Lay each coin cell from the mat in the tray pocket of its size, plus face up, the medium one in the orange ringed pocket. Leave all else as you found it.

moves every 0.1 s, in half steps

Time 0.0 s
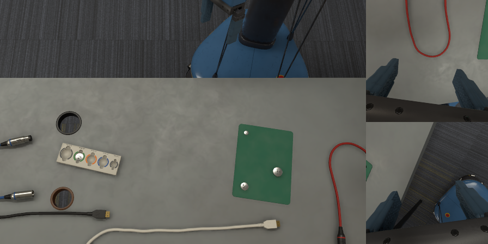C570 R528709388495594466439524575094e542671486 L626698318496599486404500530094e639664402

hold
B503500500
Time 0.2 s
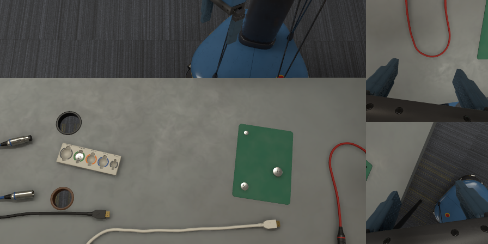C570 R528709388495594466439524575094e542671486 L626698318496599486404500530094e639664402

B510500500
B518500500
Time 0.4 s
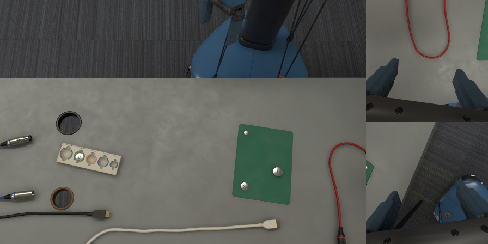C570 R528709386495594466439524575094e542671484 L626697317496599486404500530094e639665400

B525500500
B528500500
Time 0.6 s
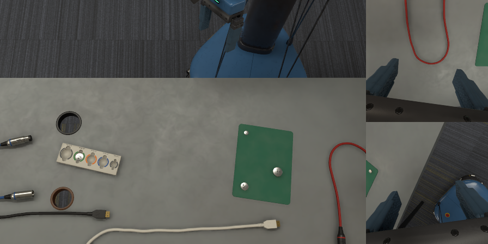C570 R527709380495594466439524575094e541671479 L625698310496599486404500530094e638665395

B528500500
B523500500
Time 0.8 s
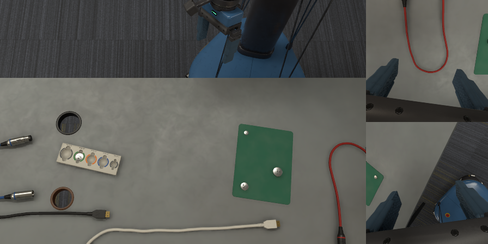C570 R525710373495594467439524576094e540671472 L623698303496599487404500530094e637665388

B516500500
hold
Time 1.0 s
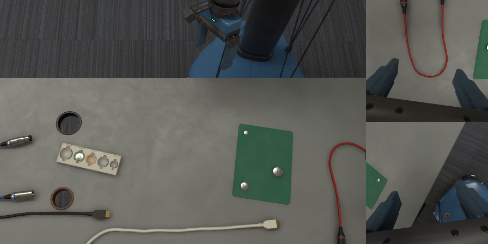C570 R525710370495594467439524576094e539671468 L623699300496599487404500530094e636664384

hold
hold
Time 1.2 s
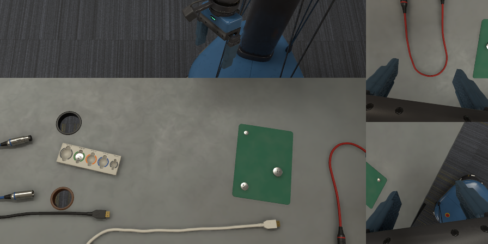C570 R525709371495594466439524575094e539671468 L623698301496599486404500530094e636664384

hold
hold
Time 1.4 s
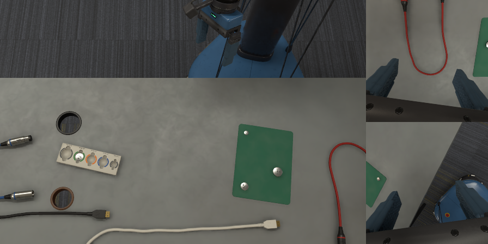C570 R525709372495594466439524575094e539671469 L623697302496599486404500530094e636664385

hold
hold
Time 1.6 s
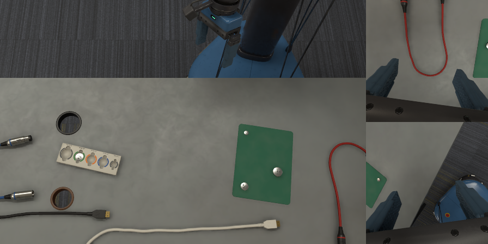C570 R525710371495594466439524576094e539671469 L623698301496599487404500530094e636664385

hold
hold
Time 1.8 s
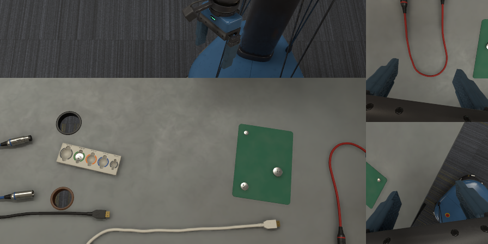C570 R525710371495594466439524576094e539671468 L623698301496599487404500530094e636664384

B500499500
B504493504
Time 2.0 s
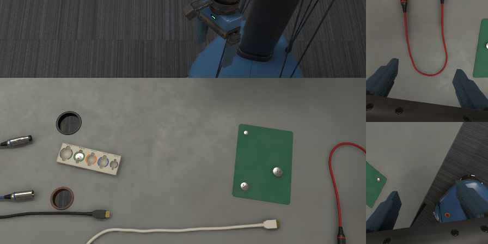C570 R525709371495594466439524575094e539671468 L623698301496599486404500530094e636664384

B512481511
B518471516
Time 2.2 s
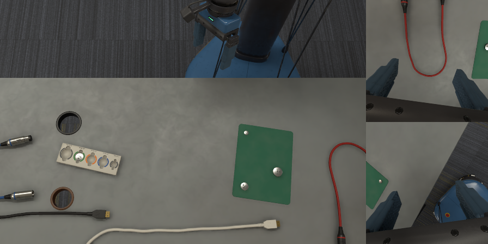C570 R522709368495594466437524574094e535671466 L622698300495599486404499527094e633664384

B518470516
B513479512
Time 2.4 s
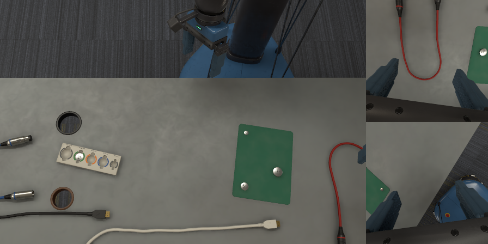C570 R515710363497594466436524573094e527671462 L616698297497599486403500525094e627665382

B506491505
hold
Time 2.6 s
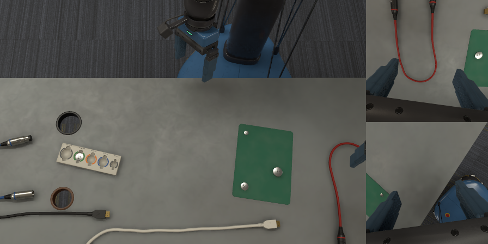C570 R512711361498594466436524572094e524671460 L613698296498599487403501525094e625664381

hold
hold
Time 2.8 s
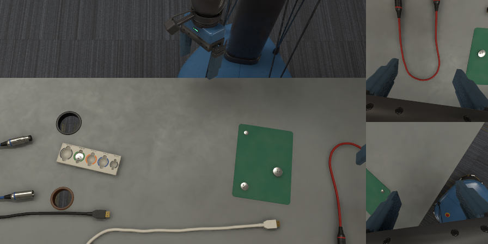C570 R515709362497594466435524572094e524671460 L617698297496599486403500525094e625664381

hold
hold
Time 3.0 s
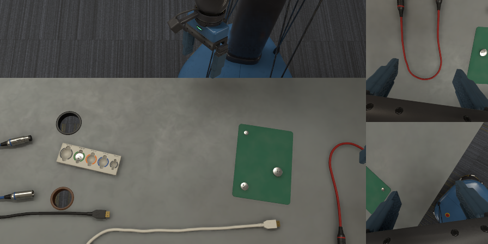C570 R516709363496594466435524572094e525671460 L618698298496599486403500525094e626664381

hold
hold
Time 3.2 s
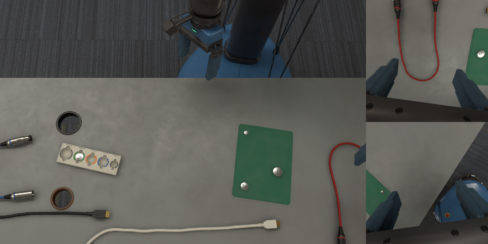C570 R514710362497594466435524572094e524671460 L615698297497599486403500525094e625665381

hold
hold
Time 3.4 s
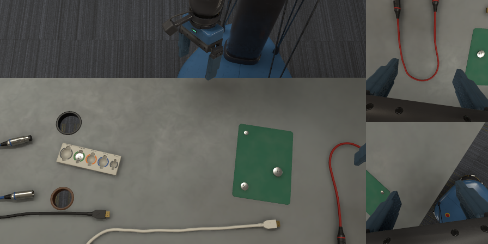C570 R514710362497594466435524572094e524671460 L616698297497599486403500525094e625664381

R518500485498494504460 B500500500
R529506463498486507460
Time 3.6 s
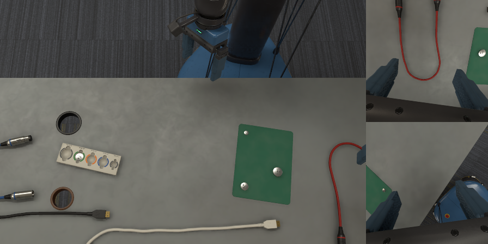C570 R518710360496594465432523570094e524671459 L617698298496599486403500525094e625664381

R542512441499480511460
R557514424497474513500
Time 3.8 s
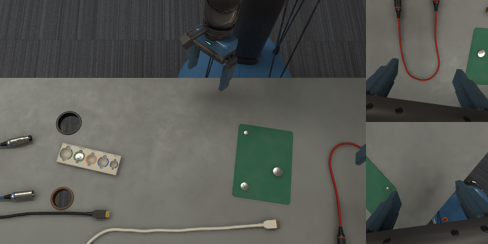C570 R521711355495593465428521566094e521672454 L616698297496599486403500525094e625664381

R567512418497472513500
R573510419495472512465
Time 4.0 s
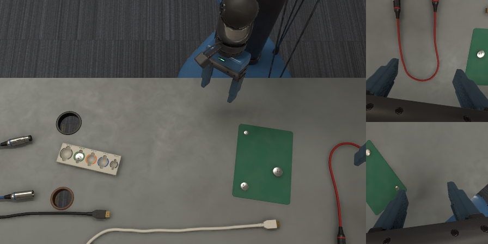C570 R530713343494593463418517555062e521674445 L616698297497599486403500525094e625664381

R574510420493472514500
R571512420492472512500 L501498502
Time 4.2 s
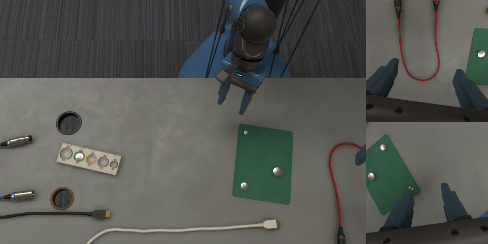C570 R539714335493591459412513546048e522674436 L616698297496599486403500525094e625664381

R570512418492472512500
R567512418492472512500
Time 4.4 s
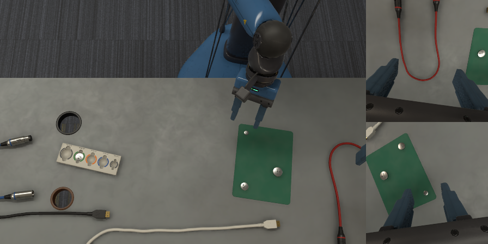C570 R545715328493590457408511538048e525674428 L616698297496599486403500525094e625664381

R567512418491472510500
R570514418489474509500
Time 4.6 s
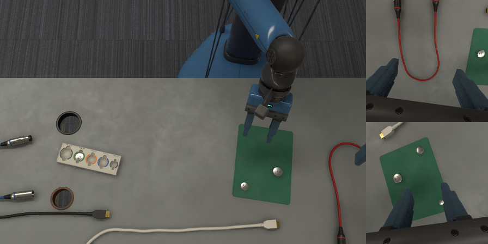C570 R554717316494588452404507525048e528672421 L616698297497599486403500525094e625664381

R570520421489474509500
R564526426488474507500
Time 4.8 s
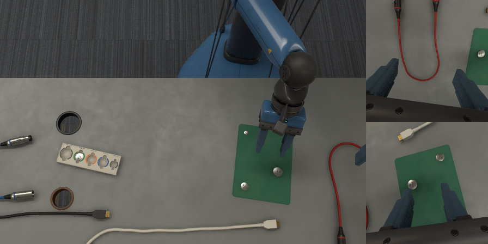C570 R560719310495586449402505518048e532670413 L616698297497599486403500525094e625664381

R551536439488474507500
R537542457488474507500
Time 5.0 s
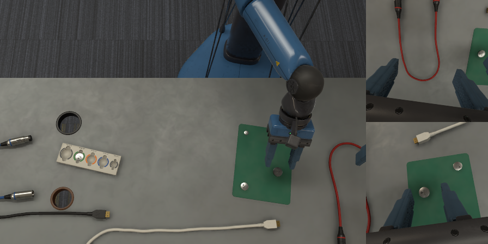C570 R568724301498583444400502505048e535668407 L616698297496599486403500525094e625664381

R522538474488480505500
R513530487491486502500
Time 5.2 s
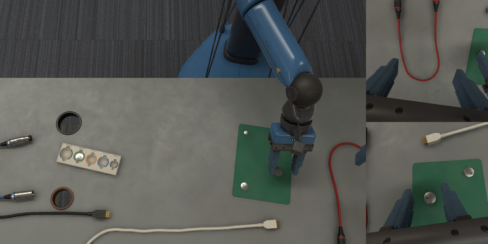C570 R570728299501581441400500499048e536667405 L616698297496599486403500525094e625664381

R505516496
hold
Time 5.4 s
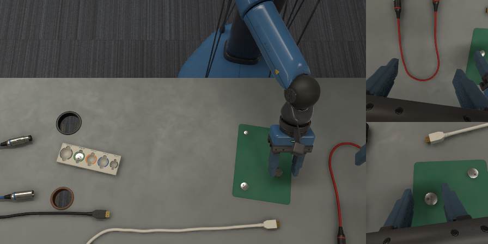C570 R571729299502580440400500497048e537667405 L616698297496599486403500525094e625664381

R497500500
hold
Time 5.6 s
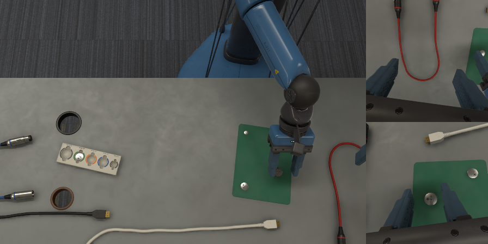C570 R570729299502580440400500497048e536667405 L616698297496599486403500525094e625664381

hold
hold
R497508500500500500485
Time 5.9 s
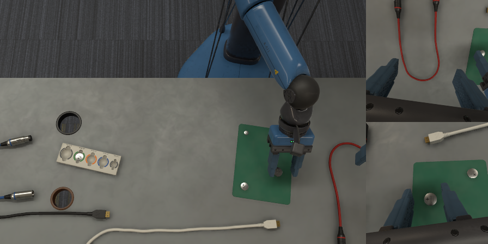C570 R570729298502580440400500497048e536667405 L616698297496599486403500525094e625664381

R497516500
R497518500
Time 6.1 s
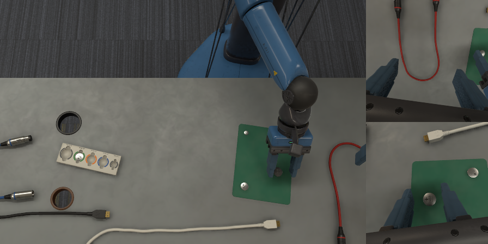C570 R570731298502580440400500497041e537667404 L616698297496599486403500525094e625664381

R497518500
R499514498
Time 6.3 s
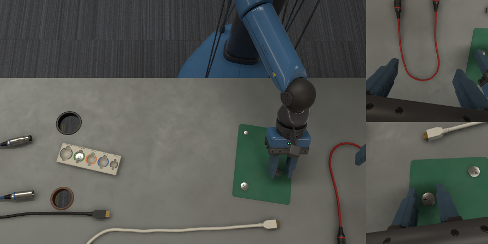C570 R570733298502580440400500497033e537667404 L616698297496599486403500525094e625664381

R500510500
hold
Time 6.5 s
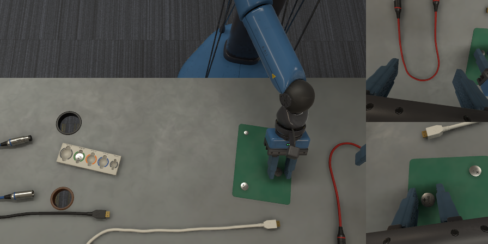C570 R570735298502580440400500497033e537667404 L616698297496599486403500525094e625664381

hold
hold
R501500502500500500497
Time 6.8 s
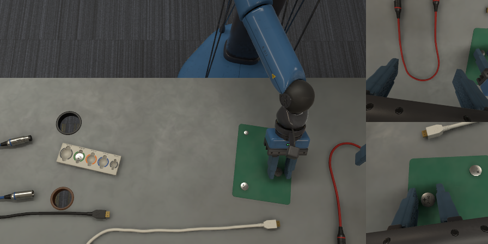C570 R570735298502580440400500497033e537667404 L616698297496599486403500525094e625664381

hold
hold
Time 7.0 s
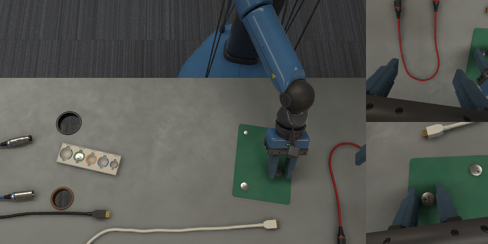C570 R570735298502580440400500497030e537667404 L616698297496599486403500525094e625664381

R500500500500498500497
hold
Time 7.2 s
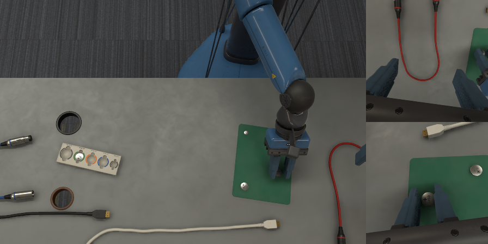C570 R570735298502580440400500496027e537667404 L616698297496599486403500525094e625664381

R498498501500500500497
hold
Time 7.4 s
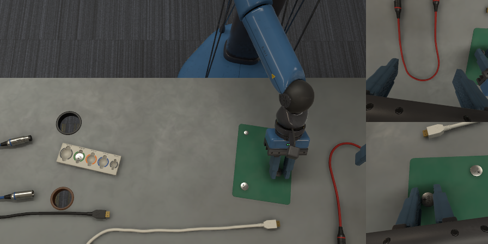C570 R570735298502580440400500496025e537667404 L616698297496599486403500525094e625664381

R500500500500500500497
R500500500
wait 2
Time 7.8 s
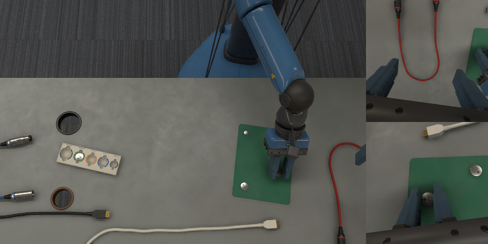C570 R570735298502580440400500496024e537667404 L616698297496599486403500525094e625664381

hold
R496478501500504500500
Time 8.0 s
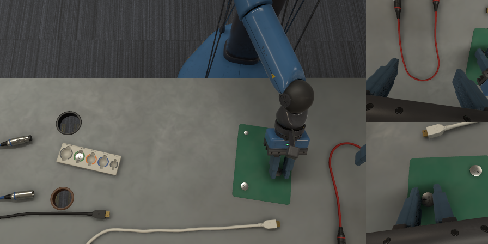C570 R570734298502580441400500497024e537667404 L616698297496599486403500525094e625664381

R486458502500508500500
R456450503500512500500
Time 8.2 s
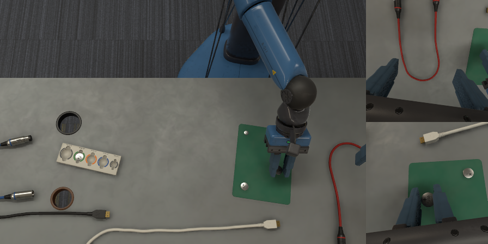C570 R567729298500580440400500500024e536667405 L616698297496599486403500525094e625664381

R426454504500516500500
R406470505500518500500
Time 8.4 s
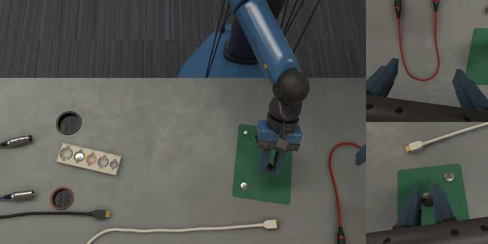C570 R558724299496580440400500507024e533669408 L616698297496599486403500525094e625664381

R394488507500520500500
R391496507500520500500
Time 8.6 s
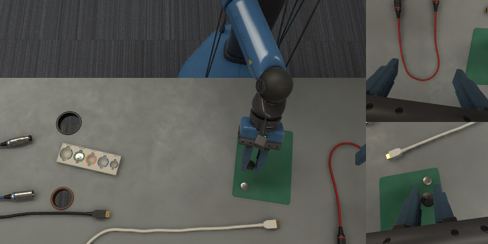C570 R546723300492580441401501514024e530670410 L616698297496599486403500525094e625664381

R391500507498520501500
R391500507500522503500
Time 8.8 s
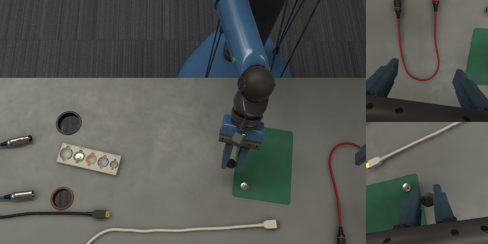C570 R533724300487580442402500522024e527671413 L616698297496599486403500525094e625664381

R393498506501522502500
R394498507500520500500
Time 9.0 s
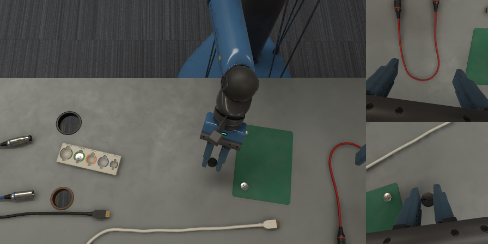C570 R525723301483580443404500528024e525671413 L616698297496599486403500525094e625664381

R393500508498520501500
R393500508498520501500
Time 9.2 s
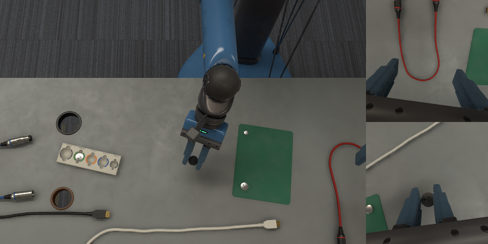C570 R510723302478580444407500537024e523671414 L616698297496599486403500525094e625664381

R391500507500520500500
R391498507501520502500
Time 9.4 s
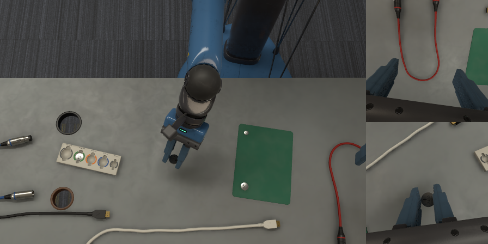C570 R497723302474580446410501544024e520671414 L616698297496599486403500525094e625664381

R394498507501522502500
R396500509500522500500
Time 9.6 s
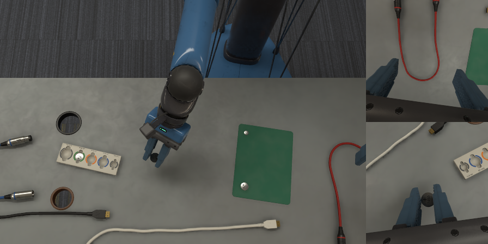C570 R486723303470580449414500551024e518671412 L616698297496599486403500525094e625664381

R393498508498520501500
R393500508501520502500
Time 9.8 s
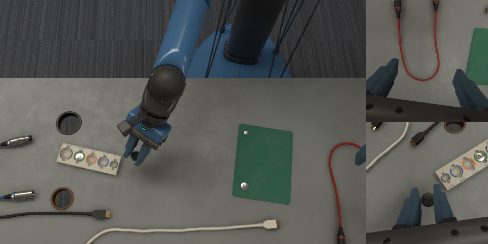C570 R474723304466580451418500557024e515670410 L616698297496599486403500525094e625664381

R393498508501520502500
R393498508498520501500
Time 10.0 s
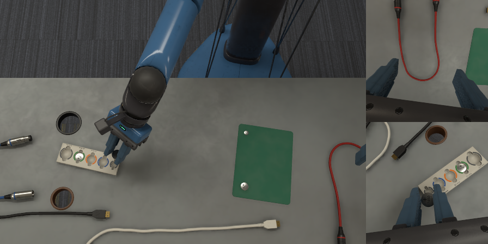C570 R461723305462580454423500563024e512669407 L616698297496599486403500525094e625664381

R393500508500520500500
R396502509500520500500
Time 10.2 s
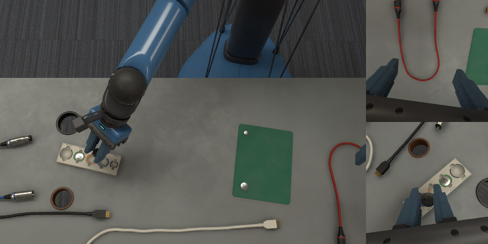C570 R449724305459580457428500569024e508667404 L616698297496599486403500525094e625664381

R400506508501520502500
R413516507501518502500
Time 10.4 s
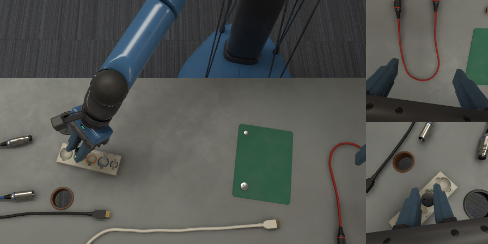C570 R441724306456580460432500573024e503664400 L616698297496599486403500525094e625664381

R431524505500516500500
R455526506498512501500
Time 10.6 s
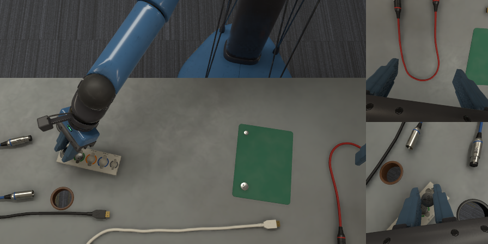C570 R433727306454581462437500577024e499661396 L616698297496599486403500525094e625664381

R476522502498510501500
R491512502
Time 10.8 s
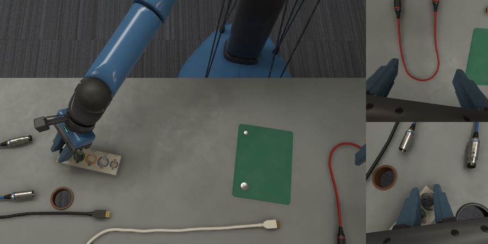C570 R429730306452580464440500580024e497659394 L616698297496599486403500525094e625664381

hold
R501500502
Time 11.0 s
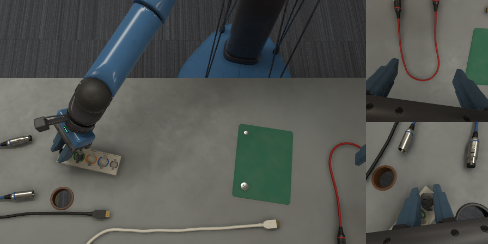C570 R429730307452580464440500580024e497659394 L616698297496599486403500525094e625664381

hold
hold
R503506503
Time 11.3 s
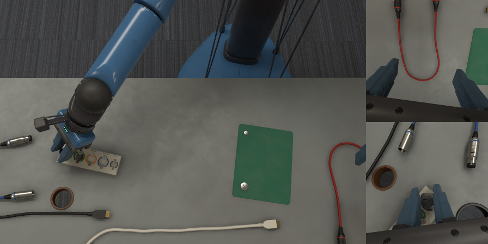C570 R429730307452580464440500580024e496659393 L616698297496599486403500525094e625664381

R504514505
R504514505
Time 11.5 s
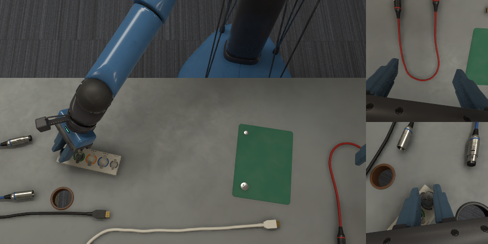C570 R430732307452580464440500580024e497659394 L616698297496599486403500525094e625664381

R501508502
R501506502
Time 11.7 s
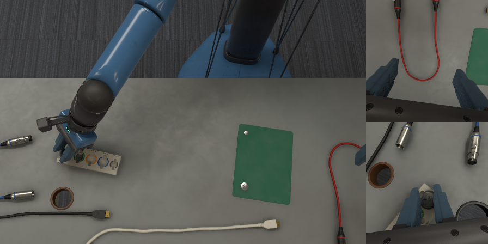C570 R430733307452580464440500580024e496659393 L616698297496599486403500525094e625664381

hold
hold
R500498500500500500506
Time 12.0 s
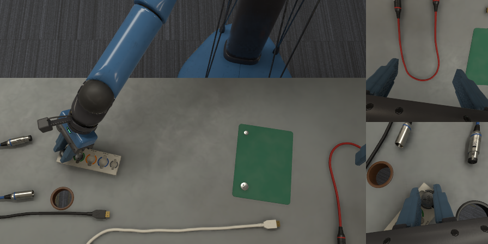C570 R430734308452580464440500580024e496659393 L616698297496599486403500525094e625664381

hold
hold
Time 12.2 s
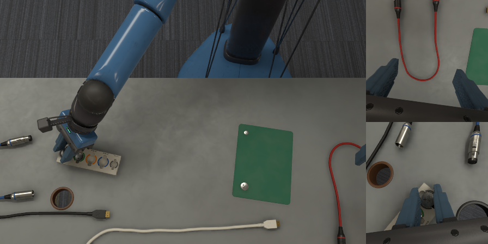C570 R430733307452580464440500580030e496659393 L616698297496599486403500525094e625664381

hold
hold
hold
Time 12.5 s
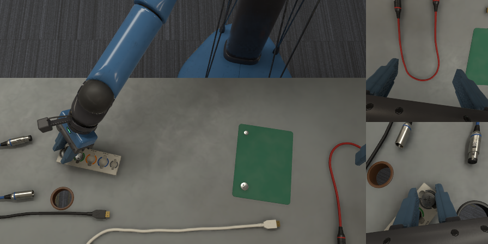C570 R430733307452580464440500580030e496659393 L616698297496599486403500525094e625664381

R504480499500496500504
R517458496500492500500
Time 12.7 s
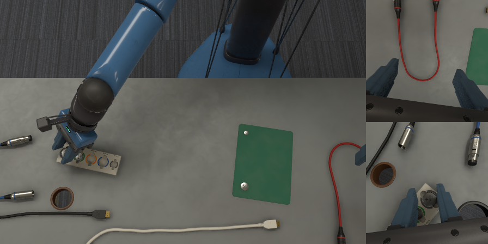C570 R430732307453580463439500579034e497660394 L616698297496599486403500525094e625664381

R549454493500488500500
R578460487500486500500
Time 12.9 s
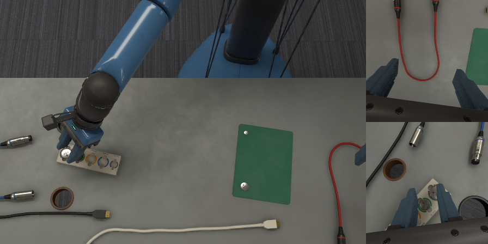C570 R437725306455580461435500576034e500662398 L616698297497599486403500525094e625664381

R598476484500484500500
R606490480500482500500
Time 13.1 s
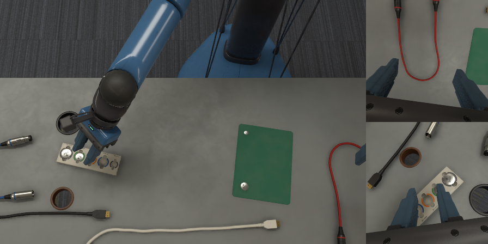C570 R449723304457580458430500571034e505665401 L616698297496599486403500525094e625664381

R606500480500480500500
R606502480500480500500
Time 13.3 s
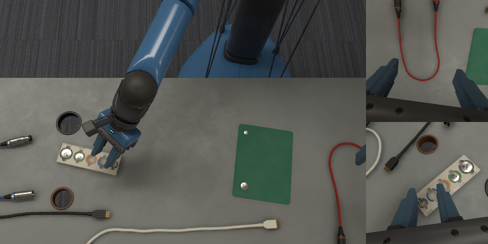C570 R461723302460580455425500566034e509667403 L616698297496599486403500525094e625664381

R607502482500480500500
R607500482500480500500
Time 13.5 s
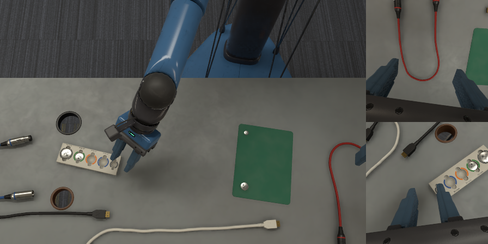C570 R473723300464580452420499560034e513668405 L616698297497599486403500525094e625664381

R607500482500480500500
R608500480499480498500
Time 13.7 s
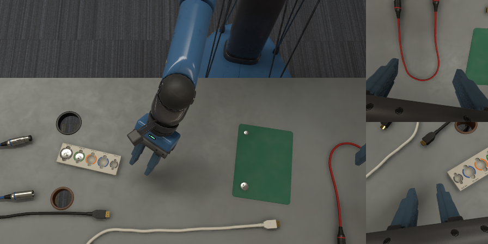C570 R485723298467580450416499554034e516669406 L616698297497599486403500525094e625664381

R607500482499480498500
R607498482500480500500
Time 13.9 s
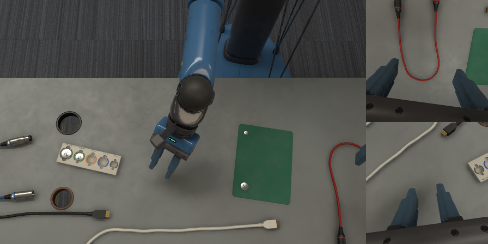C570 R497723296471580447412500547034e519669407 L616698297496599486403500525094e625664381

R607500482500480500500
R607500482500480500500
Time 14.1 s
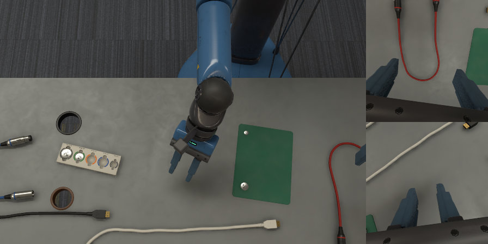C570 R509723294475580445408499540034e522669407 L616698297497599486403500525094e625664381

R607500482502480499500
R607500482500480497500
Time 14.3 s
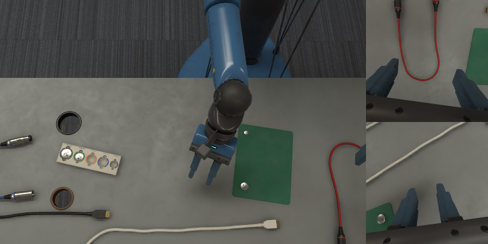C570 R518723293478580444406499535034e524668405 L616698297497599486403500525094e625664381

R605504483499480498500
R601508484500480500500
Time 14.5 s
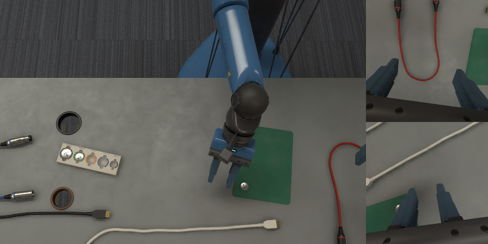C570 R532724291484580442403499526034e527668404 L616698297496599486403500525094e625664381

R587516485500482500500
R569526489499484498500
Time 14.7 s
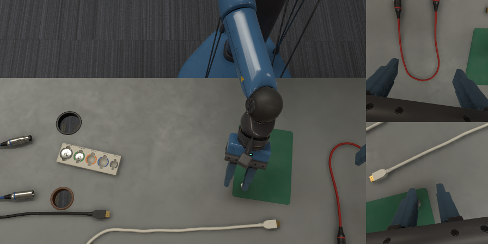C570 R541726289488580441402499520034e530666401 L616698297496599486403500525094e625664381

R546528493499488498500
R526524497502490499500
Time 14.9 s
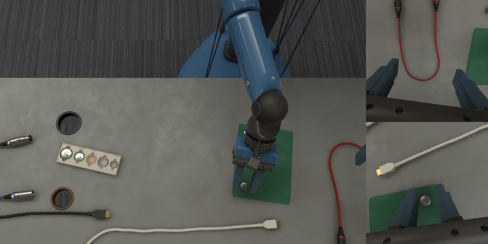C570 R546730288490580440401500516034e532666399 L616698297496599486403500525094e625664381

R512512498
hold
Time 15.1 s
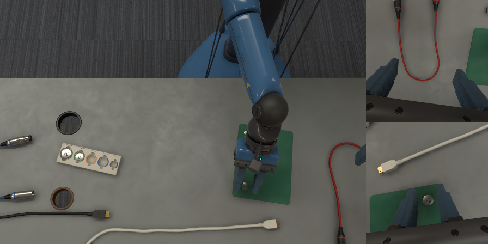C570 R547731288491580441401500514034e532665398 L616698297496599486403500525094e625664381

hold
hold
hold
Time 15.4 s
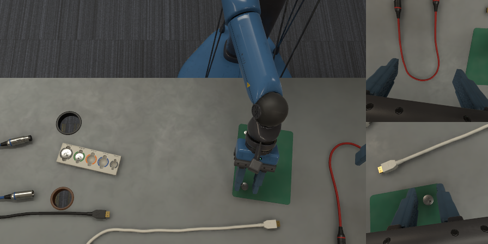C570 R547731288492580441401500514034e532665398 L616698297496599486403500525094e625664381

R500508500500500500494
R501516502
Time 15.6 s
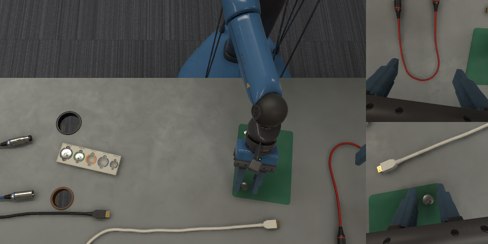C570 R547732288492580441401500514034e532665398 L616698297496599486403500525094e625664381

R503516500
R502514499
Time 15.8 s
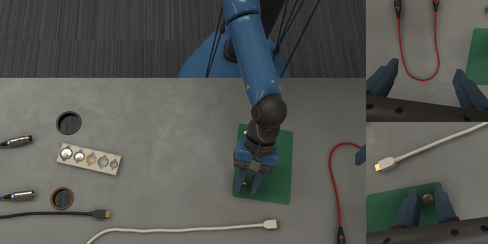C570 R547734288492580441401500514028e532665398 L616698297496599486403500525094e625664381

R500510500
R500506500
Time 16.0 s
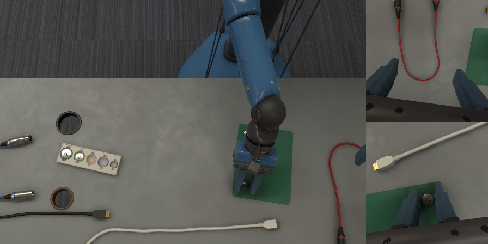C570 R547735288492580441401500514028e532664397 L616698297496599486403500525094e625664381

hold
hold
R501500502500500500497
hold
R500500500
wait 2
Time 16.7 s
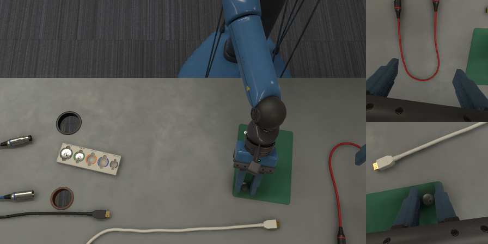C570 R547735288492580441401500514028e532664397 L616698297496599486403500525094e625664381

hold
hold
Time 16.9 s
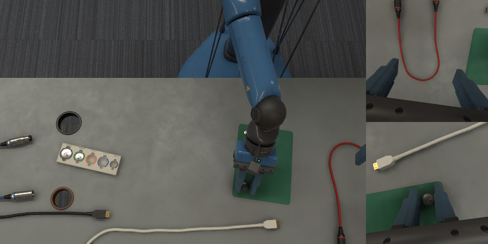C570 R547735288492580441401500514027e532664397 L616698297496599486403500525094e625664381

R500500500500500500497
hold
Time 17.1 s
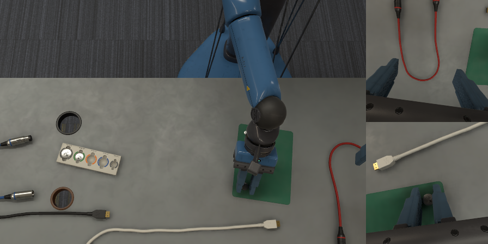C570 R547735288492580441401500514022e532664397 L616698297496599486403500525094e625664381

R498500501500500500497
hold
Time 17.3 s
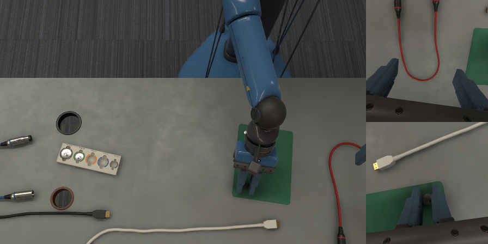C570 R547735288492580441401500514020e532664397 L616698297496599486403500525094e625664381

R500500500500500500497
hold
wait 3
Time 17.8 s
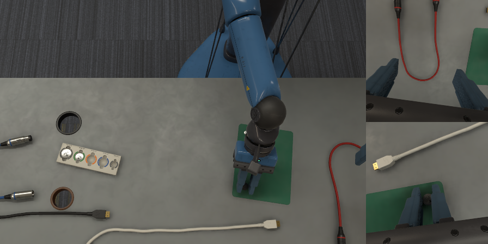C570 R547735288492580441401500514020e532664397 L616698297496599486403500525094e625664381

R496480501500504500500
R486458502500508500500
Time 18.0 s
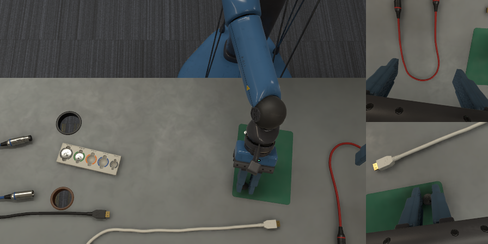C570 R547733288491580441401500515020e532665398 L616698297496599486403500525094e625664381

R458448506498512501500
R429452512500514500500
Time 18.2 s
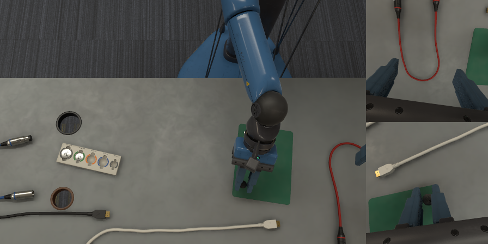C570 R543728289488580441402500519020e531666400 L616698297496599486403500525094e625664381

R409468516500516500500
R398486517500518500500
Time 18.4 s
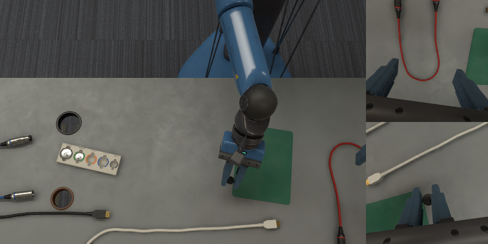C570 R536724290486580442403500523020e528667403 L616698297496599486403500525094e625664381

R395496517500520500500
R395500517500520500500
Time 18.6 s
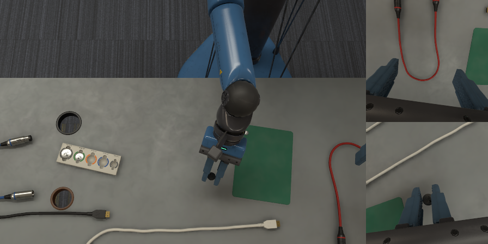C570 R521723292481580443405500532020e525668405 L616698297496599486403500525094e625664381

R396500516498518501500
R395500517500518503500
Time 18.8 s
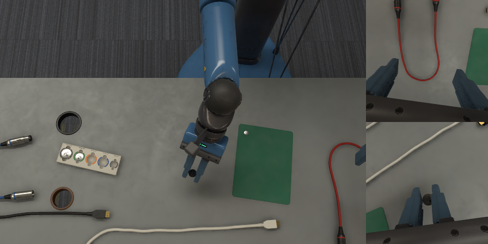C570 R509723294477580444408500539020e522669406 L616698297496599486403500525094e625664381

R395498517501520502500
R396498519500520500500
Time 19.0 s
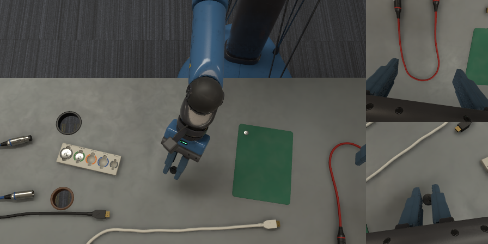C570 R500723295474580446410500544020e520669407 L616698297496599486403500525094e625664381

R396500519500520500500
R396500519500520500500
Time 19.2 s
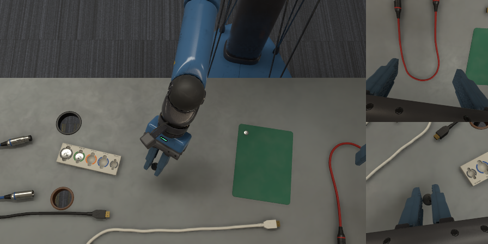C570 R486723298469580449415500552020e517669407 L616698297496599486403500525094e625664381

R396498516498518501500
R396500519500518503500
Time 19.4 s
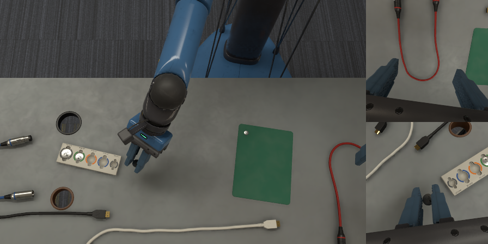C570 R474723299465580451418501558020e514668406 L616698297496599486403500525094e625664381

R399504519501520502500
R402508516500520500500
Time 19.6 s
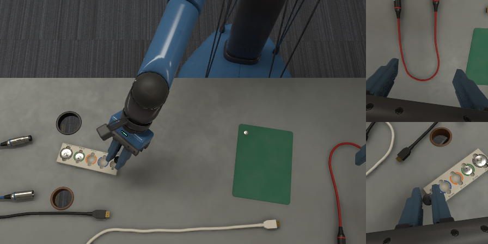C570 R465724301462580453422500562020e511667404 L616698297496599486403500525094e625664381

R416520515500518500500
R435528512500514500500
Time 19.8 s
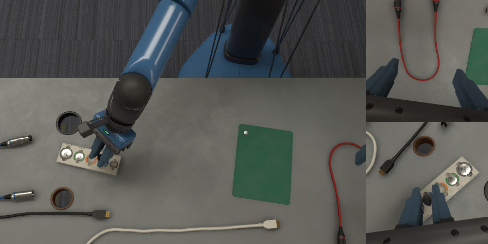C570 R455725303459580456427500568020e507666401 L616698297496599486403500525094e625664381

R458528509501512502500
R475524505501508502500
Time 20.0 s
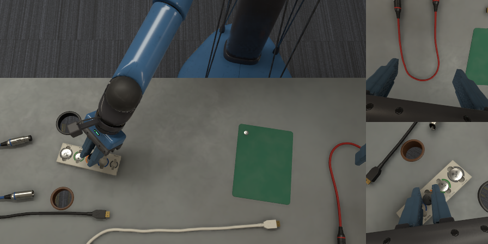C570 R448729304457580459431500572020e505664399 L616698297496599486403500525094e625664381

R491512502500504500500
hold
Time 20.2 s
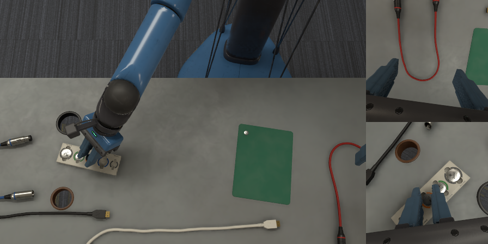C570 R446731304456580459432500573020e504664398 L616698297496599486403500525094e625664381

R501500502
hold
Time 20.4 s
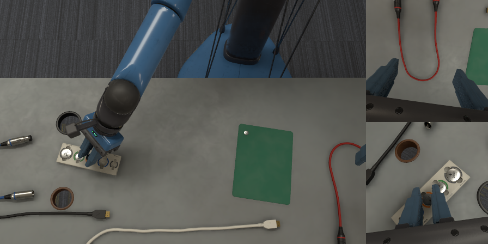C570 R446731304456580459432500574020e504664398 L616698297496599486403500525094e625664381

hold
R502506499
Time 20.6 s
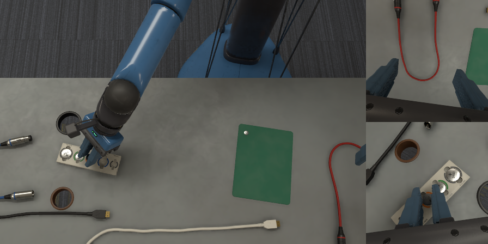C570 R446731304456580459432500574020e504664398 L616698297496599486403500525094e625664381

R502510499
R502510499
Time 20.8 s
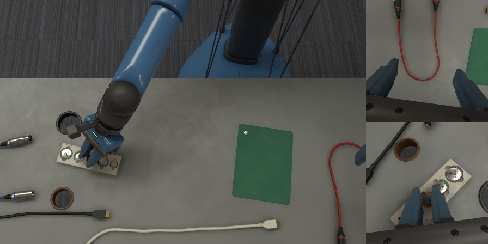C570 R446732304456580459432500574020e504664398 L616698297496599486403500525094e625664381

R501508502
hold
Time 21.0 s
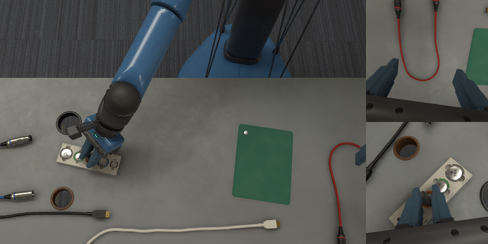C570 R447734304456580459432500574020e504663398 L616698297496599486403500525094e625664381

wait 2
R500500500500500500506
hold
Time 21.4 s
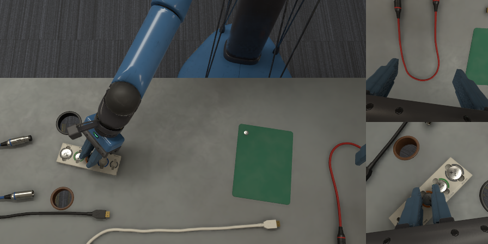C570 R447734304456580459432500574020e504663398 L616698297496599486403500525094e625664381

hold
hold
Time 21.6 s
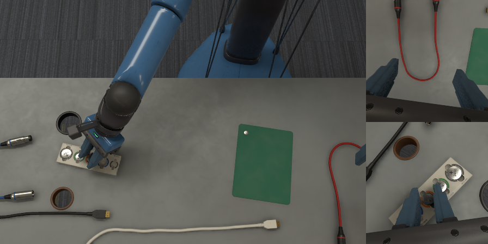C570 R447734304456580459432500574026e504663398 L616698297496599486403500525094e625664381

hold
hold
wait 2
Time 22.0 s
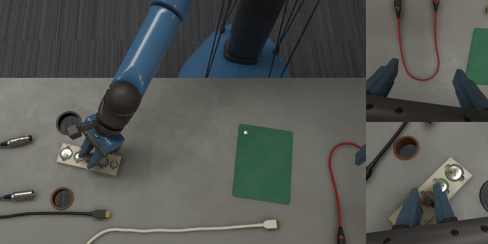C570 R447734304456580459432500574026e504663398 L616698297496599486403500525094e625664381

R506478501500496500500
R517458502500492500500
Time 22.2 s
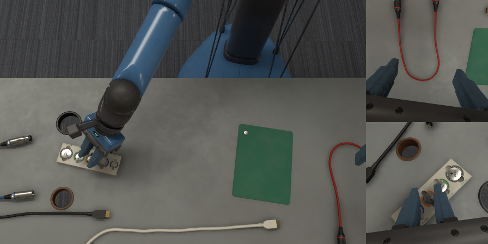C570 R448730304457580458431500572026e505664399 L616698297496599486403500525094e625664381

R546454509500488500500
R577460514500484500500
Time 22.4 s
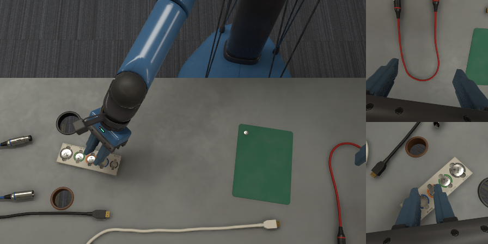C570 R454726305459580456427500568026e507666403 L616698297497599486403500525094e625664381

R596476519502482499500
R603490521502480499500
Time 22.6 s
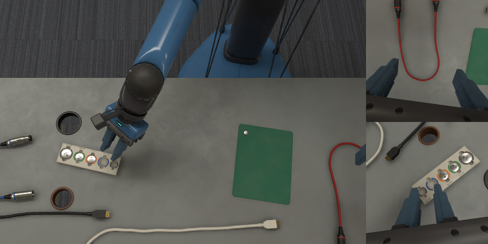C570 R465723308463581454422500563026e512669408 L616698297496599486403500525094e625664381

R606498521502478499500
R606502518502478499500
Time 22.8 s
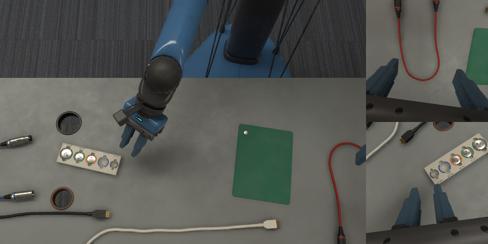C570 R477723310467581451417500556026e516671414 L616698297496599486403500525094e625664381

R606502518502478499500
R606502521502478499500
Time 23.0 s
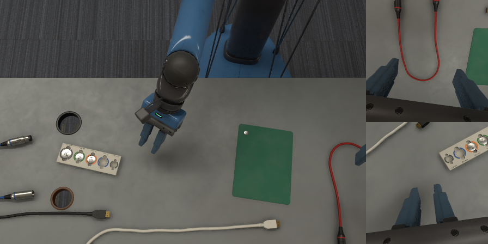C570 R489723312471581449413500549026e519672420 L616698297496599486403500525094e625664381

R606502521502480499500
R606500521500480500500
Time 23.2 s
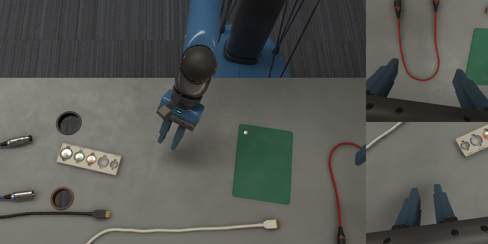C570 R500723315475581448409499542026e521673424 L616698297496599486403500525094e625664381

R608500520500478500500
R608502520502478499500
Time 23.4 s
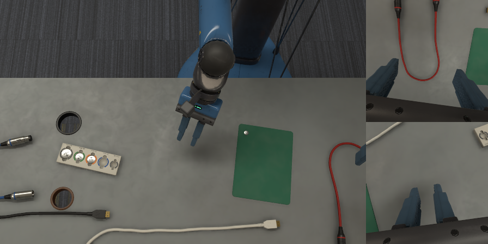C570 R512723317479581446406499535026e522674428 L616698297496599486403500525094e625664381

R606502521502478496500
R605502520500478497500
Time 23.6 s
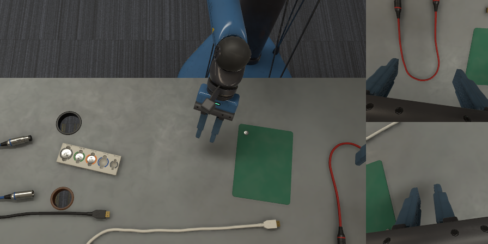C570 R524723320484582445404500527026e523674431 L616698297496599486403500525094e625664381

R605504520502478499500
R603510518502480499500
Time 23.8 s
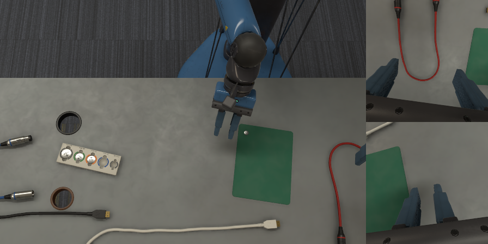C570 R535724322489582444402500519026e523674432 L616698297496599486403500525094e625664381

R589520517502482499500
R570528515502482499500
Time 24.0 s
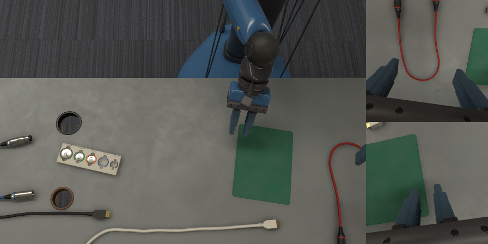C570 R544726324492582444401499513026e523674432 L616698297496599486403500525094e625664381

R546528509502486499500
R527526504502490499500
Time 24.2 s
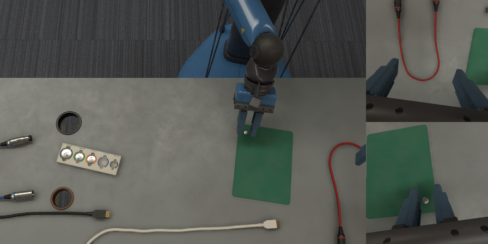C570 R549730325495583444400499508026e523674432 L616698297496599486403500525094e625664381

R514514501
R504504502
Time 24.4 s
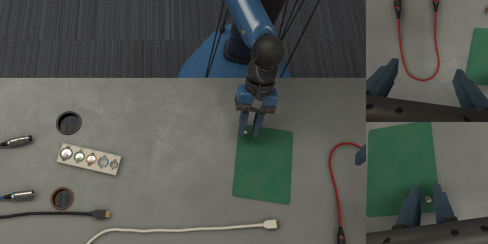C570 R550731325496583444400500506026e524674432 L616698297496599486403500525094e625664381

hold
hold
R502506499500500500495
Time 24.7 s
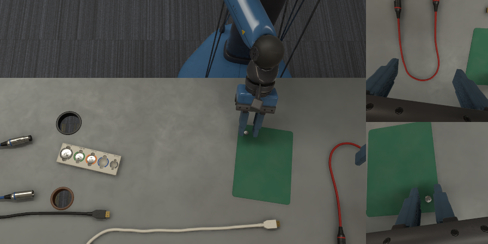C570 R550731325496583444400500506026e524674432 L616698297496599486403500525094e625664381

R502514499
R502516499
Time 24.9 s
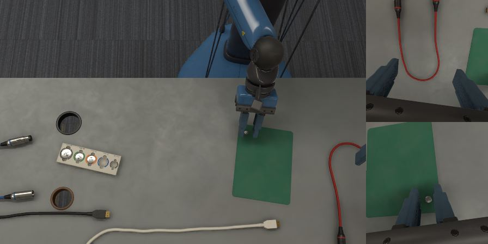C570 R550732325496583444400500506023e524674432 L616698297496599486403500525094e625664381

R502516499
R500512500
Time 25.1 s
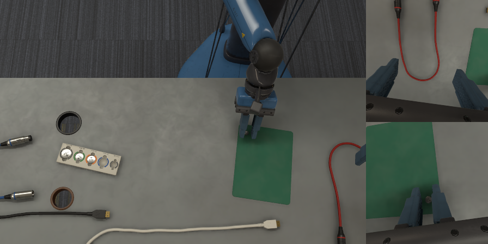C570 R550734324496583444400500506021e524674431 L616698297496599486403500525094e625664381

R500508500
hold
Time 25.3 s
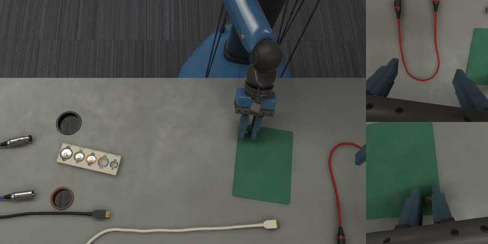C570 R550735324496583444400500506021e524674431 L616698297496599486403500525094e625664381

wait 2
R498500501500500500497
hold
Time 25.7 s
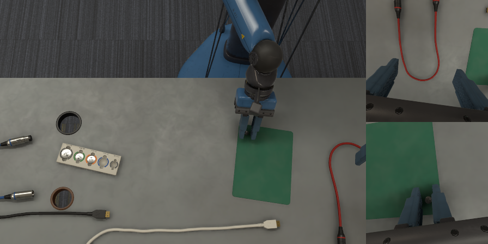C570 R550735324496583444400500506021e524674431 L616698297496599486403500525094e625664381

hold
hold
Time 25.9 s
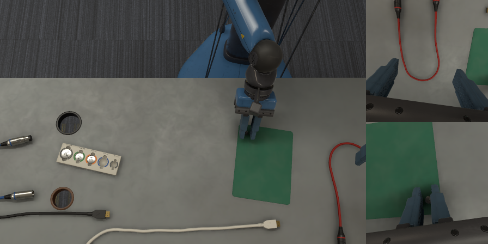C570 R550735324496583444400500506018e524674431 L616698297496599486403500525094e625664381

R501500502500500500497
hold
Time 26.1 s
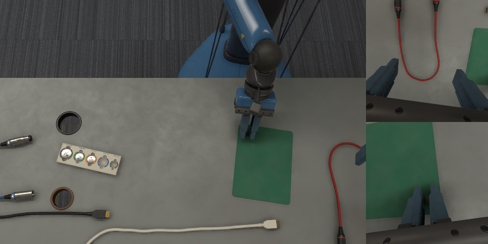C570 R550735324496583444400500506015e524674431 L616698297496599486403500525094e625664381

R500500500500500500497
hold
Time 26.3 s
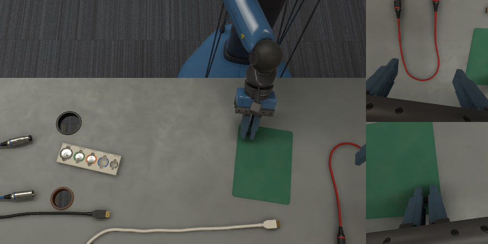C570 R550735325496583444400500506012e524674431 L616698297496599486403500525094e625664381

R500500500500500500497
hold
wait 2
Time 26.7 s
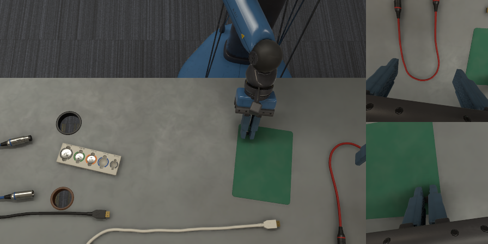C570 R550735325496583444400500506012e524674431 L616698297496599486403500525094e625664381

R494480499500504500500
R485458497500508500500
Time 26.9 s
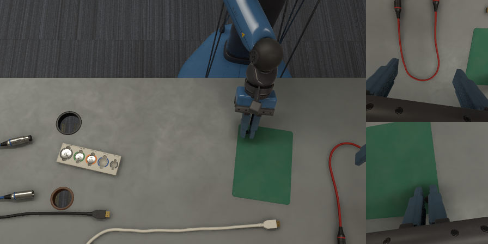C570 R549732324495583444400500508012e524674431 L616698297496599486403500525094e625664381

R459448488500512500500
R432450481500516500500
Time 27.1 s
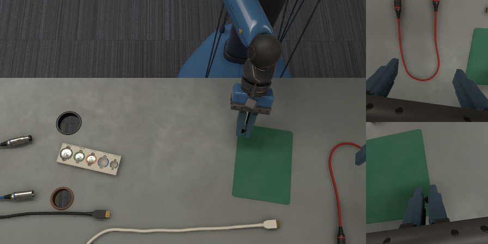C570 R544726323493583444401500514012e524674432 L616698297496599486403500525094e625664381

R410466476500518500500
R397486473500520500500
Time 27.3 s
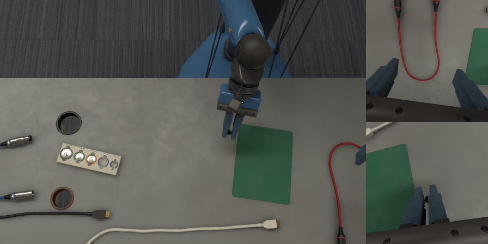C570 R536724321490583445402500519012e523674431 L616698297496599486403500525094e625664381

R396498472501520502500
R396500472501520502500
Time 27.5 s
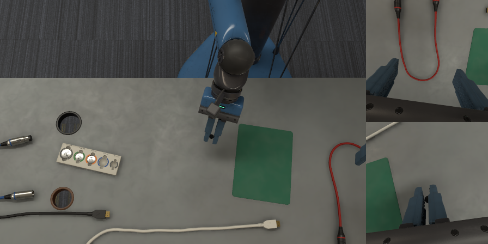C570 R521724317485583446404500528012e523674429 L616698297496599486403500525094e625664381

R395498473498522501500
R396500475498522501500
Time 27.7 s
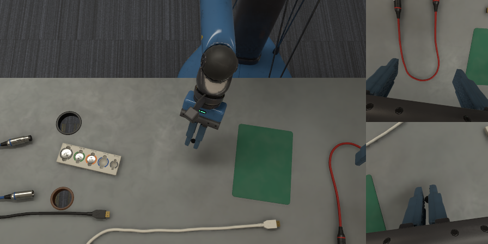C570 R510723314480583448407500536012e522673425 L616698297496599486403500525094e625664381

R395500473501520502500
R395500473501520502500
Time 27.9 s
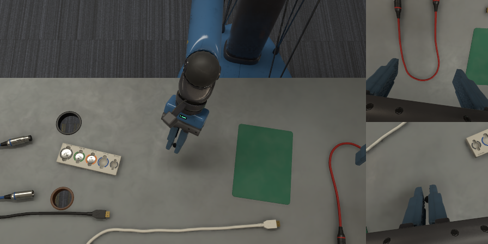C570 R501723311477583449409500541012e521673421 L616698297496599486403500525094e625664381

R395500473498520501500
R397500473498520501500
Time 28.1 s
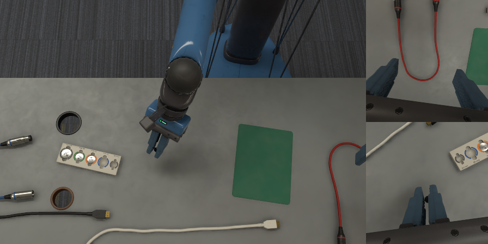C570 R486724307473583451413500549012e518672416 L616698297496599486403500525094e625664381

R397504473500522500500
R401508475500522500500
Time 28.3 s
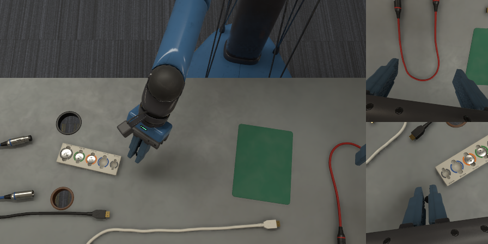C570 R478724305470583453416501555012e515670410 L616698297496599486403500525094e625664381

R415518479500518503500
R435528484500516503500
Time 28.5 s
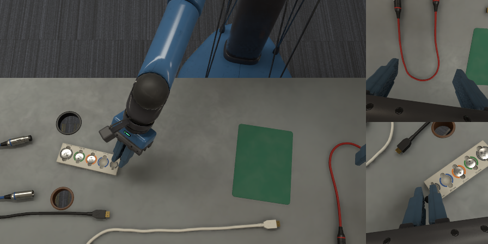C570 R466727302465583456421500562012e512668404 L616698297496599486403500525094e625664381

R458530490500514500500
R475524495500510500500
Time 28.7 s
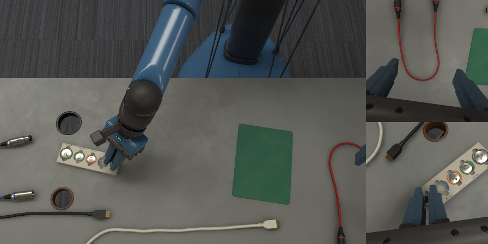C570 R462730301463583458425500566012e510666400 L616698297496599486403500525094e625664381

R490514498
hold
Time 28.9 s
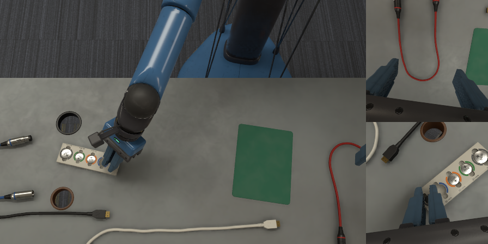C570 R461731301463583458425500566012e509665399 L616698297496599486403500525094e625664381

hold
hold
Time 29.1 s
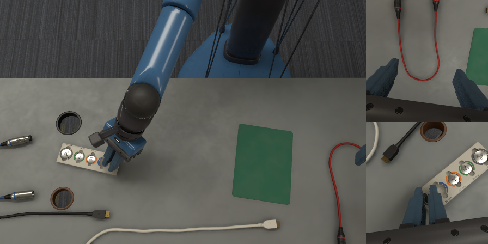C570 R461731301463583458425500566012e509665399 L616698297496599486403500525094e625664381

R501506502
R501512502
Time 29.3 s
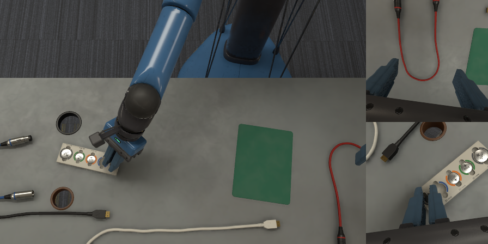C570 R461732301463583458425500566012e509665399 L616698297496599486403500525094e625664381

R502510499
R502506499
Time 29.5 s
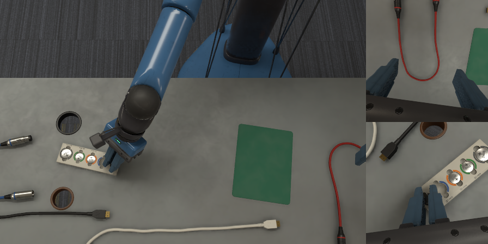C570 R461733301463583458425500566012e509665399 L616698297496599486403500525094e625664381

hold
R500500500
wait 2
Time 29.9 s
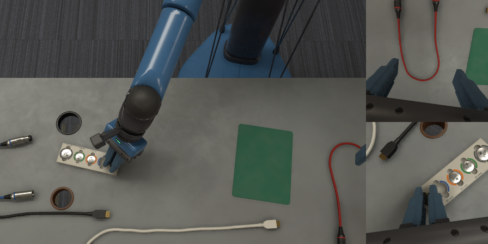C570 R462734301463583458425500566012e509665398 L616698297496599486403500525094e625664381

R500500500500500500506
hold
hold
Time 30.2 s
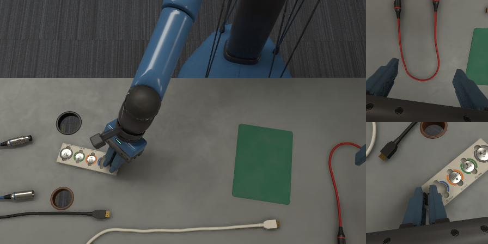C570 R462734301463583458425500566017e509665398 L616698297496599486403500525094e625664381

hold
hold
hold
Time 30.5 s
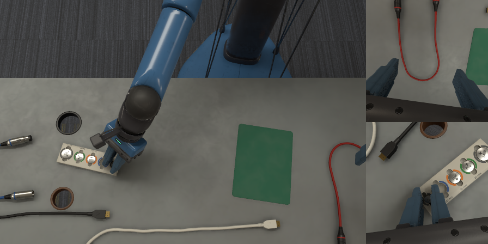C570 R462734301463583458425500566018e509665398 L616698297496599486403500525094e625664381

R500480500500500500540
R503458503500500500540
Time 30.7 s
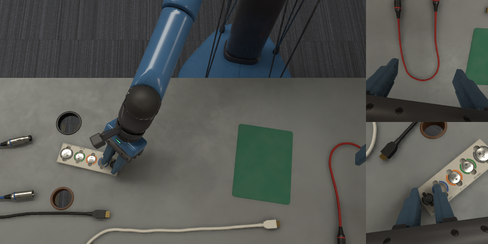C570 R462732301463583458425500566032e509665399 L616698297496599486403500525094e625664381

R509438511500500500540
R515424518500500500540
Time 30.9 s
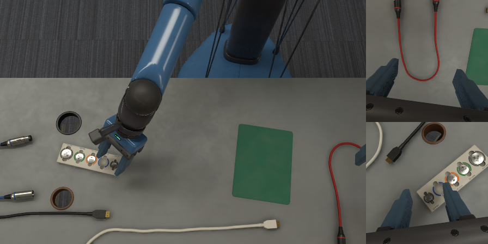C570 R462725302463583458425500566058e510666401 L616698297496599486403500525094e625664381

R523424525500500500536
R527434530
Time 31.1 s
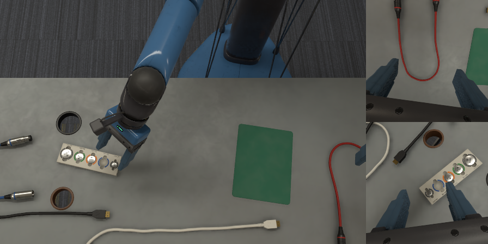C570 R465717304463583458425500566071e512668405 L616698297496599486403500525094e625664381

R524450529
R519466523
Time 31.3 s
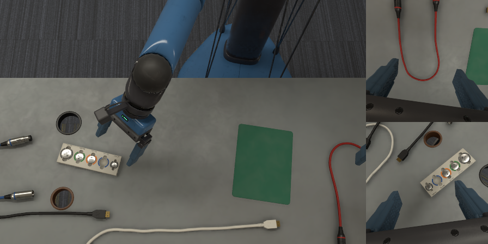C570 R467712307463583458425500566092e513669409 L616698297496599486403500525094e625664381

R509482511
R503496503
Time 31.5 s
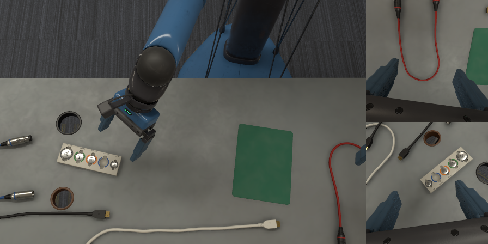C570 R469709309463583458425500566094e514670410 L616698297496599486403500525094e625664381

hold
hold
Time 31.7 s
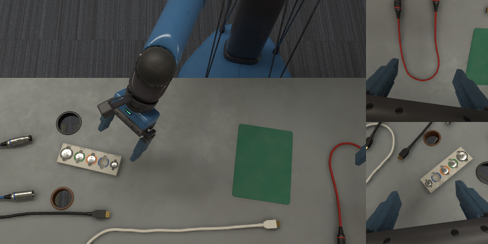C570 R469709309463583458425500566094e514670410 L616698297496599486403500525094e625664381

hold
R500498500
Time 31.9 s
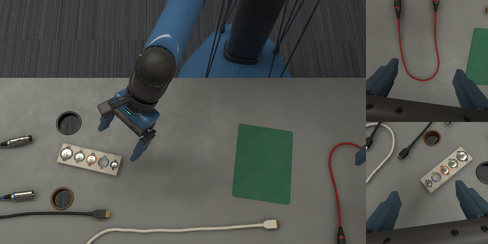C570 R469709309463583458425500566094e514670410 L616698297496599486403500525094e625664381

hold
hold
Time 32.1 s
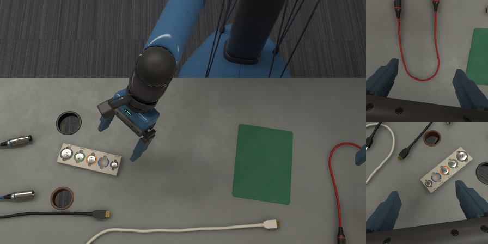C570 R469709309463583458425500566094e514670410 L616698297496599486403500525094e625664381

hold
hold
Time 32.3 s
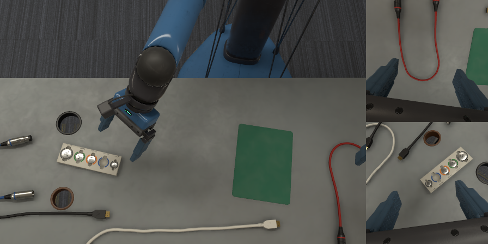C570 R469709309463583458425500566094e514670410 L616698297496599486403500525094e625664381

hold
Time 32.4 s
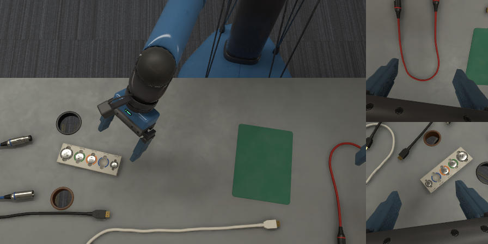C570 R469709309463583458425500566094e514670410 L616698297496599486403500525094e625664381

hold
hold
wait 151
done
